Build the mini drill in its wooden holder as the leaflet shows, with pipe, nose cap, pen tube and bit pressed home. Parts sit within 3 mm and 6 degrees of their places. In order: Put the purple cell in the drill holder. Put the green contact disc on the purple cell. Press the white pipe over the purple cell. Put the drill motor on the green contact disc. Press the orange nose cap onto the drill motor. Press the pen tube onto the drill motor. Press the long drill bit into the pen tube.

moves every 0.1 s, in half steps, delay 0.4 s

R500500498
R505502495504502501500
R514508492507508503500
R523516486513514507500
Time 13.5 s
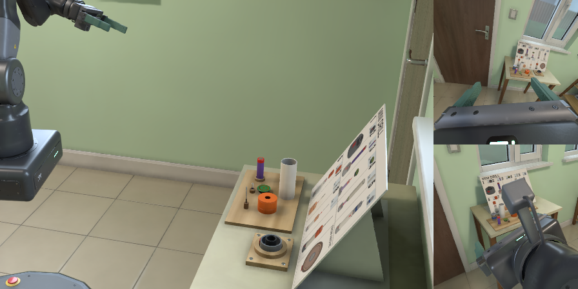C525 R431609670589531467476471407110e369521632

R532522484519520508500
R535524478523524508500
R537526478523526506500
R537526478523526506500
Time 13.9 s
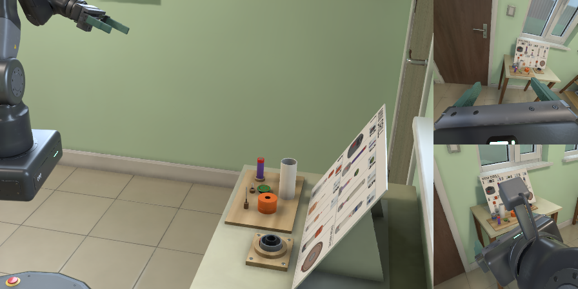C525 R433610669587534465473474407110e369521632

R535524478525526507500
R533524478526526505500
R532522480526526505500
R534522480524526504500
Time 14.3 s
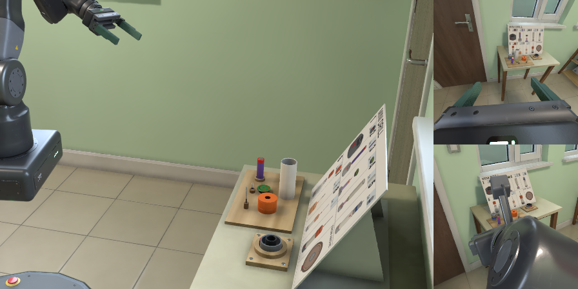C525 R441616665578545456457487411110e374521633

R534522480524526503500
R532522480524526503500
R532520482524526503500
R532518482524526501500
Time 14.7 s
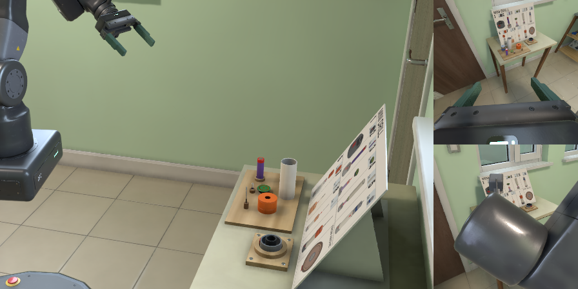C525 R448621661566557452440502420110e379522633

R532516480525526499500
R532516482525528499500
R532516482524528501500
R532516482522526500500
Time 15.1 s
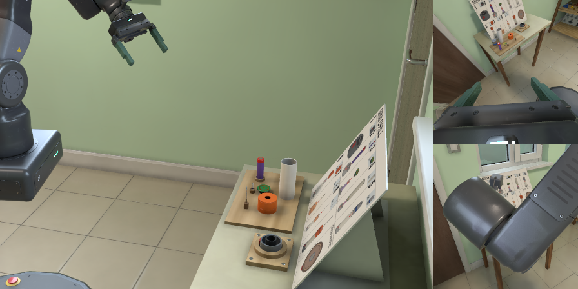C525 R455626657555567450425514435110e385523633

R532514480523526498500
R532512480523528496500
R534512480523528496500
R534512480523528496500
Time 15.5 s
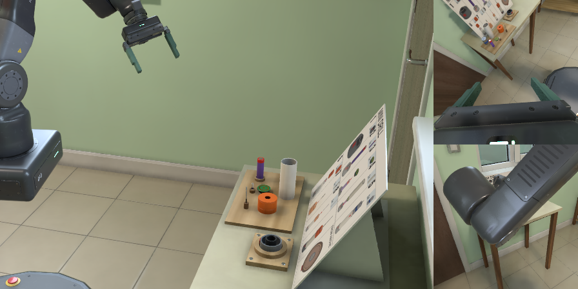C525 R463630653545576453414524456110e390523632

R534510480523528496500
R534508480523528496500
R537506478521528496500
R537506476522528494500
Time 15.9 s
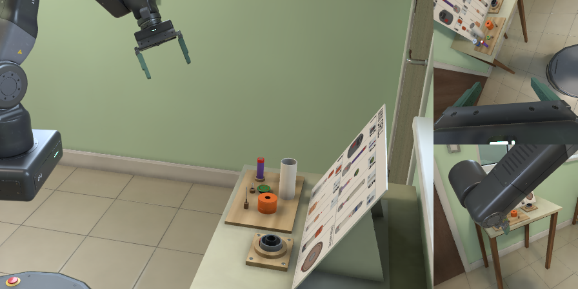C525 R470633649537583458407532480110e395524630

R537506476522528494500
R537504475522528494500
R537504475522528494500
R538502473522528492500
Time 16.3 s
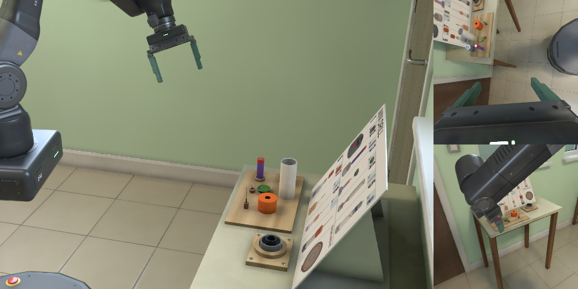C525 R478635645532588465407536506110e400525627

R538500473520528492500
R538498471520528492500
R540498469522528492500
R539498467522528492500
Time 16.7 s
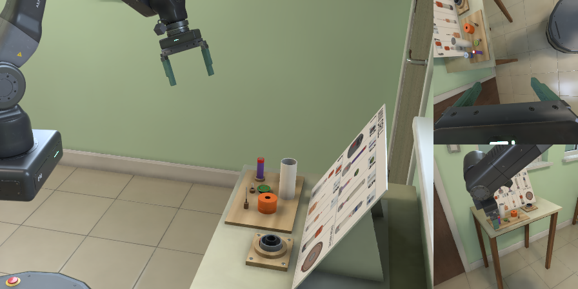C525 R487636640529592474413537532110e405525624

R539496467520528492500
R539494465520530492500
R540494463520530492500
R540494461518528491500
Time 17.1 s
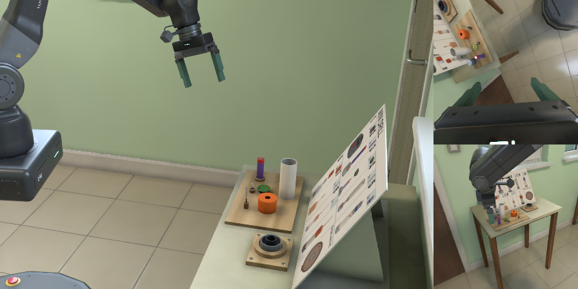C525 R496636633530594482424534555110e409526620

R540492459518528489500
R541490457520528490500
R539488455520528490500
R540488453518530489500
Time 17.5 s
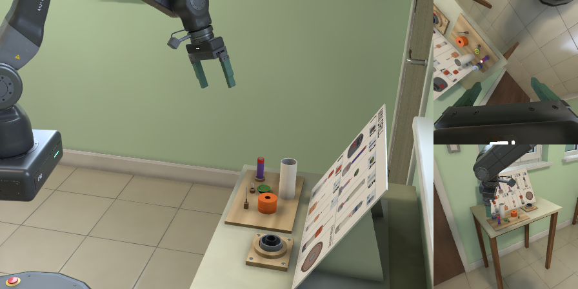C525 R505635626532594490441529575110e413526616

R538488450518530489500
R536488448518528489500
R537486444519528487500
R535484444517528487500
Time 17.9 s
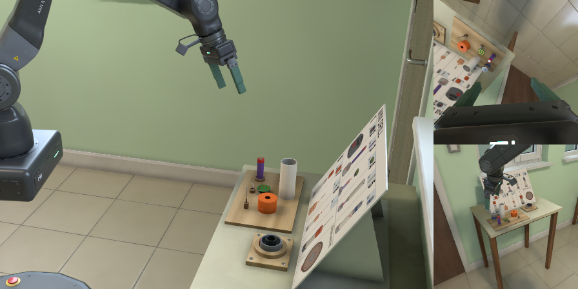C525 R515634616538593496461520590110e416527611

R533484445516528489500
R527486456514522490500
R517490466510516492500
R508492479505508495500
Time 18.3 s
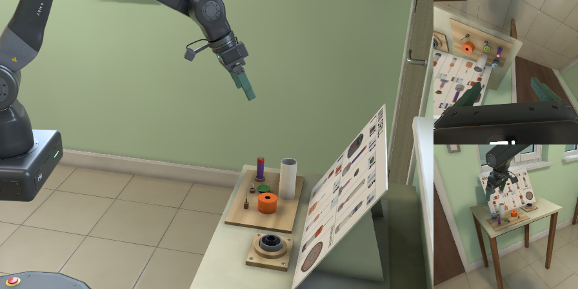C525 R523631605545589500483509598110e419528605

R501496492502502498500
hold
hold
hold
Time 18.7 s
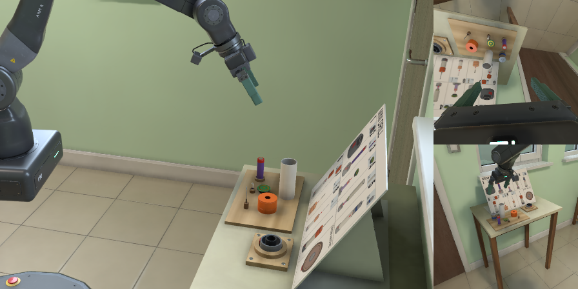C525 R529629596551586501498500600110e421529601

hold
hold
R496496499
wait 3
R498500500
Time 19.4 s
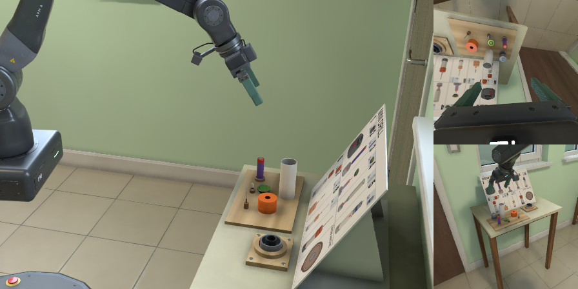C525 R529629596551586501499500600110e421529601

R498506500e502508500
R498520500e502522500
R498532500e500536500
R498542500e502544500
R498550500e506546501
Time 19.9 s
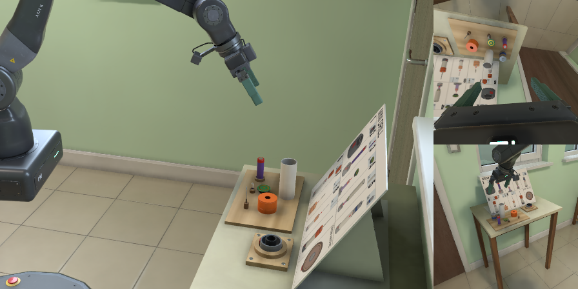C525 R529629596551586501499500600110e421528601

R498548500e504544501
R498542500e502542500
R498538500e500540500
R498536500e500540500
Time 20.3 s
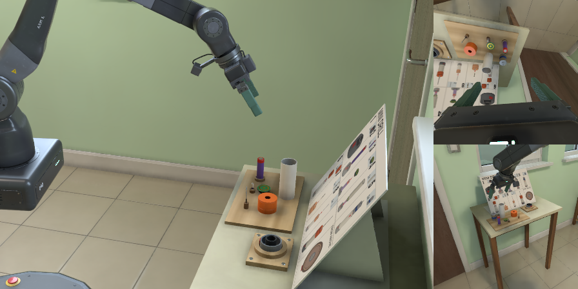C525 R529637596551586501499500600110e421535601

R498538500e500542500
R498538500e500542500
R498538500e500542500
R498540500e500542500
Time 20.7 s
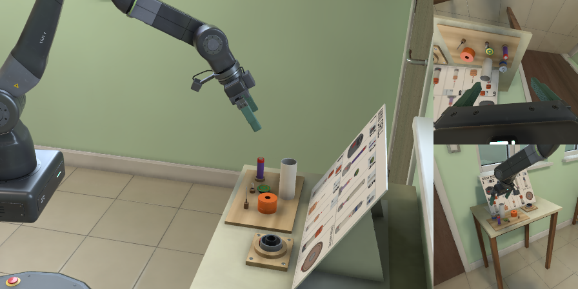C525 R529647596551586501499500600110e422545601

R498540500e500542500
R498536500e500540500
R498526500e496536499
R498514500e496524499
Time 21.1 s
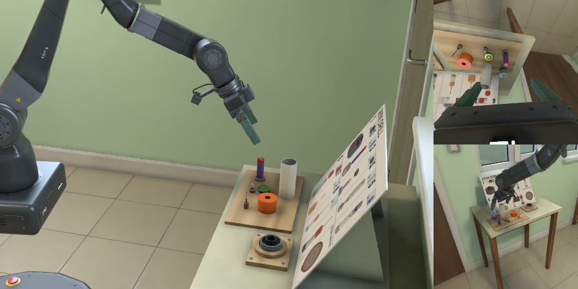C525 R529656596551586501499500600110e422554601

hold
hold
hold
hold
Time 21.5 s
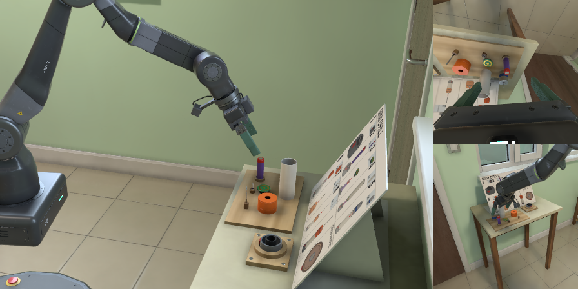C525 R529663596551586501499500600110e421562601

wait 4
R504514501500500500460
R510530502500500500460
R513542505500500500460
R515548505
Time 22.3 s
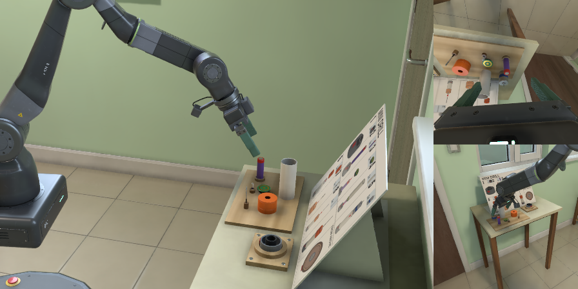C525 R529663596551586501499500600110e421563601

R516546503500502498460
R512540502500502498461
R508528501
R506516501
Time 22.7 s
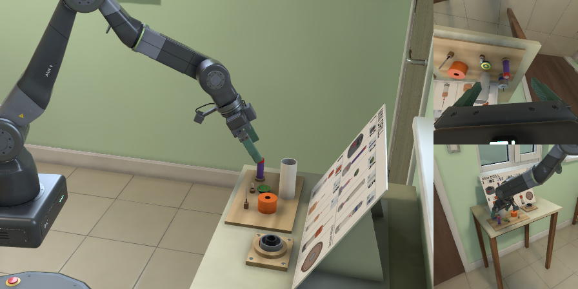C525 R531669596550586501498500600109e425566601

R502508500
hold
hold
hold
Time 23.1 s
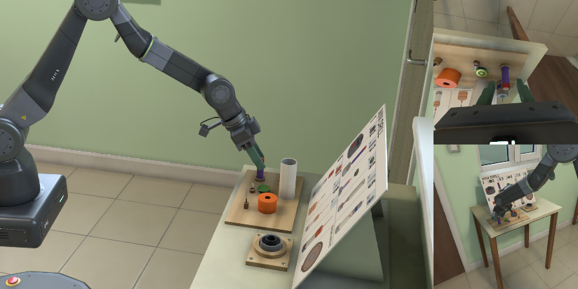C525 R534678597551586501499500600048e431570602

hold
hold
hold
R498498500500500500466
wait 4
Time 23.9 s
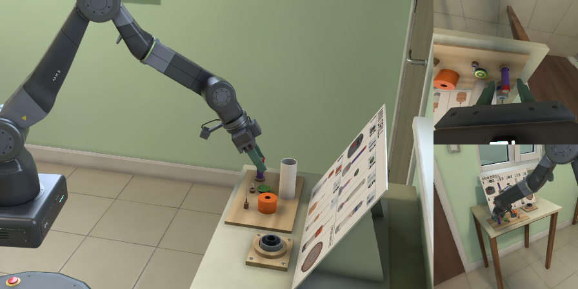C525 R534679597551586501499500600048e432571602

hold
hold
R498498500500500500496
hold
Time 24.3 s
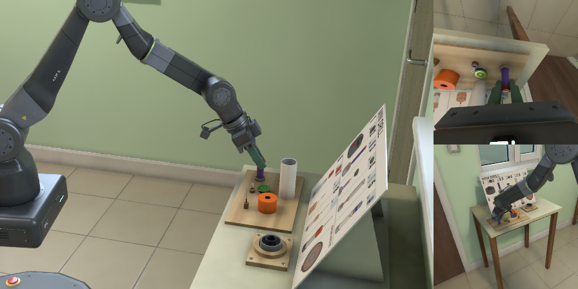C525 R534679597551586501499500600017e432571602

hold
hold
hold
hold
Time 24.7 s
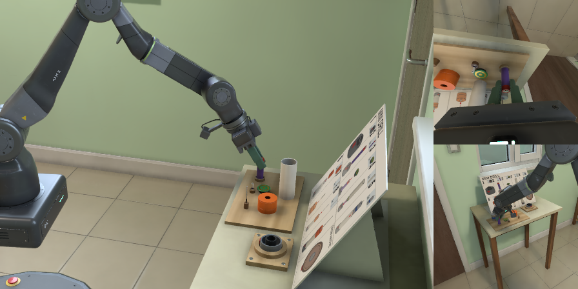C525 R534679597551586501499500600017e432571602

hold
R498484500
R499466496500502500500
R498450477500506500500
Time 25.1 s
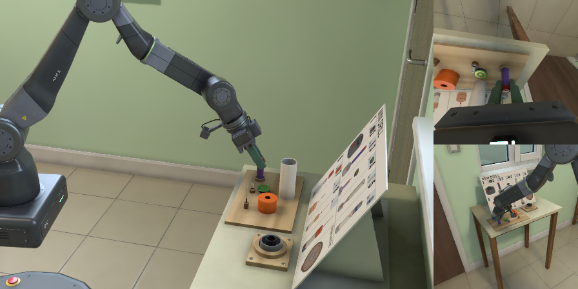C525 R534679597551586501499500600017e432571602

R499446453500510500500
R500456425500512500500
R502476405500514500500
R502486394500516500500
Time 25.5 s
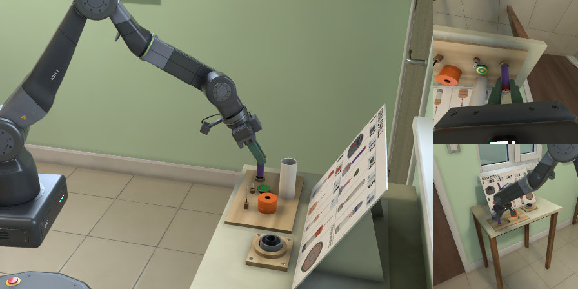C525 R534675596551586500501500600017e431570602

R500486392498516500500
R500486394498516500500
R500486394500514500500
R500486394500514500500
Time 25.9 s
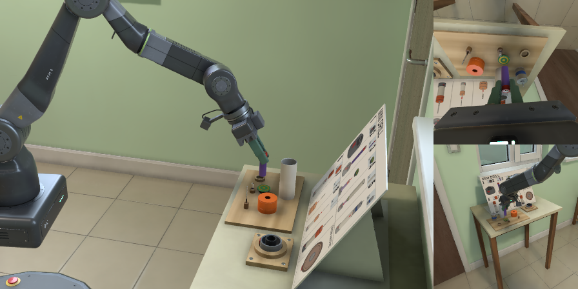C525 R535667579551586495510499599017e428567596

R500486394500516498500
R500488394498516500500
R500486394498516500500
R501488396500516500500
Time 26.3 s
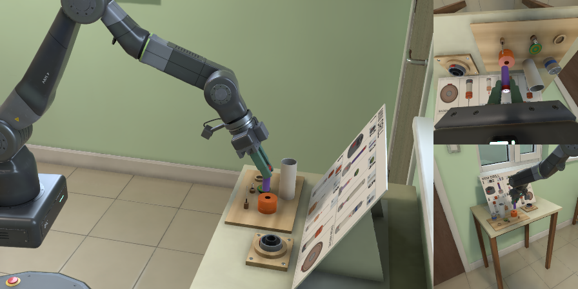C525 R535664555550586490521500598017e429568587

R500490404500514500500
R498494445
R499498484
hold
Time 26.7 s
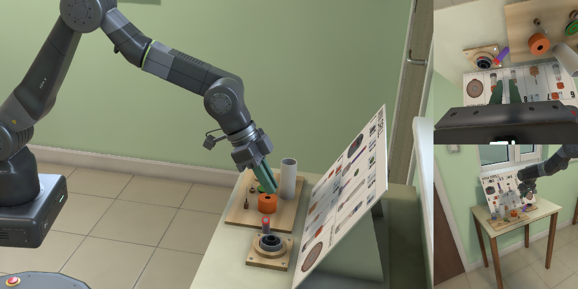C525 R536662535548586484531500595013e431571578

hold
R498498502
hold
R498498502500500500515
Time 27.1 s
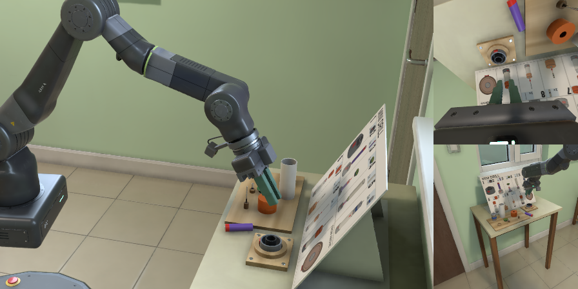C525 R536661521547586482537500593013e433574572

R497498504504502499500
R493498505509506498500
R488502508515514497500
R483510513522520494500
R481516515526522493500
R481518515526524493500
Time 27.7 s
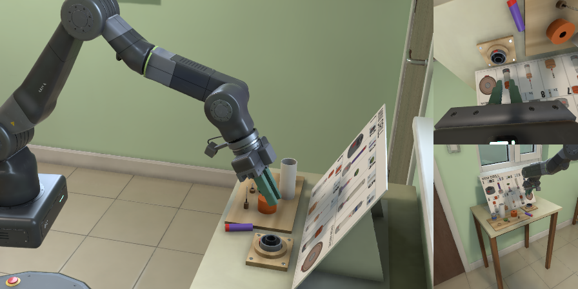C525 R536661522547586482538498593025e433574572

R481518515528526493500
R483514515528526493500
R483512515527524495500
R483512515527524495500
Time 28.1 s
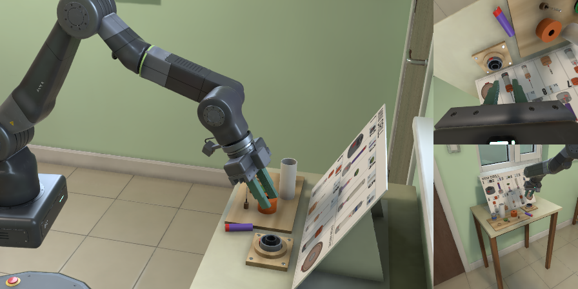C525 R533663524549586489549483586028e431572572

R481512515527526495500
R483512515525526495500
R483510515525526495500
R483510515527526495500
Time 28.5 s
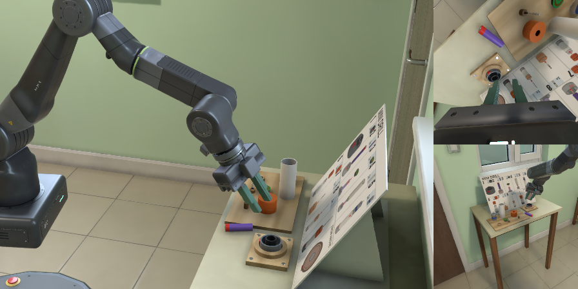C525 R529667527552586497563465569028e429571571

R483508513527526495500
R484506511527526497500
R485504513527526497500
R485506513525526497500
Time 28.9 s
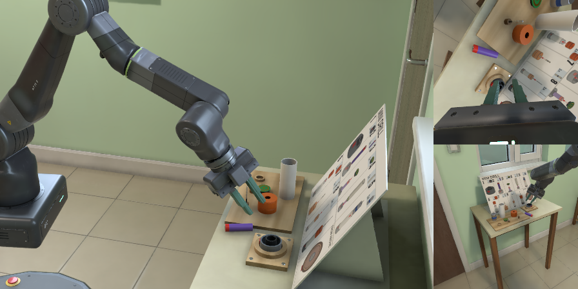C525 R526670530555584503572452550028e427570570

R486506512525526497500
R484504511527526497500
R486502510527526497500
R486502510525526497500
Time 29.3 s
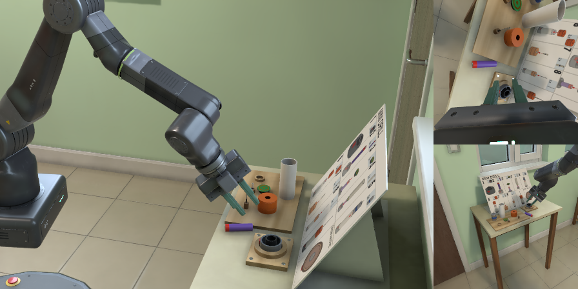C525 R523672533559580509578441520028e425569569

R486502510525526497500
R486502510527526497500
R486502510527526497500
R486500508527526497500
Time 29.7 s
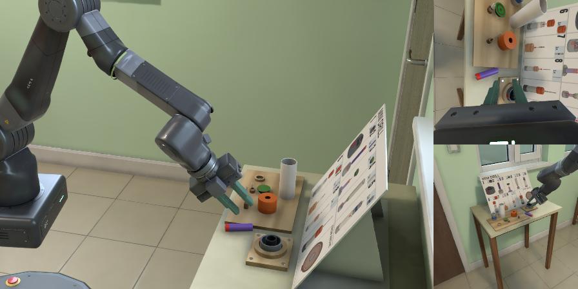C525 R520673535563577512578438491028e423568568

R486500508527526499500
R486500508525526499500
R486500508525526499500
R487500506527528497500
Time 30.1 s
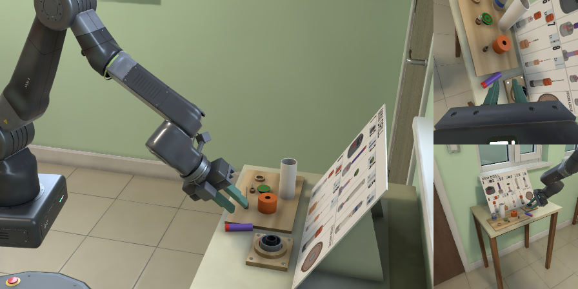C525 R517674536567573514573440467028e421567567

R487498504527528497500
R485498503525526499500
R485498503525526499500
R487500504527526499500
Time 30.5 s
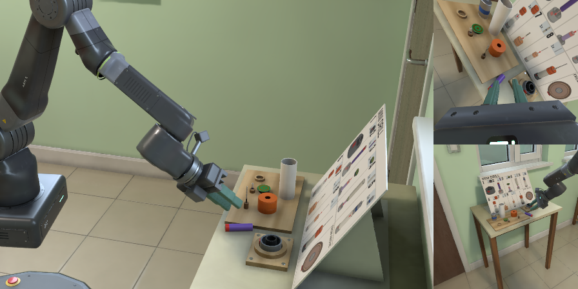C525 R514675538571569514561449439028e419566567

R487498502527526497500
R485498501525526497500
R485498501525526499500
R487500502527526499500
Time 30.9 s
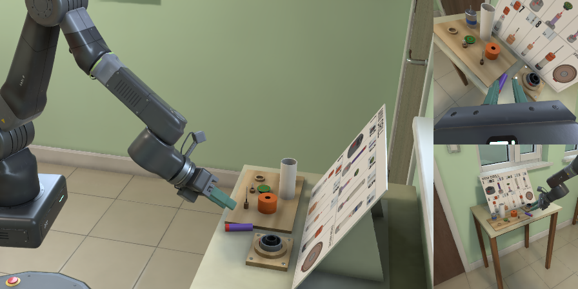C525 R512675538575565512546463419028e417565566

R488504500527526497500
R490506500525526497500
R496512499518520499500
R502520500512512500500
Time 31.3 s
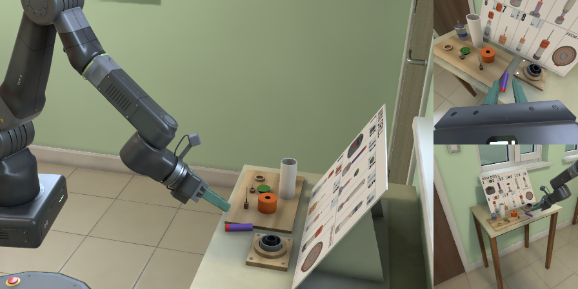C525 R509675539578562510527480406028e415564566

R504518501506506499500
hold
hold
hold
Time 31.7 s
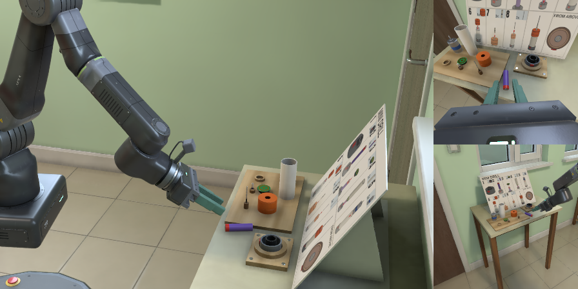C525 R507676538580559506511496401028e415564564

hold
R500498502
R499498504
R499498504
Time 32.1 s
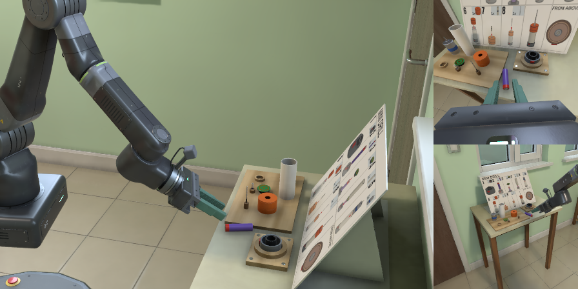C525 R508679538581559505506500400028e417565563

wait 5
R504512501
R510528500
R515536499
R514534501500502500500
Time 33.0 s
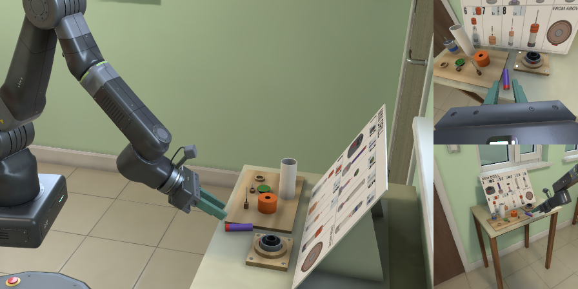C525 R508679539581559506507500400028e417565563

R512524502
R507514503
R504510503
R504510503
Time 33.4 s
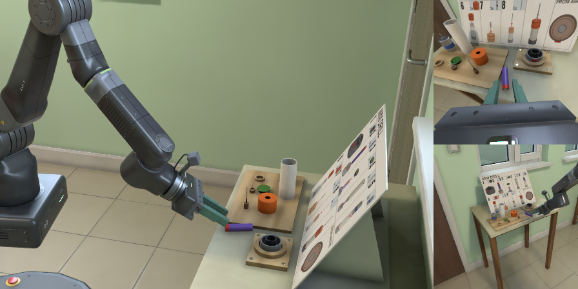C525 R511684538581559505507500400028e421569561

hold
hold
hold
hold
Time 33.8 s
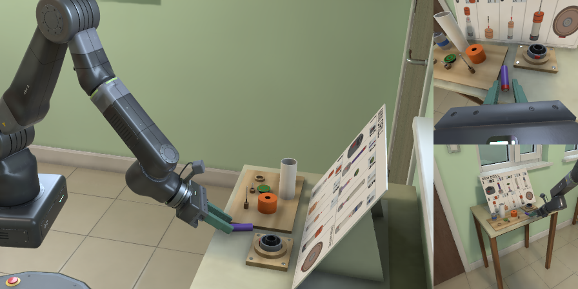C525 R513689539581559505506500400028e424572559

hold
hold
hold
R498498500498500500483
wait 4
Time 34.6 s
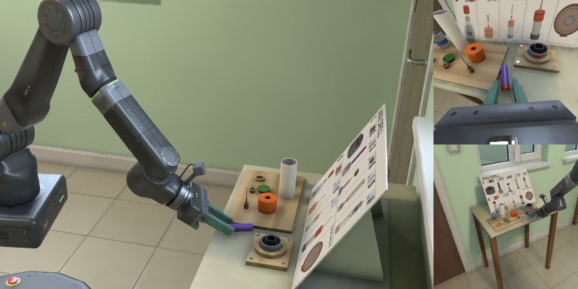C525 R513690539581559505506500400028e425572558

hold
R500498502500500498493
R500498502500500498504
hold
hold
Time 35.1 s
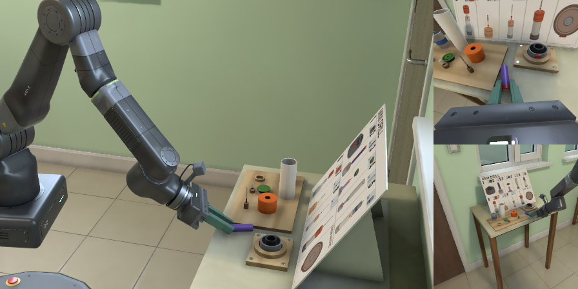C525 R513690538581559504506499400017e425572558

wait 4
R498482502
R500464502500498500500
R502456502492492500500
R504458503484484501500
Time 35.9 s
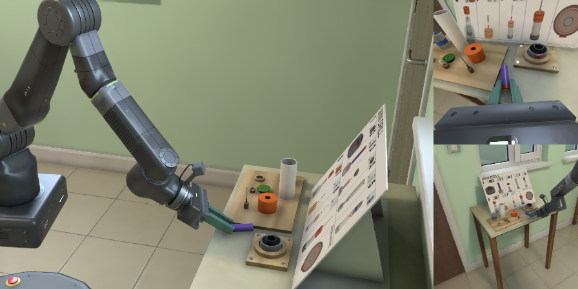C525 R513690538581558505506500400017e425572558

R504468503477480502500
R506480501475476503500
R506490499473474501500
R506494499473476501500
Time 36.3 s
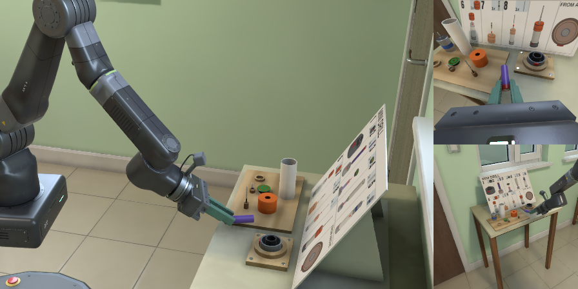C525 R513684539581559505509497400017e422569561

R504494499473476501500
R506494499473476501500
R506494499473476501500
R506494499473474503500
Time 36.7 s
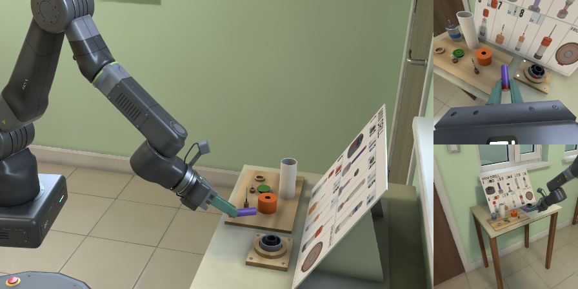C525 R515679538578562509528478407017e421567564

R505494497475474503500
R505494495475476501500
R505494495473476501500
R505494495473476501500
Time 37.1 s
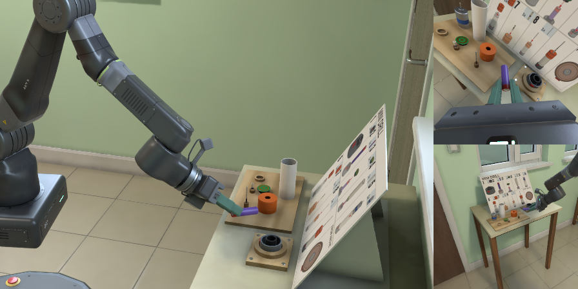C525 R517678538576565510545460420017e421568565

R505492495473476501500
R507492495473474503500
R507492493473474503500
R507492493473476503500
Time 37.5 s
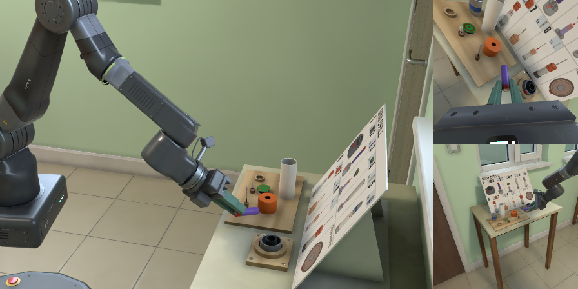C525 R518677537572568511559447439017e422568566

R506490491473476501500
R506488491473476501500
R506490489473476503500
R508490491473476503500
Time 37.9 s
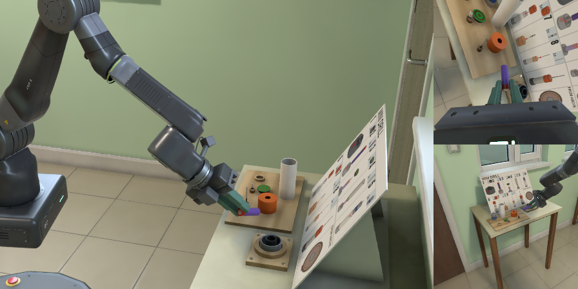C525 R520676535569572511570439464017e423568566

R508488491473476503500
R508486489473476503500
R509486487473476503500
R509486487473476503500
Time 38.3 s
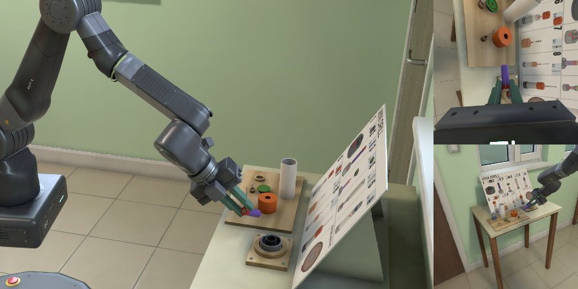C525 R521675533566575509575435487017e424568567

R509484487473476503500
R509482487473478503500
R510482488473478505500
R510480488473476505500
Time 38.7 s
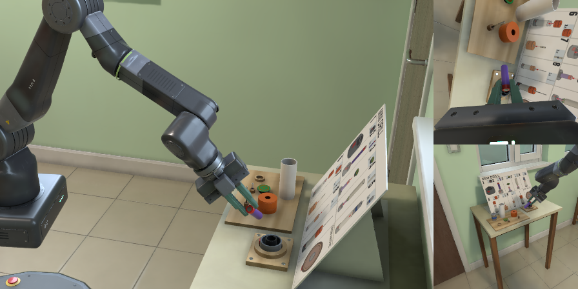C525 R524672530562578505576438518017e425569568

R509480487473476505500
R509478485473478505500
R511478486473478505500
R511478486473478505500
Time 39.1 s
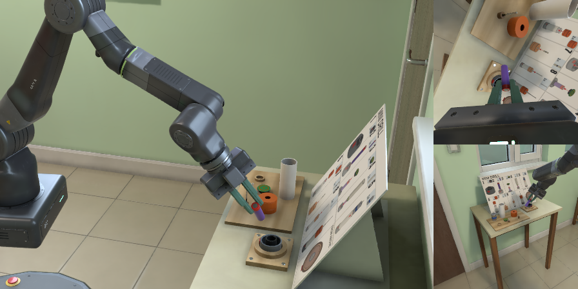C525 R526669527560580500574446540017e426569569

R511476486471478505500
R512476488471476505500
R512476488473478505500
R511478486472478507500
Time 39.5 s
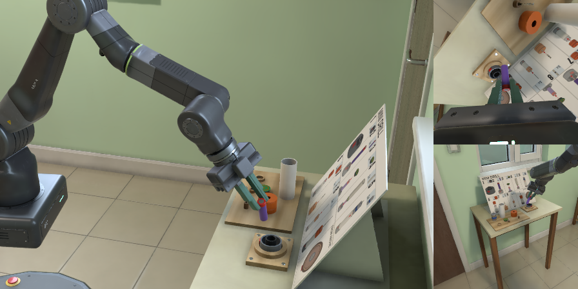C525 R529664523556582492565461565017e427569570

R511484486472478507500
R513494486472480507500
R512516490477484504500
R507536495485490503500
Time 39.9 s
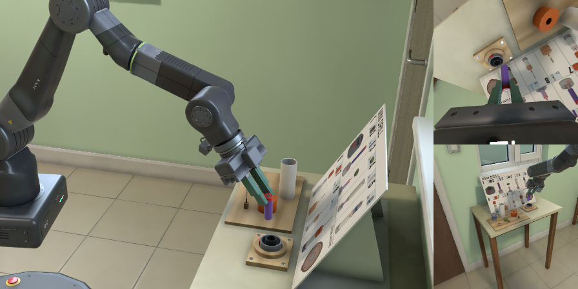C525 R532659520555582484554480582017e427570572

R500536498
R498524502498498500500
R498510502
R498502502
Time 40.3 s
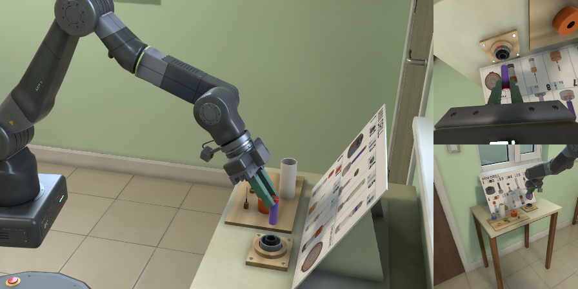C525 R534661518554581477542498591017e430572572

hold
hold
hold
hold
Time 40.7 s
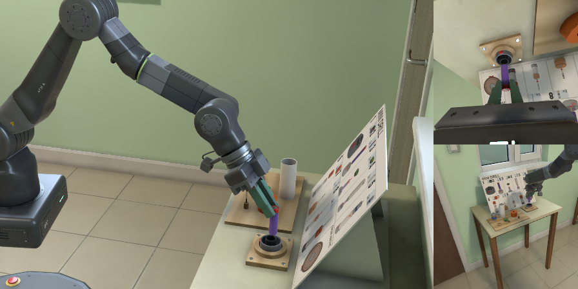C525 R535666517554581476541500591017e432573571

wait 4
R496506501502500500500
R494514501504500499500
R496516501
R498512502
R498514502
R498518502
R498520502
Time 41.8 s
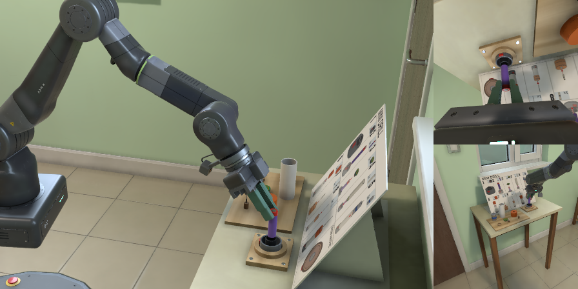C525 R534668517554581478541498591017e433574571

R498520502
R498516502
R498512502500500500500
hold
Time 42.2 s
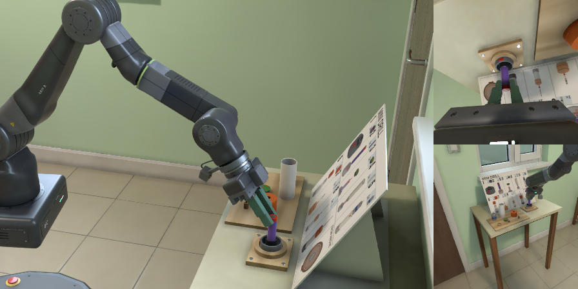C525 R534672517554581478541498591017e434575570

hold
hold
R500498502500500500540
R500498502500500500540
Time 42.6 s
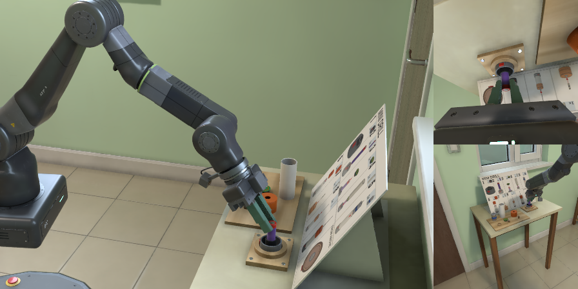C525 R534676518554581478541498591017e436577570

R498498502500500500540
R498498500500500500535
hold
hold
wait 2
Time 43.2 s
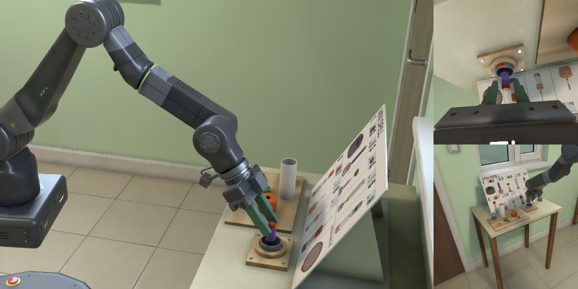C525 R534676518554581478541498591034e436577570

R493490505
R482476511
R477470534500498500500
R481476566500494502500
R487484589499492504500
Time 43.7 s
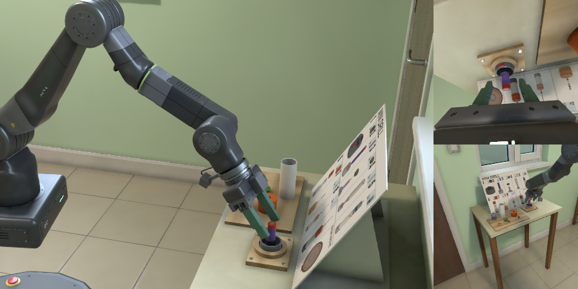C525 R534676517554581478541498591058e436577570

R491490600501492504500
R492492604501494504500
R492494604501494504500
R492494604501492504500
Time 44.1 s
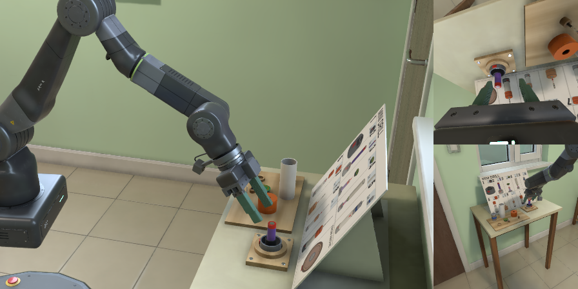C525 R530671527554582479538498592058e431572574

R492494604501492504500
R492494604499492504500
R495494603499492504500
R498504595502492502500
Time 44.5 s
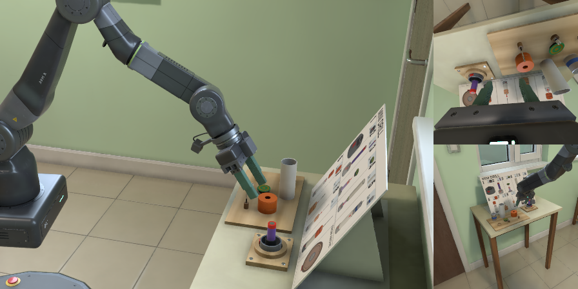C525 R528669550552584483534499594058e427567584

R507524581502492502500
R512538553
R514538523502496502500
R509526504
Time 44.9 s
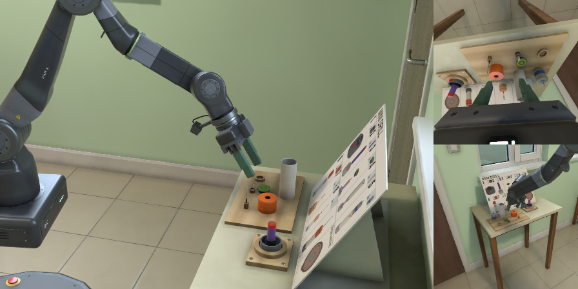C525 R527668570550585485529500596058e424565594

R504510499
hold
hold
hold
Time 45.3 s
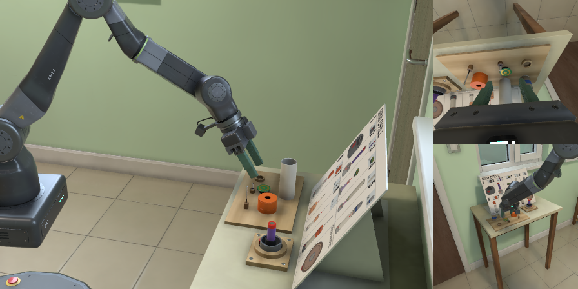C525 R530676582549586488524500597058e429568598

hold
hold
hold
R498500498
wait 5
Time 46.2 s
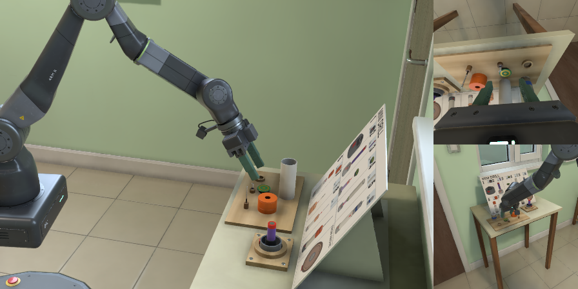C525 R531677582549586488524500597058e430569598

hold
R504514499
R513530496
R517542495
R517542495
R513532496
R507520497
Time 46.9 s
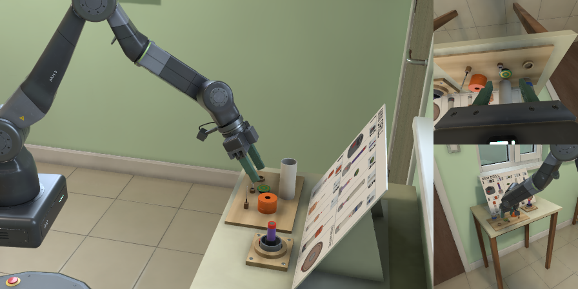C525 R532679582549586488524500597058e431570598

R502508498
hold
hold
hold
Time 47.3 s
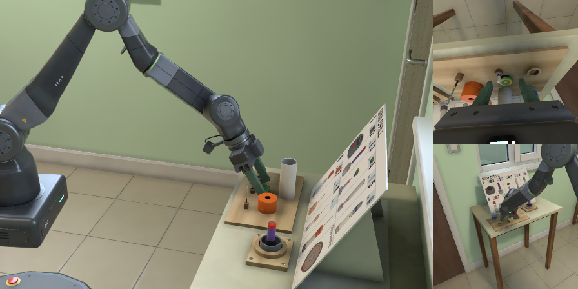C525 R535687581549586488524500597058e438575598

hold
R498498500498500500473
hold
hold
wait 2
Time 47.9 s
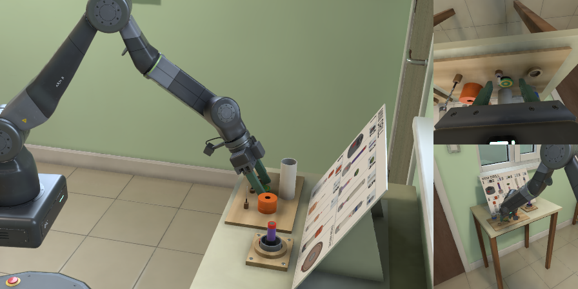C525 R536688581549586488524500597058e439576598

hold
hold
hold
R498480498
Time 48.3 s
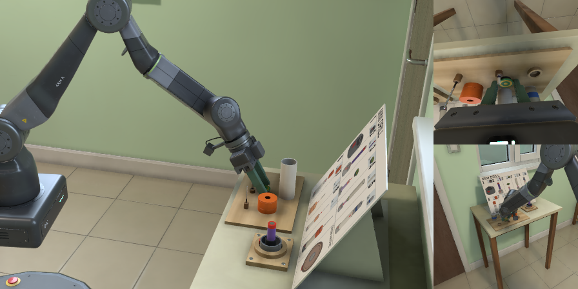C525 R536688581549586487524500597034e439576598

R500462492500502500500
R497448471500504500500
R498444447500506500500
R498450424500508500500
R497462410500508500500
R498468404500506500500
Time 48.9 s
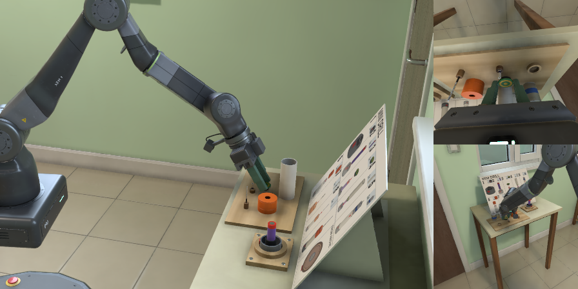C525 R536684580549586487525500597034e437575598

R498466404500506500500
R498466406500508500500
R498466406500508500500
R498468404500506500500
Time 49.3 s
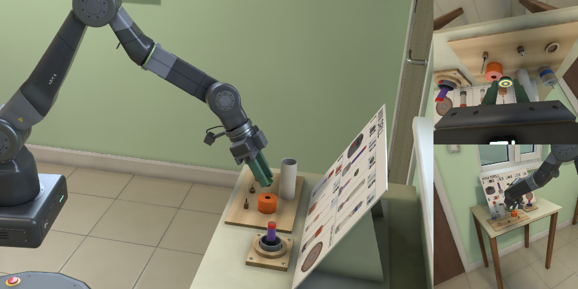C525 R535674565549586485530500595034e433571591

R498468404500506500500
R498468406498508500500
R496474412498508500500
R497496432500506500500
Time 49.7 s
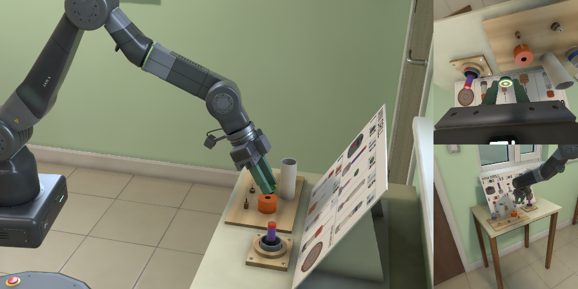C525 R535667544548586483534500594034e432571582

R498518455500504500500
R498524477
R497520493
R498510502
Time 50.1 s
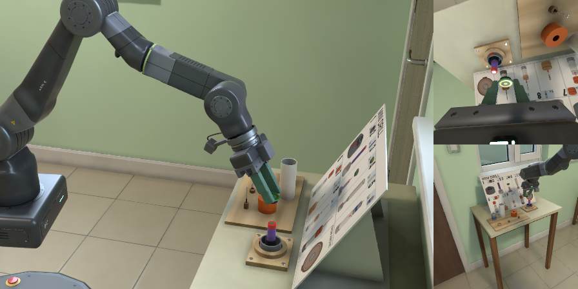C525 R535661523547586480539500592034e432573574

hold
hold
hold
R500498502
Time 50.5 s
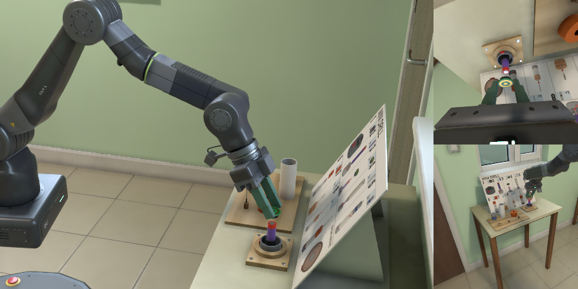C525 R535665517546586479541500591034e435576570

hold
R499498504
hold
hold
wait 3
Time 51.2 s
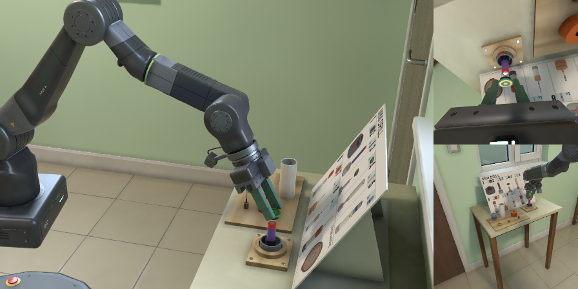C525 R535666517546586479541500591034e435576570

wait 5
R498506502
R496514501
R496516501498502498500
R498512500
R500512502
R500512502
R498510502
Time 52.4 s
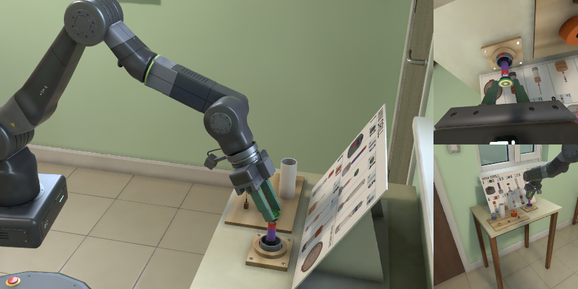C525 R535668517546586479541500591034e435576570

R498508502
hold
hold
hold
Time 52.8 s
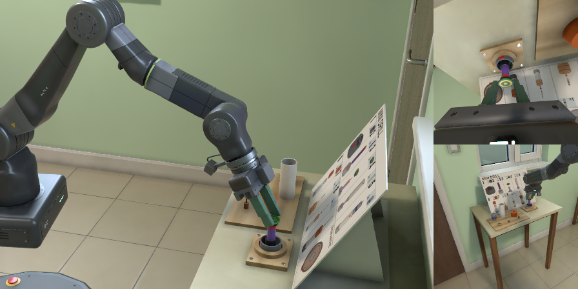C525 R535671517547586478542500591034e436577570

R498498500500500500530
hold
hold
hold
hold
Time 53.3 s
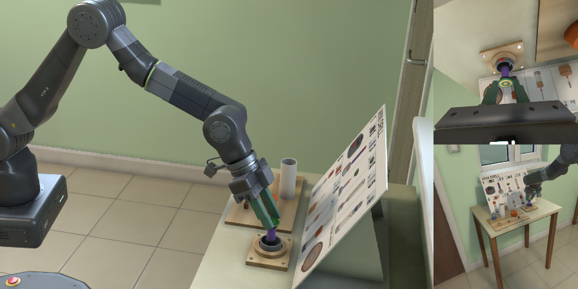C525 R535672517547586478542500591034e437577570

hold
hold
hold
R493490505500498500500
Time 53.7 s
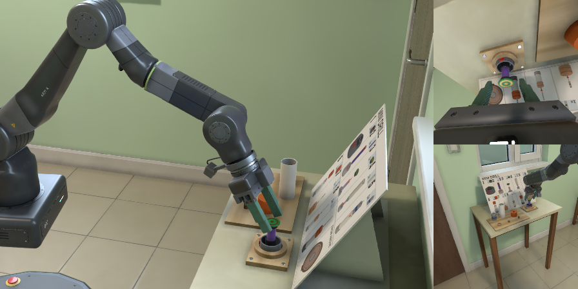C525 R535672517547586478542500591064e437577570

R482474511500496500500
R480462531500494500500
R485458560500490498500
R500466586500486498500
R516478599500484500500
R525490603500484500500
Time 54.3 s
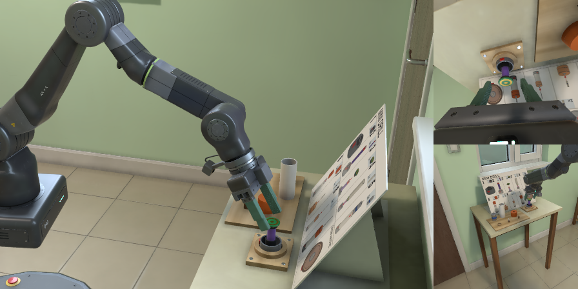C525 R533670518547586479540500592064e435575571

R527492603500484498500
R527490603500484498500
R529490603500484498500
R528490601500484498500
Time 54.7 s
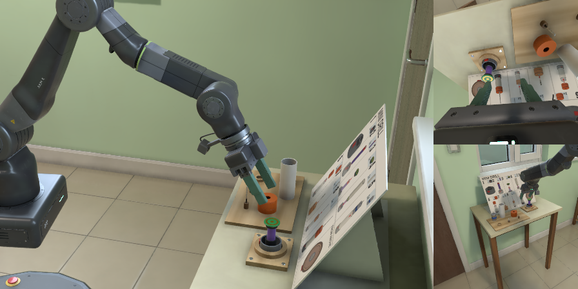C525 R533663534549585484531500595064e430570578

R526492597500484500500
R521492581500486500500
R515494560500492498500
R508496534500496498500
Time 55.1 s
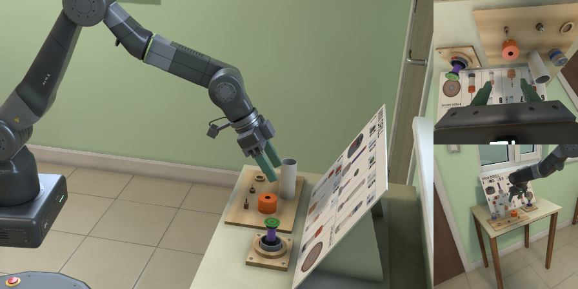C525 R540661557552585490520500598064e430569587

R502498513
hold
hold
hold
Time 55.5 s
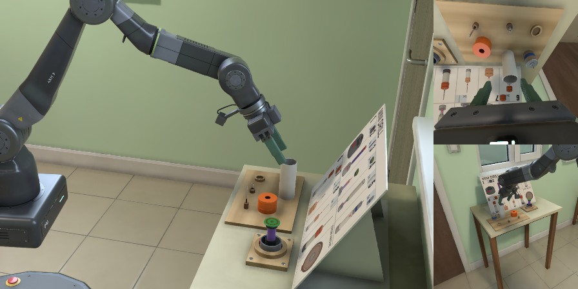C525 R545660575553585494511500599064e432570594

hold
hold
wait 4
R504516499
R513532498
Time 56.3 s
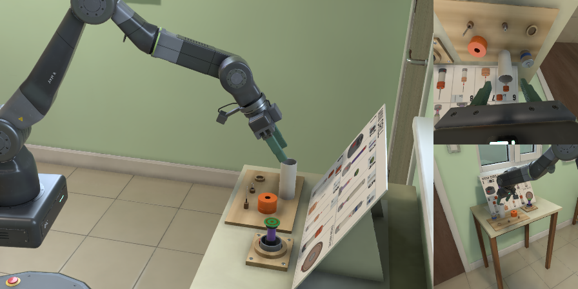C525 R545660576553584495510500600064e432570594

R519544497
R519542497
R513534496
R507520497
R502508498
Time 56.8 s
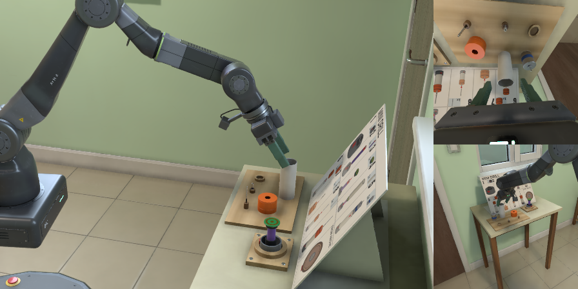C525 R547665576553584495510500600064e434572594

hold
hold
hold
hold
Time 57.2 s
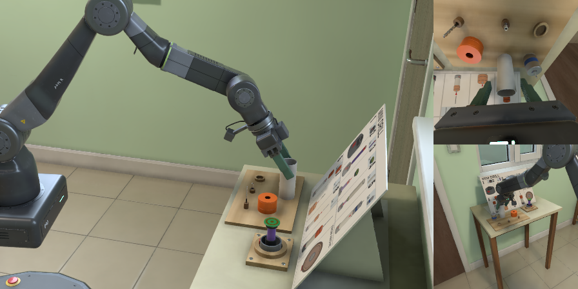C525 R550672575553584495510500600064e439577594

R498498502500500500460
R498498502502500500460
R498498500500500500460
hold
R498498500500500500460
R498498500500500500461
hold
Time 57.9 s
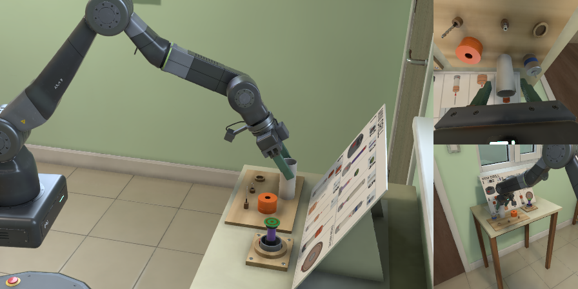C525 R550672576553585495510499600064e440577594

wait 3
R498478500
R497456493500504500500
R492436476500510500500
R487426453500512500500
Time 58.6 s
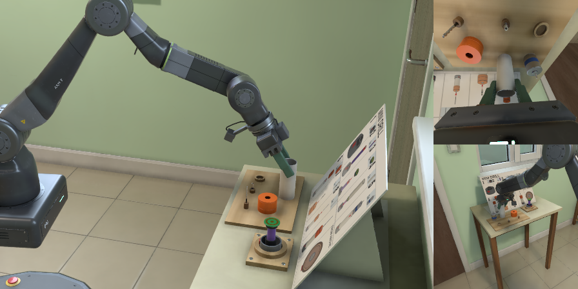C525 R550672575553585495510500600038e440577594

R479438427500512500500
R475458408500514500500
R475472397500516500500
R473474397500514500500
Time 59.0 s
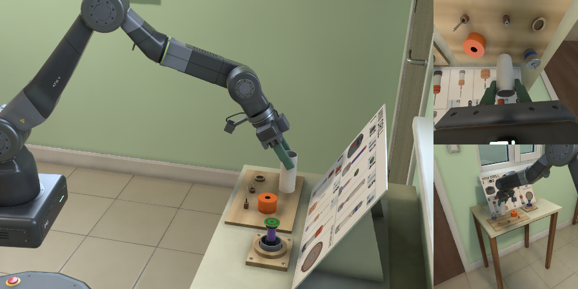C525 R550664573553585493513500599038e437574593

R471476397500514500500
R470478399500516500500
R472478399500514500500
R474478401498514500500
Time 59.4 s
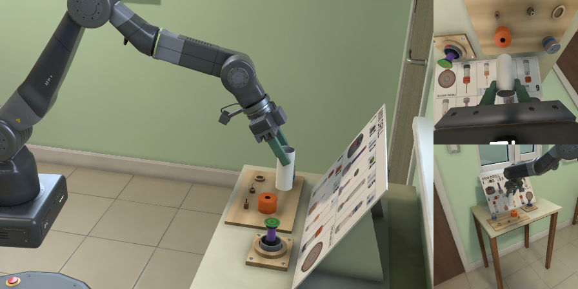C525 R545654554552585488524500597038e432571586

R476486414498512500500
R482494435500510500500
R489506463500506500500
R494514487
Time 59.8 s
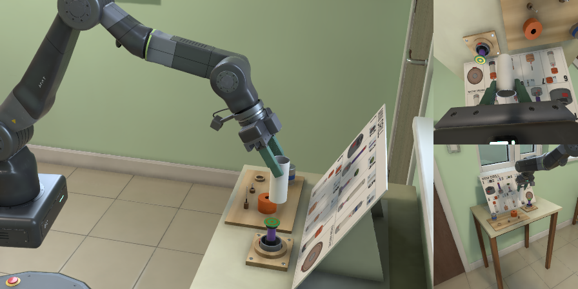C525 R539649532550585483534499594038e429570578

R496510499
R498502502
hold
hold
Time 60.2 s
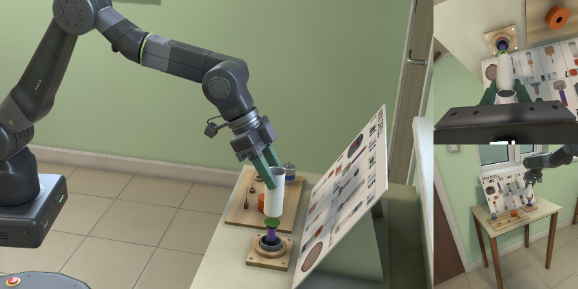C525 R535648517549585479540499591038e429571572

hold
hold
hold
R499498504
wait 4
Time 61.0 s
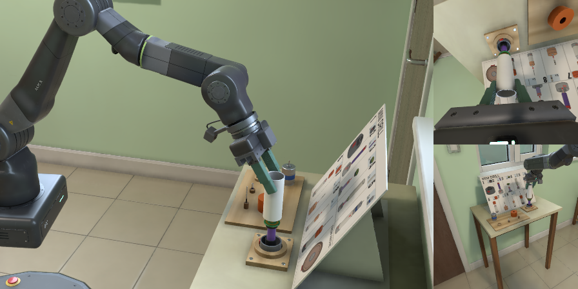C525 R535650517549585479540500591038e429571572

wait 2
R498506502498502498500
R496514501
R496516501
R498514502
R498520502
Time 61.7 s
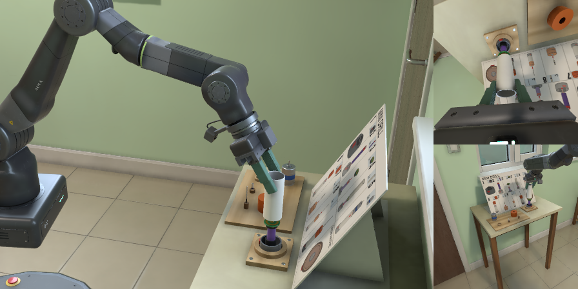C525 R535650517549585479540500591038e430571572

R498526502
R498532500
R498536500
R500536502
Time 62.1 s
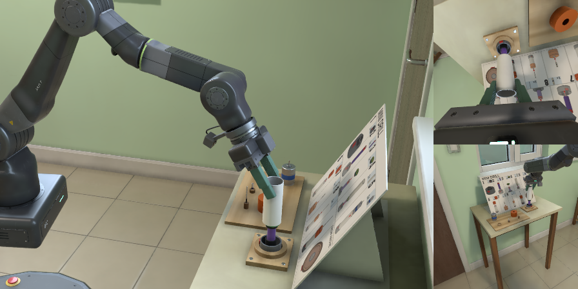C525 R535653517549584478541500591038e430571572

R500530502
R498526502
R498522502
R498522502
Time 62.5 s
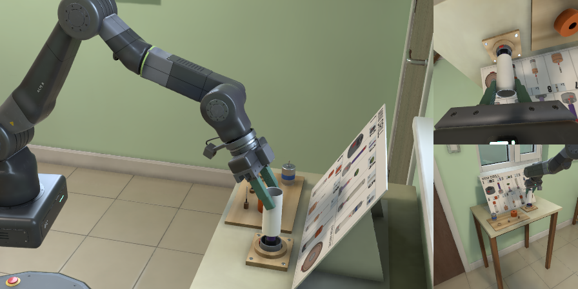C525 R535660517549584478541500591038e432573571

R498520502
R498518502
R498516502
R498522502
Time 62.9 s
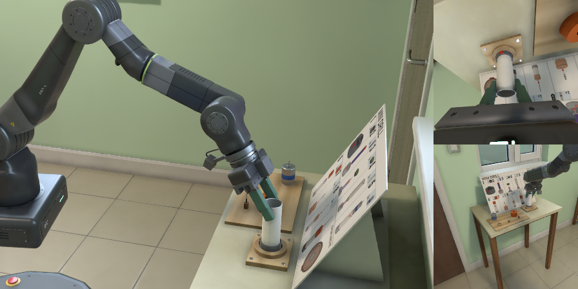C525 R535667517549584478541500591038e434575571

R498528502
hold
hold
R500518500
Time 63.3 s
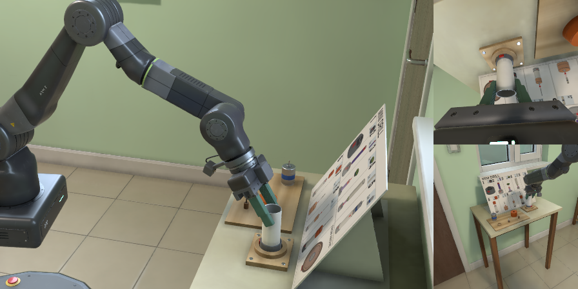C525 R535670517550584478541500591038e435576570

R498510502
R498502502
R498496502
hold
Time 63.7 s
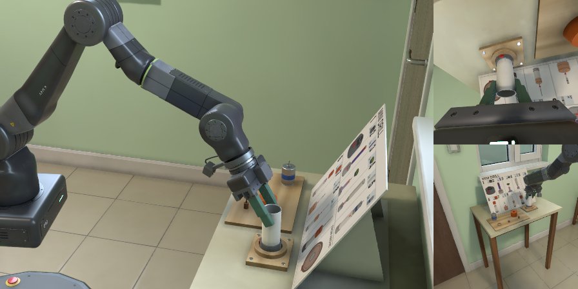C525 R535670517550583477541500591038e436576570

hold
hold
hold
R496494501
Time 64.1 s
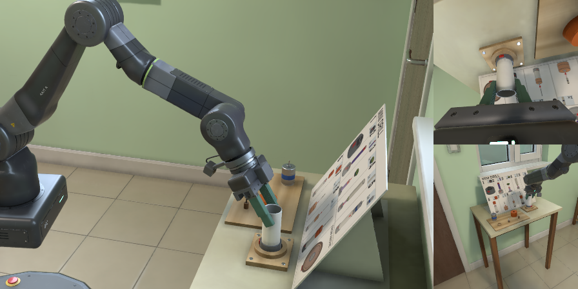C525 R535670517549584478541500591038e435576570

hold
hold
hold
R498498502500500500521
hold
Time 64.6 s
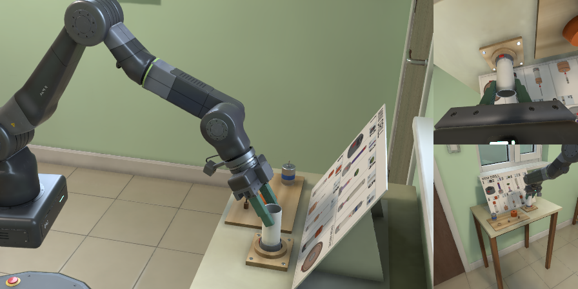C525 R535670517550584478541500591038e435576570

hold
hold
hold
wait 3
R491490504500498500500
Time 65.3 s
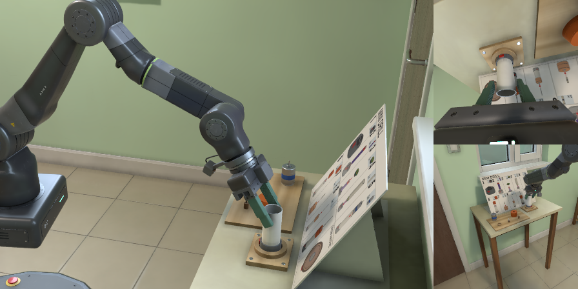C525 R535670517550584478541500591059e435576570

R480474508
R469456523500494500500
R462442542500490502500
R467442565500486502500
R482458586500486500500
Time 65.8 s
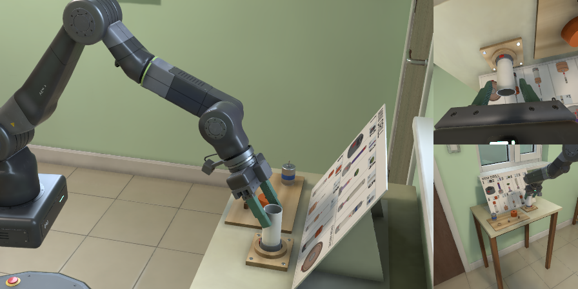C525 R534668517550584478541500591059e434575571

R504482598500486500500
R521502602500484500500
R530516601502484500500
R532520600502486500500
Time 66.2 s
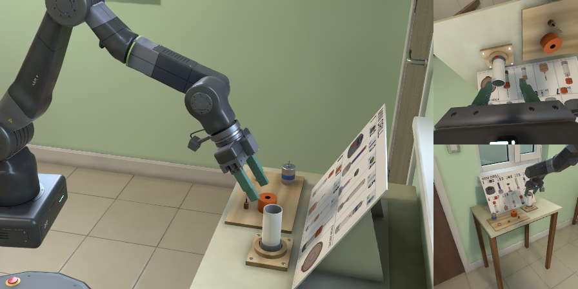C525 R527657528551584482533500594059e425567576

R534520600500486500500
R536520600500484500500
R534520598500484500500
R534520598500484500500
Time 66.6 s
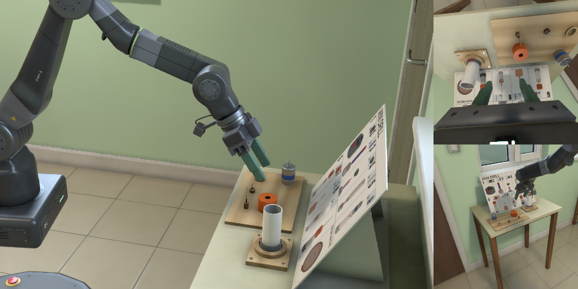C525 R531658547552584487523500597059e424565584

R532520598502484500500
R531520593502486500500
R526516578500488500500
R518510556500492498500
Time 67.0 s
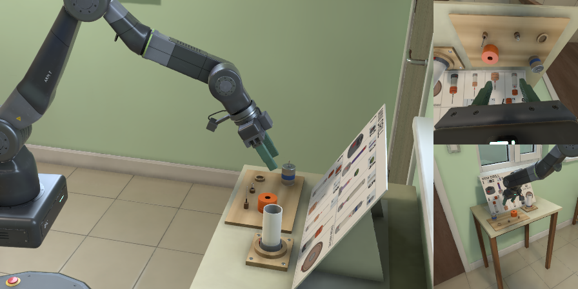C525 R540663572553584494511500599059e429568591

R508506532
R504500511
hold
hold
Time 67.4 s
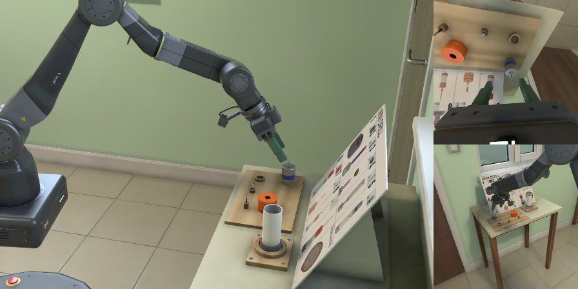C525 R546667589553585499502500600059e434572599

hold
hold
hold
hold
R498500498
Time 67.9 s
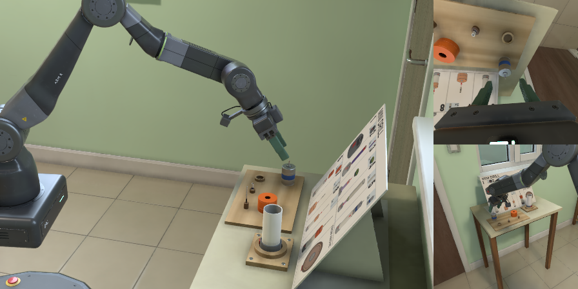C525 R548668593554584500501500600059e435574601

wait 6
R506514501
R512532500500498500500
R518546499
R516544499
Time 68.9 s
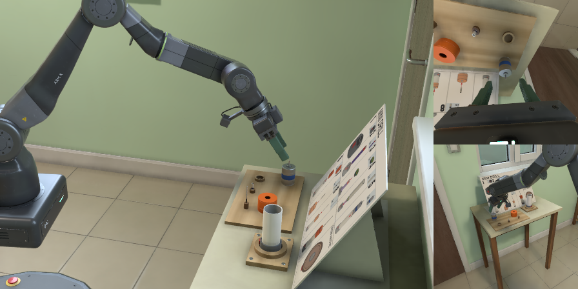C525 R548668593554584500501500600059e436574601

R512534500
R508520500500500500500
R502510498
hold
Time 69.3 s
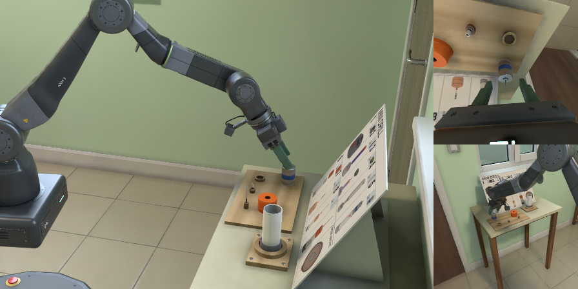C525 R551674593554584500500500600059e440577601

R498498500
hold
hold
R498498500500500500470
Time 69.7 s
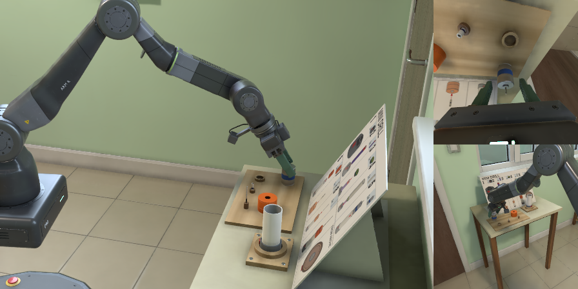C525 R553680593553585500500500600059e443581601

hold
hold
hold
hold
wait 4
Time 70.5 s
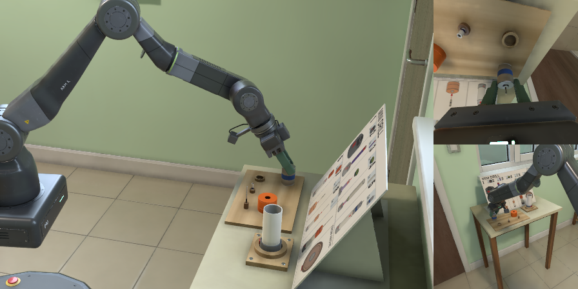C525 R553680593553585500500500600035e443581601

hold
R499482496500502500500
R496464487500504500500
R489454461500508498500
R482456433500512500500
R479460417500514500500
R479462408500514500500
R477462408500514500500
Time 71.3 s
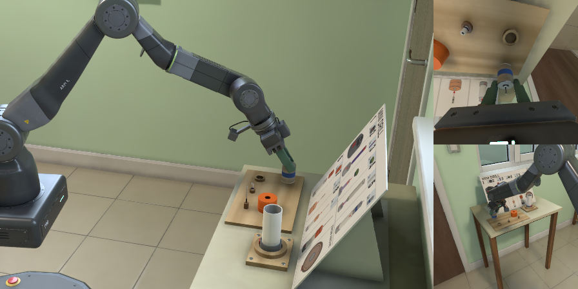C525 R553676592553585500501500600035e442580600

R477462408500514500500
R477462408498514500500
R477462408498514500500
R477462408500514500500
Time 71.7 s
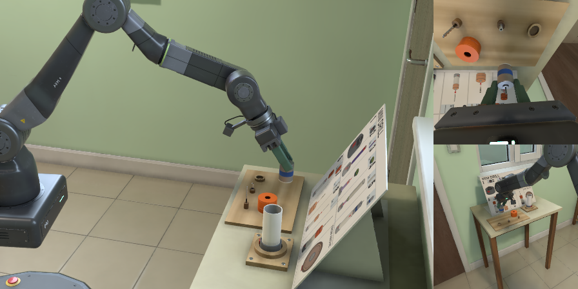C525 R549668575553585495511499599035e437575594

R477462408500514500500
R479462408500514500500
R478464410498516500500
R476464410498516500500
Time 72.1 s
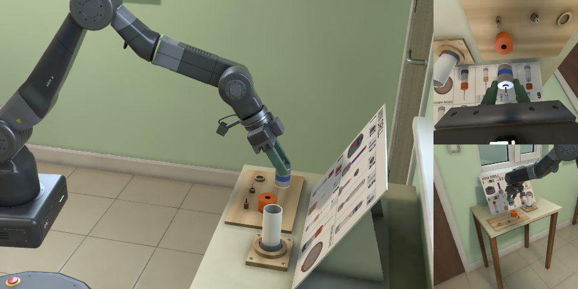C525 R544660555552585489521500598035e433572586

R478464414500514500500
R481474427500510500500
R484488446500508500500
R491502470498506500500
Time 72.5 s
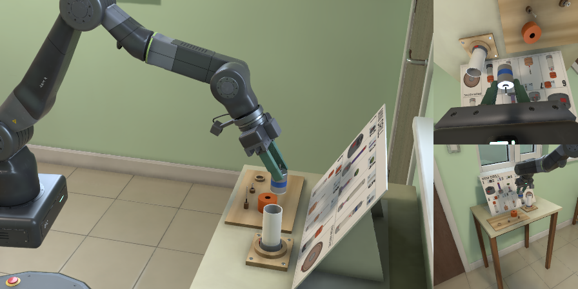C525 R540652534550585483532500595035e430570579

R496510489
R498508500
R498500502500500498500
hold
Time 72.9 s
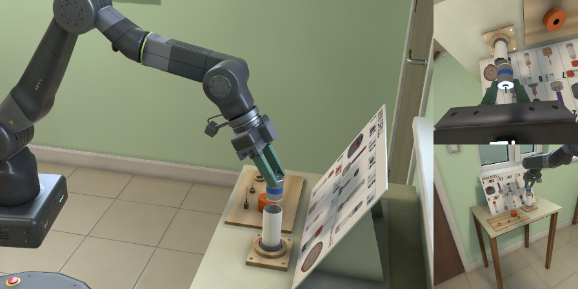C525 R536647518549585479540500592035e429571573

hold
hold
hold
R499498504
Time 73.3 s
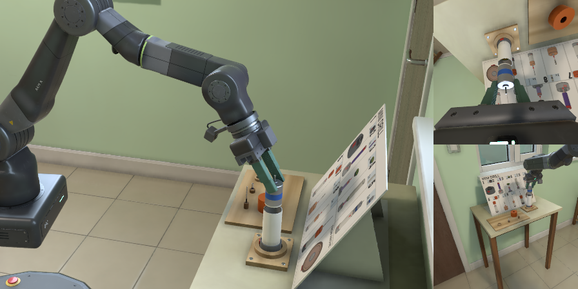C525 R535649517549585478541500591035e429571572

hold
R497498504
hold
hold
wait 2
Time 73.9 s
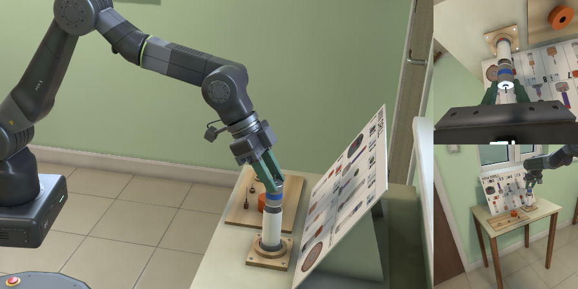C525 R535649517549584478541500591035e429571572

hold
R500504502
R500512500
R498516500
R498512500
R498510502
R498514502
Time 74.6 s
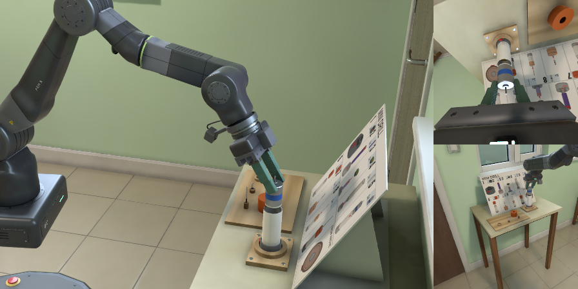C525 R535650517549584478541500591035e430571572

R498518502
R498520502
R498520502
R498518502
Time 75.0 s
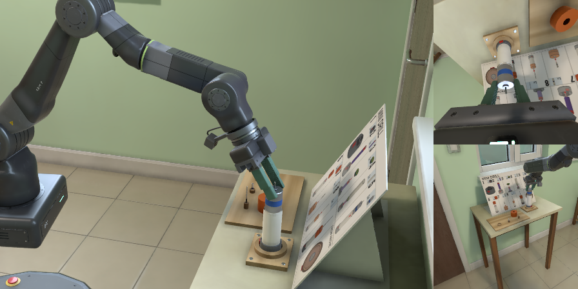C525 R535654517549584478541500591035e431572572

R500514502
R498510502
hold
R498498502
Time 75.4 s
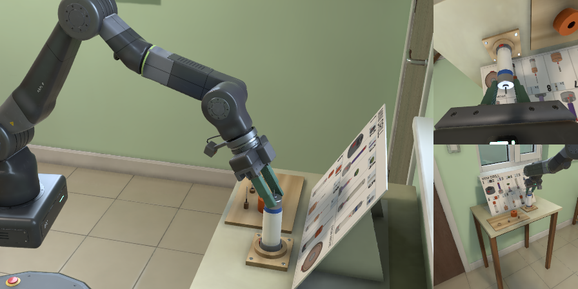C525 R535659517549584478541500591035e432573571

hold
hold
R500498502500500500535
hold
hold
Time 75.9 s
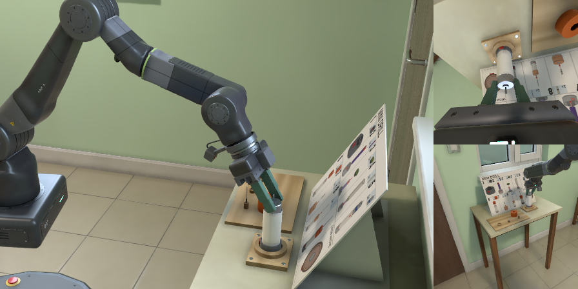C525 R535661517549584478541500591035e433574571

hold
hold
hold
hold
hold
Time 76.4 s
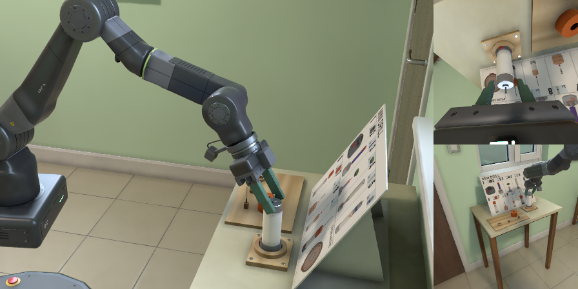C525 R536661517549585478541500591060e433574571

R491488504
R480474510500498500500
R470464529500494500500
R463468558500490502500
R471492580500488502500
R489526590500488502500
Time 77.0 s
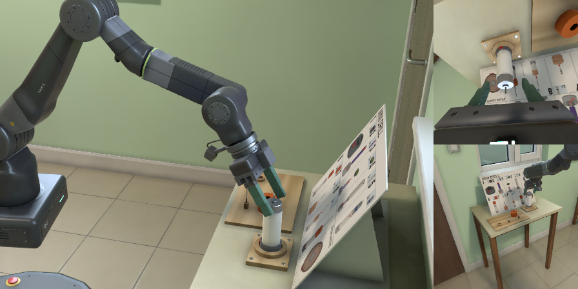C525 R535661517549585478541500591070e432573571

R505552593502486502500
R509560593502486500500
R507558591500488500500
R508556587500488500500
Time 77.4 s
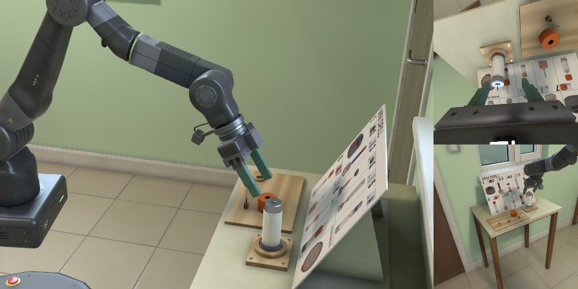C525 R529655528550585481535500594070e424567577

R507548573502488500500
R504534554502492500500
R502518531500496500500
R500506512
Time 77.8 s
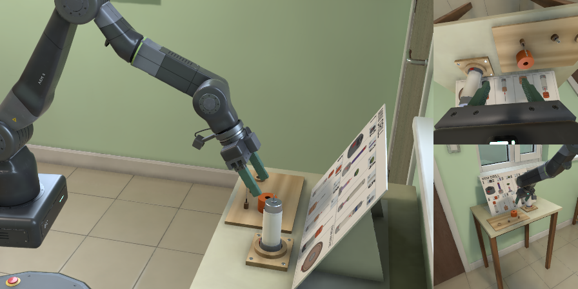C525 R530668548550585486526500597070e428568584

hold
hold
hold
hold
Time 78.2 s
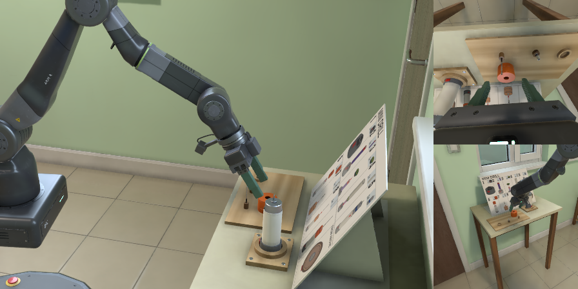C525 R532676560551586490520500598070e431570588

hold
R498498498
hold
hold
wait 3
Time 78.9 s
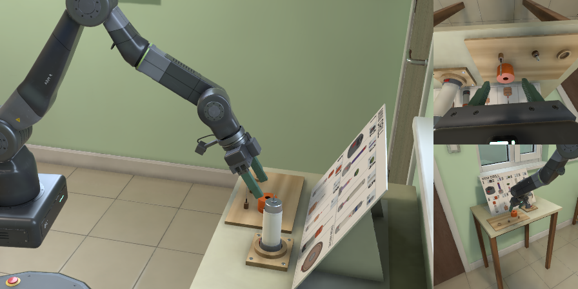C525 R532676560551586490520500598070e431570588

hold
R504514499
R513532498
R517542497
R517540497
R513532498
R508520500
R502508498
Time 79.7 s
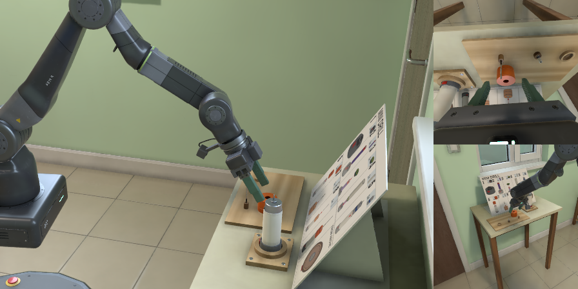C525 R533680560551586490520500598070e434572588

hold
hold
hold
hold
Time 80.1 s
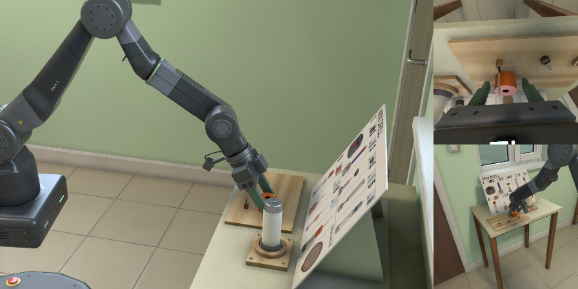C525 R536687560551586490520500598070e439577587

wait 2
R498498502500500500460
R498498502500500500460
R500498500500500500460
hold
R498498500500500500460
R498498500500500500490
R498498500500500500490
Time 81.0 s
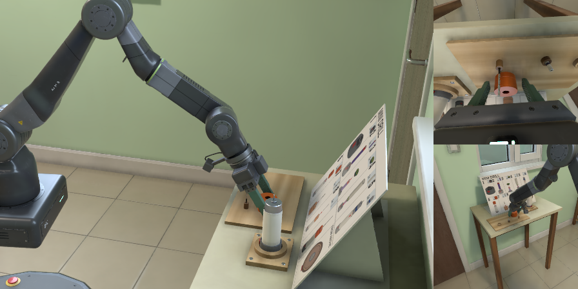C525 R536687559551586490520500598068e440577587

R498498502500500500490
R498498502
hold
hold
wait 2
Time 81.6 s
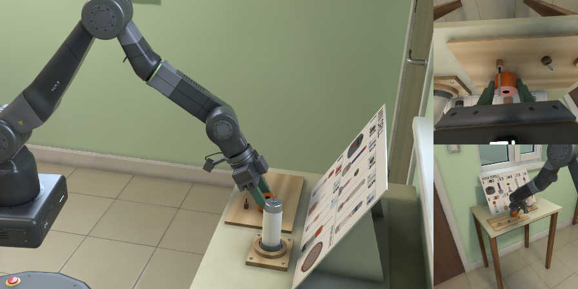C525 R536687559550586490520500598046e440577587

R498480500
R498460498500502500500
R498436489500506500500
R497422481500508500500
R496416467500510500500
R497418451500510500500
R498426435500510500500
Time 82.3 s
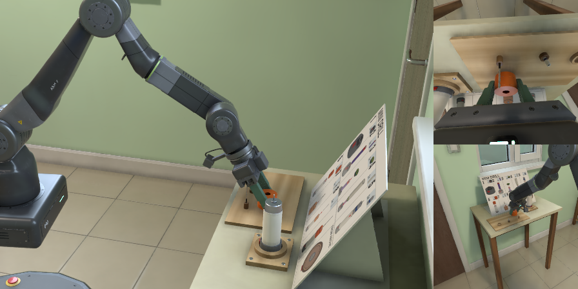C525 R536685559550586490520500598046e438575587

R498438424500510500500
R497448418500510500500
R496454414500512500500
R494456411500512500500
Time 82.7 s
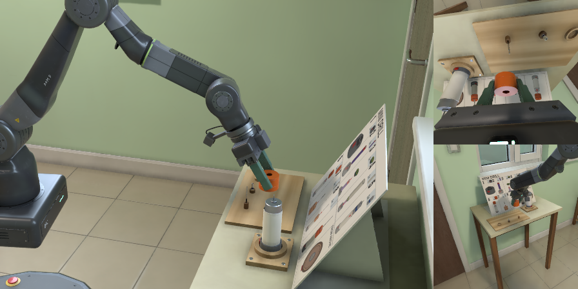C525 R536666552550586486527500596046e431570585

R496458416500510498500
R495470428498508498500
R496484446498506500500
R497500471
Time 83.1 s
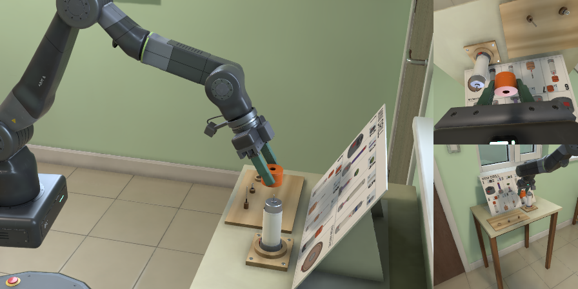C525 R536654534548586483534500594046e429569579

R500510490500502500500
R500508500
hold
hold
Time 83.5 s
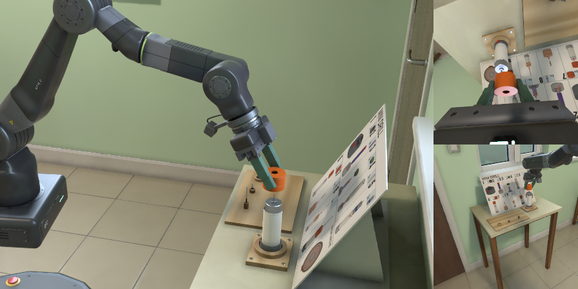C525 R535648518547586480540500592046e429571573

R498498502
hold
R498498502
R497498504
hold
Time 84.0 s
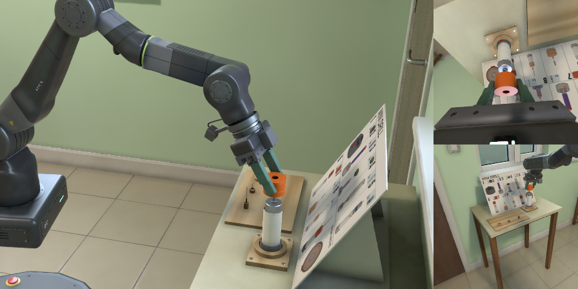C525 R535650517547586479541499591046e430572572

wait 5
R500510500
R500524500
R498532500
R498530502
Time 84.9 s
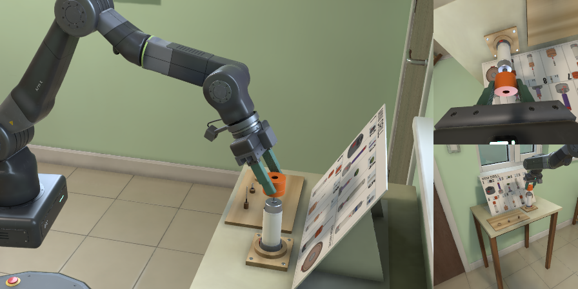C525 R535650517547586479541499591046e430571572

R498528502
R500526502
R498520502
R498514502
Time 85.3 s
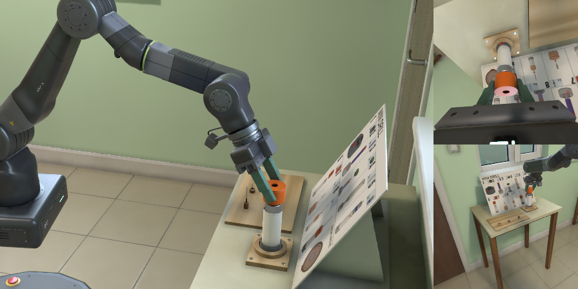C525 R535655517547586479541499591046e431573571

R498510502
R498512502
R498514502
R500514500
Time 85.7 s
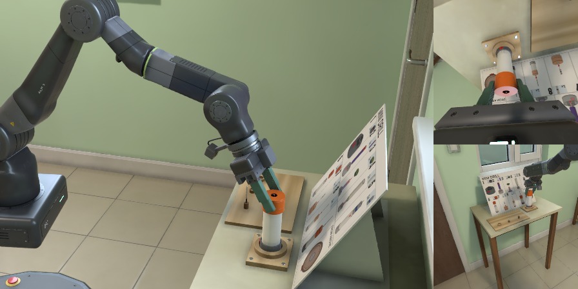C525 R535661517547586479541499591046e433574571

R498516502
R498522502
R498530502
R500534502
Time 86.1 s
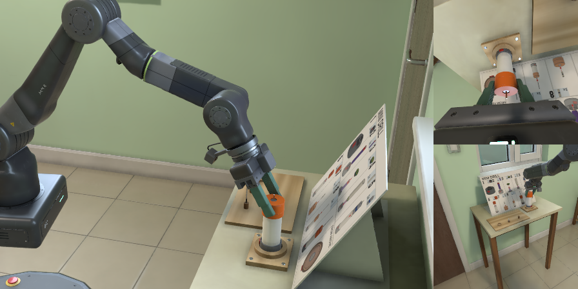C525 R535663517547586479541500591046e434575571

R500534502
hold
R500524500
R500514500
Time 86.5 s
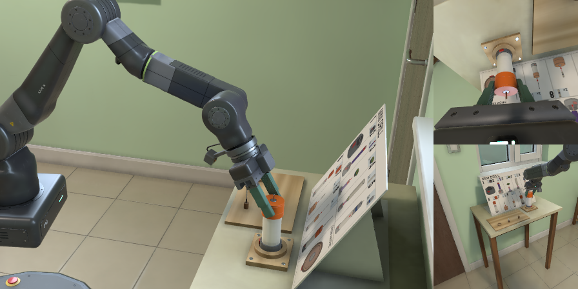C525 R535663517548585479541500591046e434575571

R498506500
R498500502
hold
hold
R498500502500500500521
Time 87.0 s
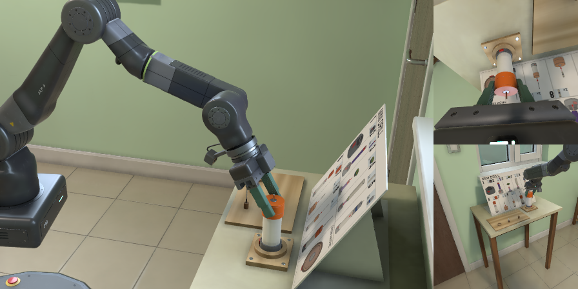C525 R535664517548585479541500591046e434575571

hold
hold
hold
hold
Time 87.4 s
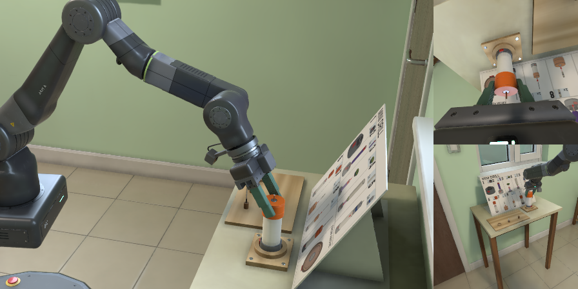C525 R535663517547585479541500591046e434575571

hold
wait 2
R493490505
R482476509500498500500
R469462525500494500500
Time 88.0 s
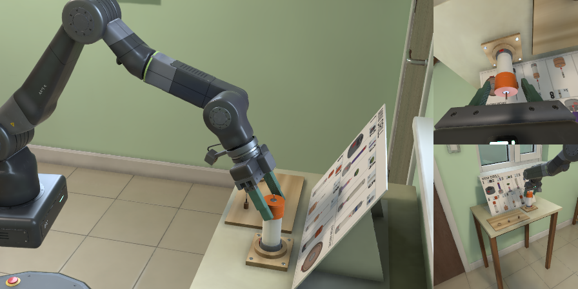C525 R535664517547586479541500591067e434575571

R461456545500490500500
R463470568500488502500
R473498587500486502500
R486522597502486500500
R492532598502486500500
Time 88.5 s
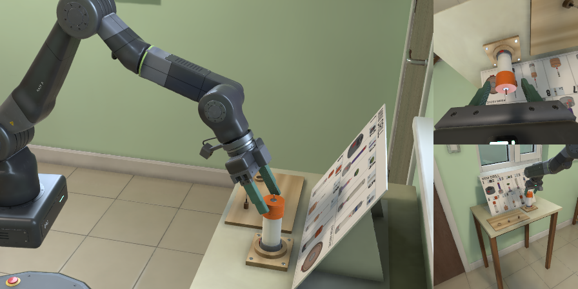C525 R532659519548586480539500592067e430571572

R492534596500486502500
R494534597500486502500
R494534597500486500500
R494534595502486500500
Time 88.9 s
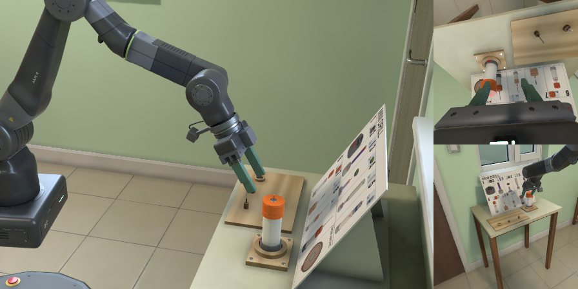C525 R526657534549586484531500595067e423565580

R493534592502486500500
R493534588500486500500
R494528574500488500500
R496518554502492500500
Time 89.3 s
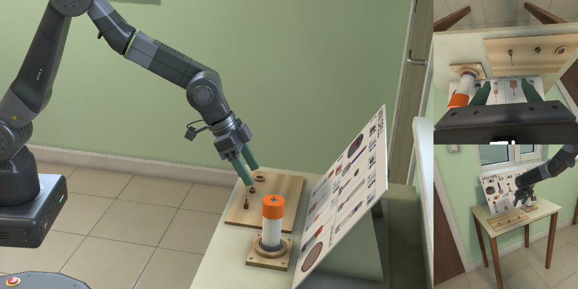C525 R525666558549586490520500598067e423564587

R496510530
R498504512500498500500
hold
hold
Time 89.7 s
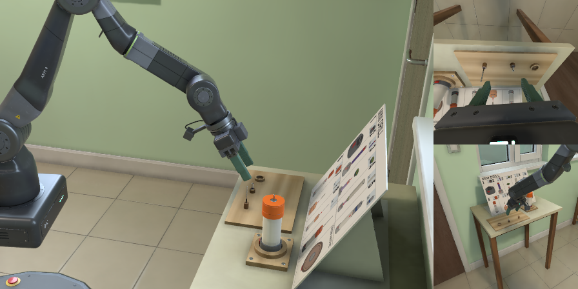C525 R524673577550586495510500600067e424565594

hold
hold
hold
R498498498
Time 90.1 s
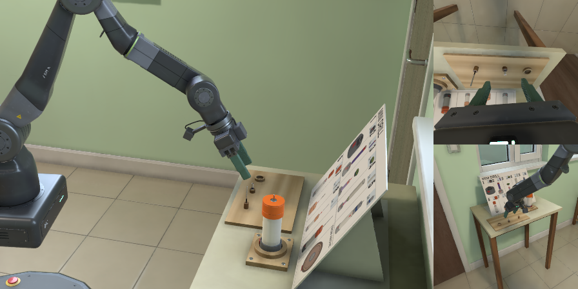C525 R524675581550587496508500600067e424565596

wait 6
R506514499500500500463
R513530498
R518542499
R518542499
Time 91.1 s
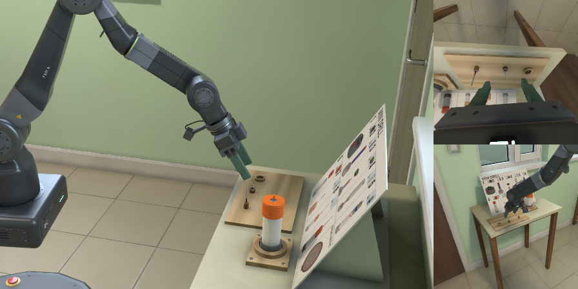C525 R524675580550587496508500600067e424565596

R513532498
R507520497
R502508498
hold
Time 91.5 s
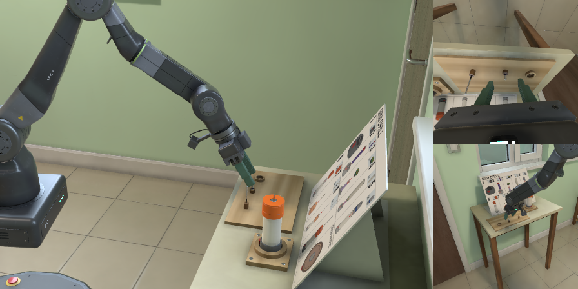C525 R527682580550587496508500600042e429568596

hold
hold
hold
hold
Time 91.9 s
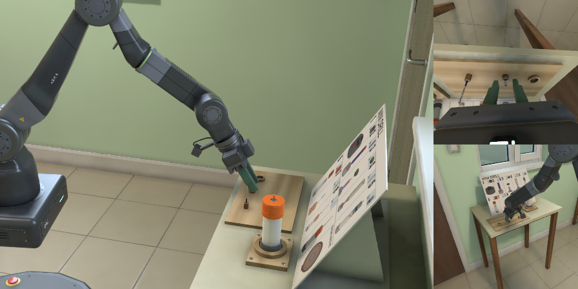C525 R529686580550587496508500600030e434572596

hold
R498498502500500500470
hold
hold
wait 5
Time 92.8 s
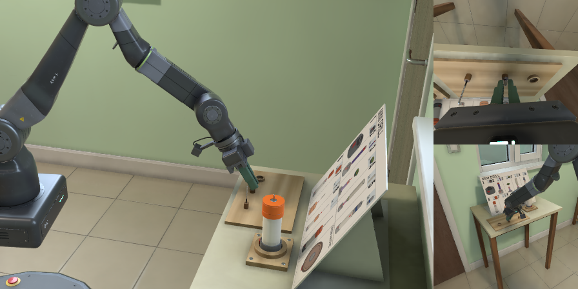C525 R529686580550587496508500600005e433572596

R500484500
R499468496500502500500
R500454478500506500500
R504448456500510500500
R507446432500512500500
R508446416500512500500
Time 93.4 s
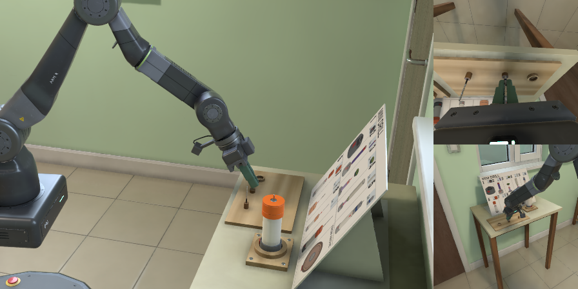C525 R529684580550587496508500600005e433571596

R507448408500514500500
R510448406500514500500
R509448408500514500500
R507448408498514500500
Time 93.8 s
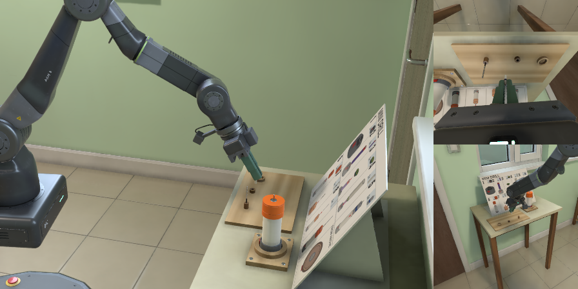C525 R530673569549587493515500599005e429568592

R507448408498514500500
R509448408500514500500
R509448408500514500500
R509450412498514500500
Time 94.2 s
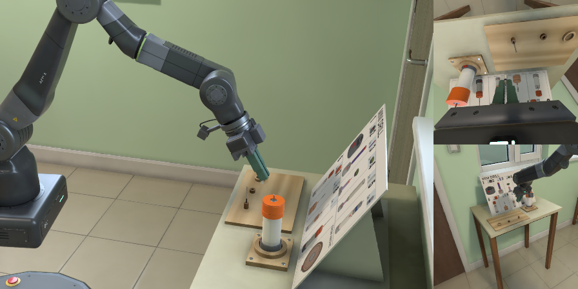C525 R533662548548587488526499597005e427567585

R506460424498512498500
R505472440500510498500
R503494464500506500500
R499510485
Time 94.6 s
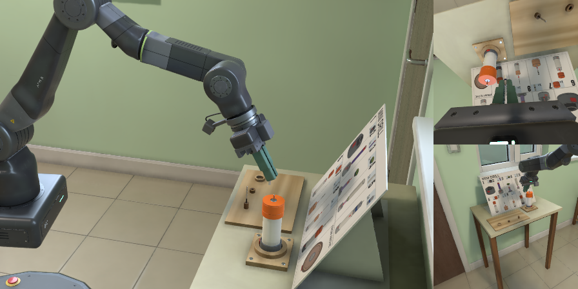C525 R535650528546587483536500593005e428569577

R498510498
hold
hold
hold
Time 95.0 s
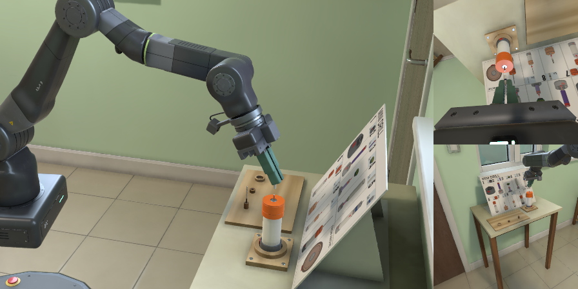C525 R536647517545587480541499591005e430572572

hold
hold
R499498506
hold
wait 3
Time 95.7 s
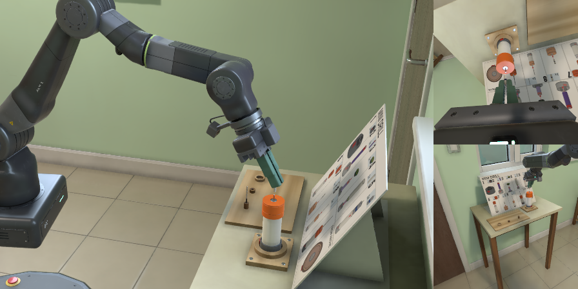C525 R536648516545587480541500591005e431572571

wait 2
R498504500
R498508500
R498508502
R498506502
R498506502
R498506500
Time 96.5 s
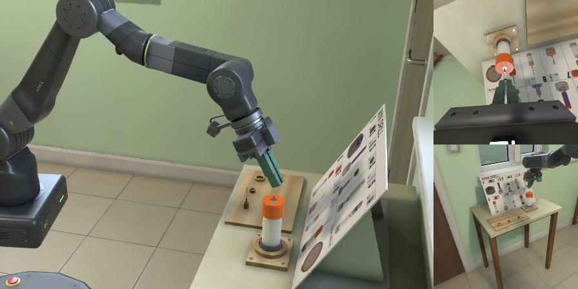C525 R536648517545587480541500591005e431572572

R498504502
R498504502
hold
hold
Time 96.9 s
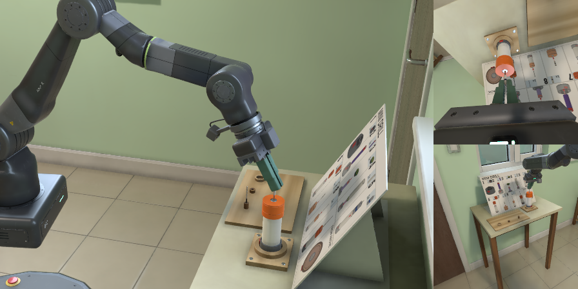C525 R536650517545587480541500591005e431573571

hold
R498504502
R498510502
R500512502
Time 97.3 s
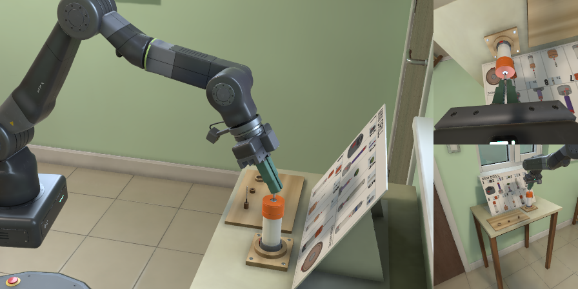C525 R536652517545587480541500591005e432573571

R500510502
R498514502
R498516500
R500518500
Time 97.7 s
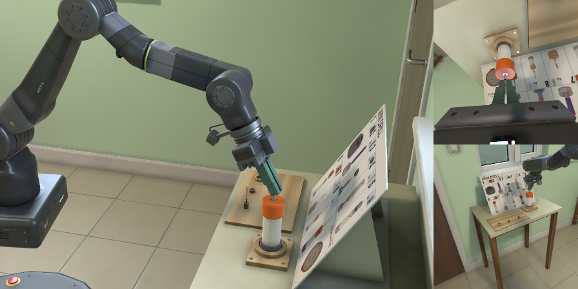C525 R536653517546587480541500591005e432573571

hold
R500512502
R500506502
R500502500
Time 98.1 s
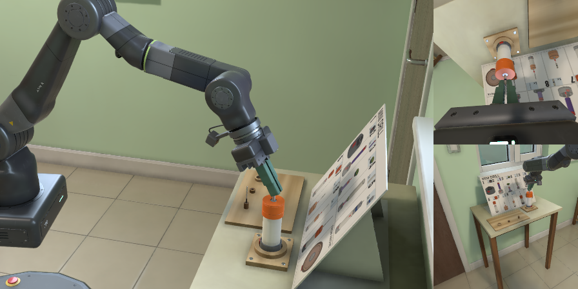C525 R536653517546586479541500591005e432573571

R498498500
hold
hold
hold
R498498502500500500525
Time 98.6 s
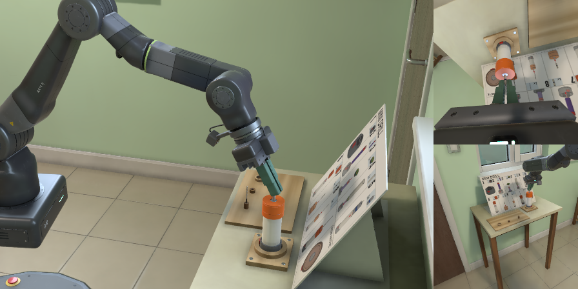C525 R536653517546587480541500591004e432573571

hold
hold
hold
hold
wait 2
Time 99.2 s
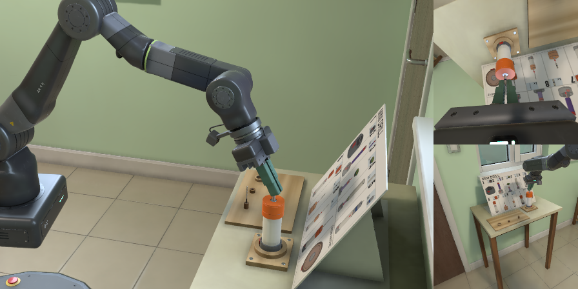C525 R536653517545587480541500591005e432573571

hold
R498496502
R488484508
R475476522500498500500
R468492549500492500500
R467518575500488500500
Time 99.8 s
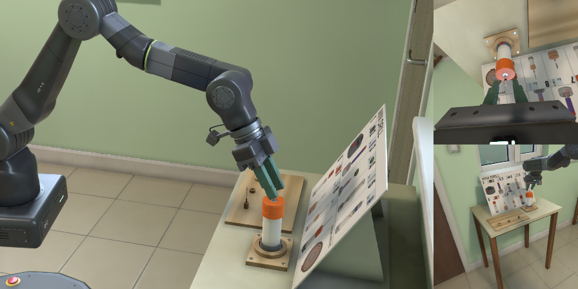C525 R536653517545587480541500591030e432573571

R469536590500488500500
R470542594500488500500
R470544592500486500500
R470544592500486500500
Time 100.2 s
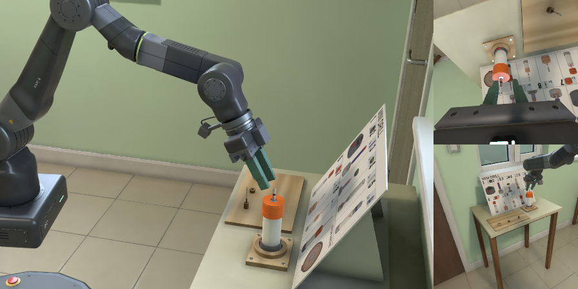C525 R532651522546587481539499592030e427569574

R471544590500488500500
R474540583500488500500
R480528563500490500500
R486518542
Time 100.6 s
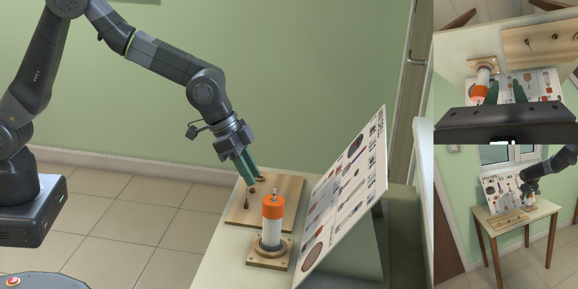C525 R524661544548587486528500596030e422564582

R492510521
hold
hold
hold
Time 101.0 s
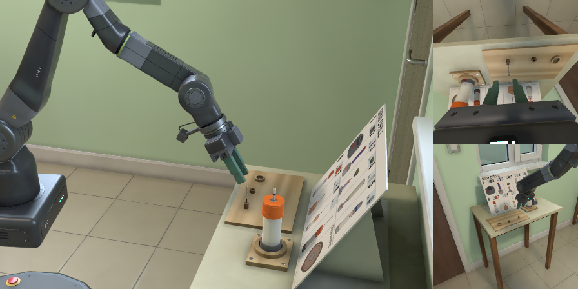C525 R520669560549587489521500598030e420563588

hold
hold
hold
R498498500
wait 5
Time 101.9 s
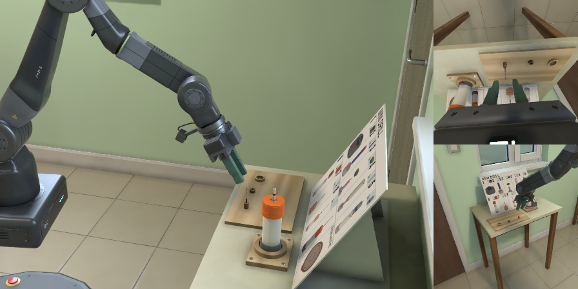C525 R519670561549587490521500598030e420563589

R505518497
R513540496
R517554497500498500500
R517554497
R513542496
R509526498
hold
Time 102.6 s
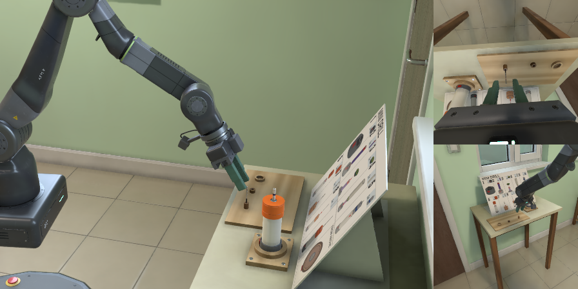C525 R521676561549587490521500598030e424565589

hold
R498498500
hold
hold
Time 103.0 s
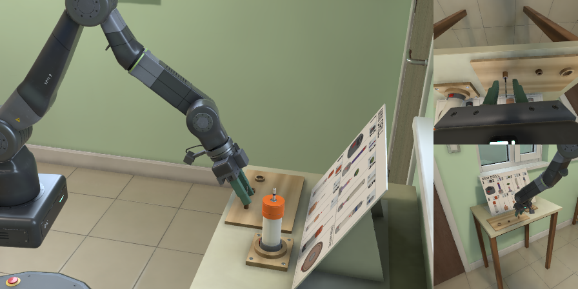C525 R524684560549587490520500598030e431570588

hold
hold
R498500502500500500470
hold
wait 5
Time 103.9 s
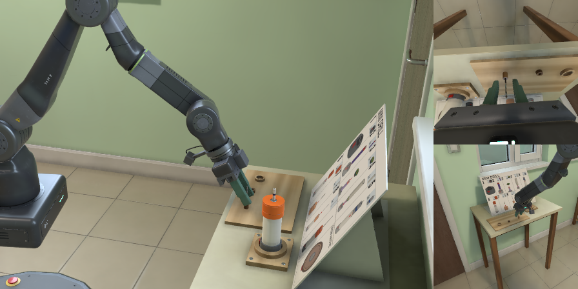C525 R524684560549587490520500598030e431570588

hold
R500482500
R500466498
R499452494500502500500
R501446484500504500500
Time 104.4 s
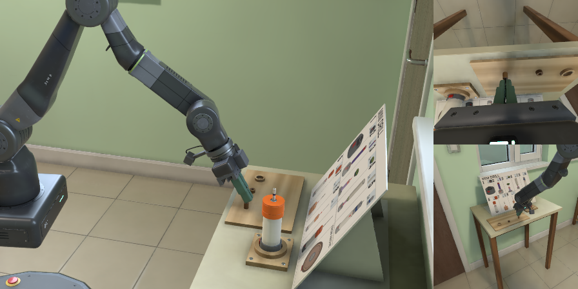C525 R524684560549587490520500598002e431570588

R510440459500508500500
R517434434502510500500
R521432423502512500500
R520432418500512500500
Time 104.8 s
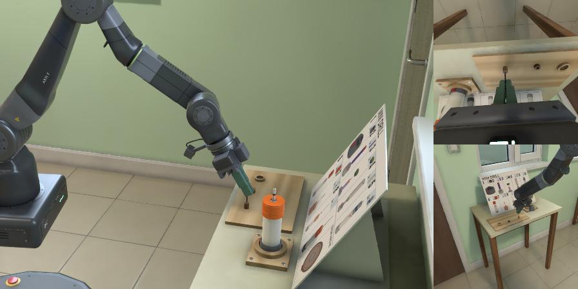C525 R524679560549587490520500598002e428568588

R520432418498510502500
R520432418498510502500
R521432421500512500500
R521432423500512500500
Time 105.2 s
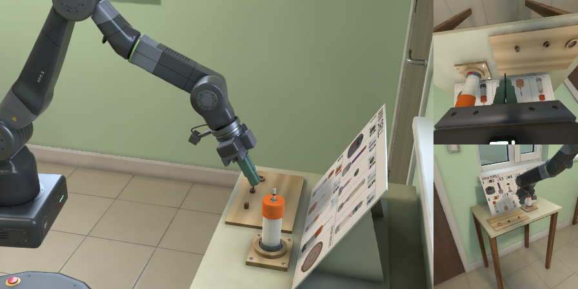C525 R528664547548587488527499596002e425566583

R517442432500510500500
R513460443500508500500
R508486467
R503508486498502500500
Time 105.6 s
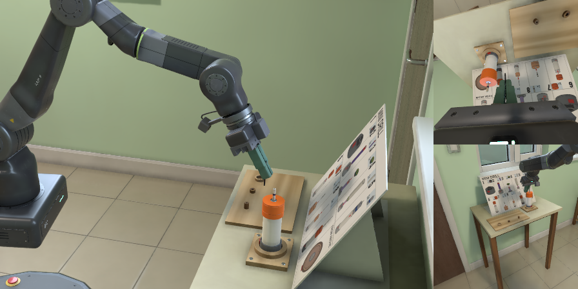C525 R533650529546587483535500594002e427568577

hold
R498502502
hold
hold
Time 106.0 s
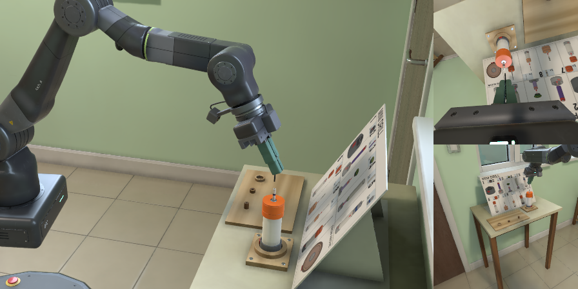C525 R536641517544588481540499591002e430572572

hold
hold
hold
R499498504
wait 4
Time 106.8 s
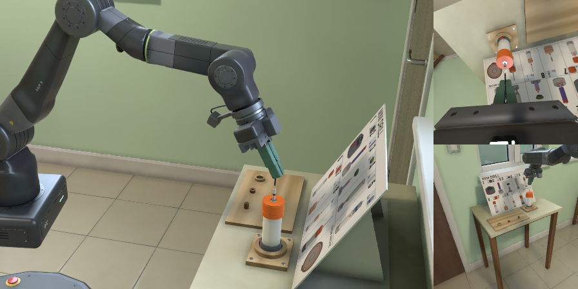C525 R536643516544588480541500591002e430572572

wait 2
R496502501
R496506501
R496506501
R498506502
R498506502
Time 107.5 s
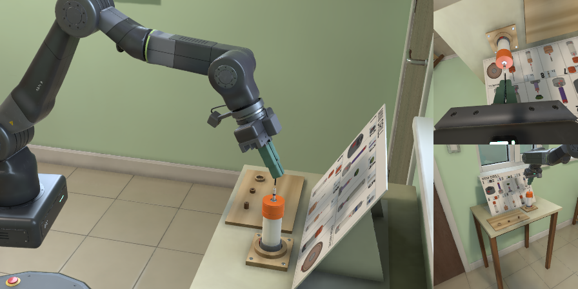C525 R536643517544588480541500591002e430572572

R498506502
R498506502
R498506502
hold
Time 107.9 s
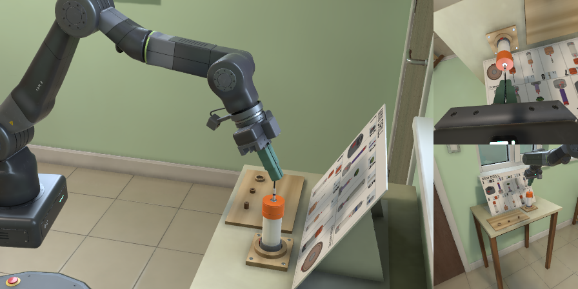C525 R536645517544588480541500591002e430572572

hold
hold
R498508502
R498514502
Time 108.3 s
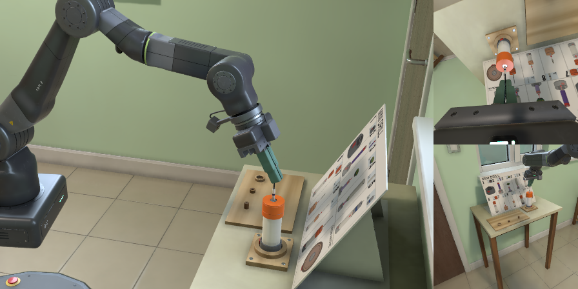C525 R535646517544587480541500591002e431572572

R498516502
R498518502
R498522502
R498524502
R498518502
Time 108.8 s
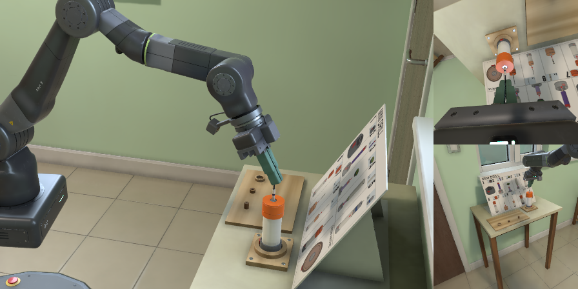C525 R535647517545587480541500591002e431572572

R498516502
R498510502
R500504502
R500500502
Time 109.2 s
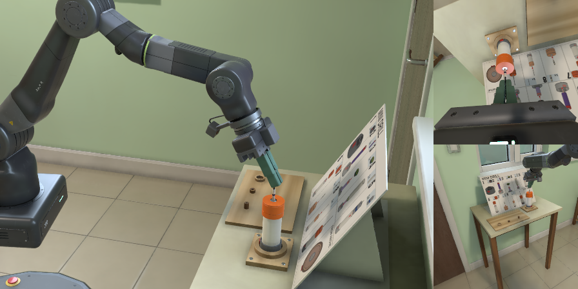C525 R535648517545587480541500591002e431572572

R498496502
hold
hold
R498496500500500500540
R498496502500500500540
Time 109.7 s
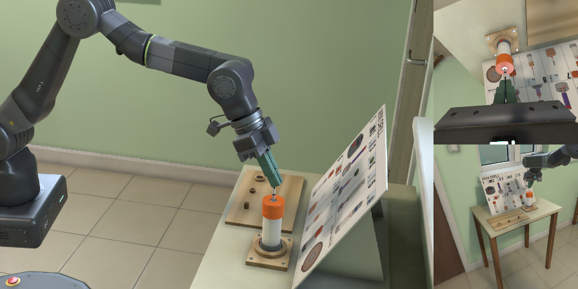C525 R536648517544587480541500591002e431572572

R498496502500500498540
R498496502500500498540
R498498502500500500540
R500500502500500500540
R500500502500500500540
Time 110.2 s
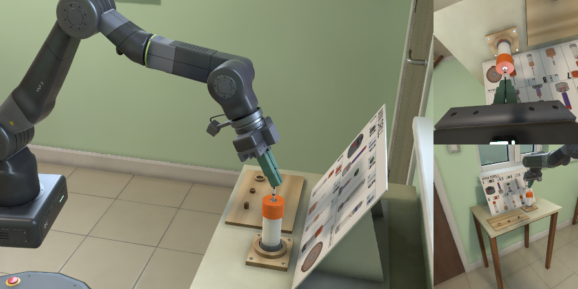C525 R536648517544588480541500591002e431572572

R498498502500500500540
R498498502500500500528
hold
hold
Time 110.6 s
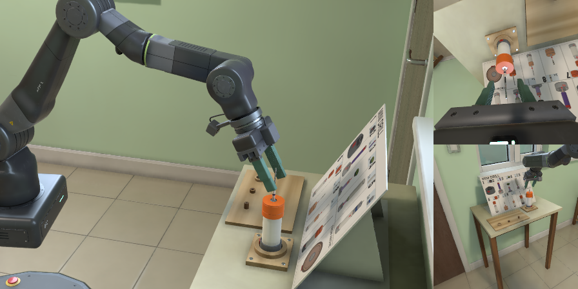C525 R536648517545587481541499591061e431572572

hold
R496496501
R489490504
R478482510
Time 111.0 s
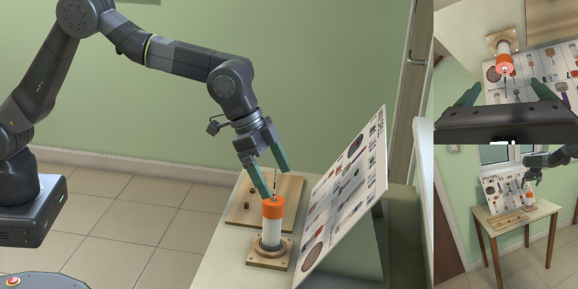C525 R536648517545587481541499591109e431572572

R464470518
R451458523
R440450527
R433446530
R433446532
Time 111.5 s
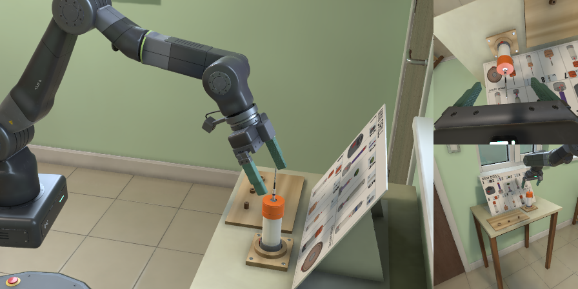C525 R532645518545587481541499591109e429570572

R438452529
R453464522
R469476514
R484488507
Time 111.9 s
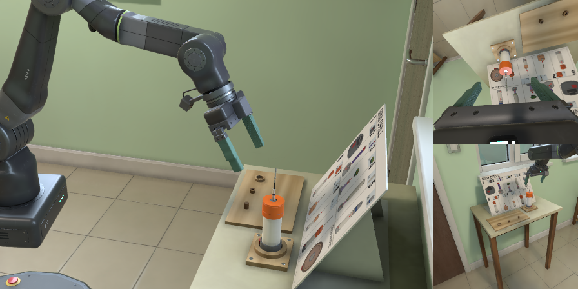C525 R519635524545587481541499591109e416561577

hold
hold
hold
hold
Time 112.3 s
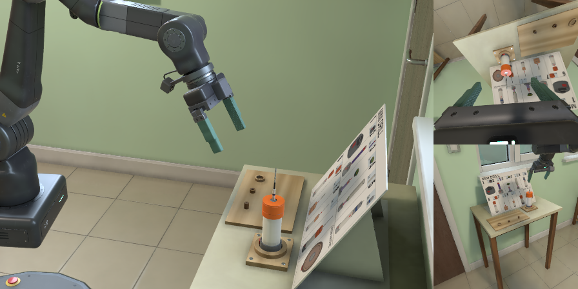C525 R511628528545587481541499591109e405556581

hold
hold
hold
hold
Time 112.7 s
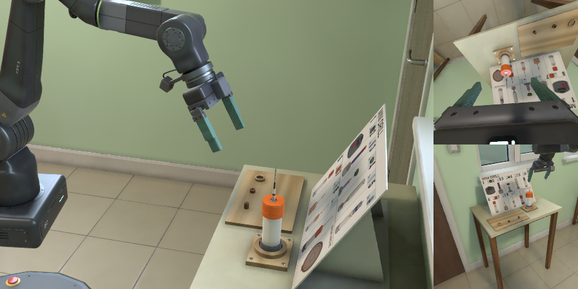C525 R510628528545587481541499591109e404556581

hold
hold
hold
hold
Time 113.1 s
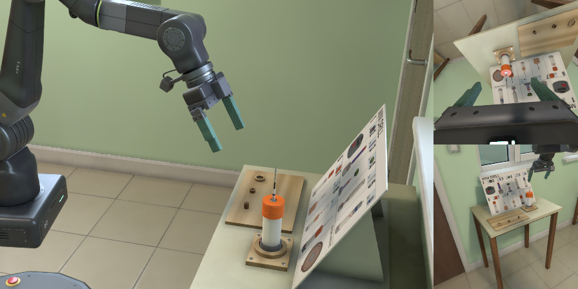C525 R510628528545587481541499591109e404556581

hold
hold
hold
hold
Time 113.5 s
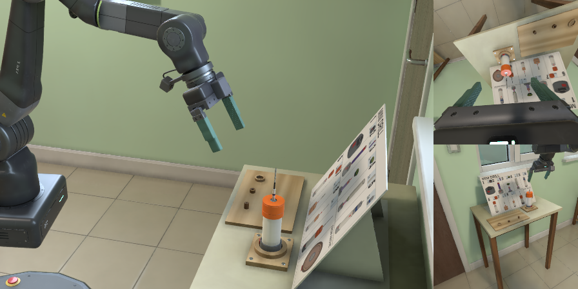C525 R511628528545587481541499591109e404556581

done
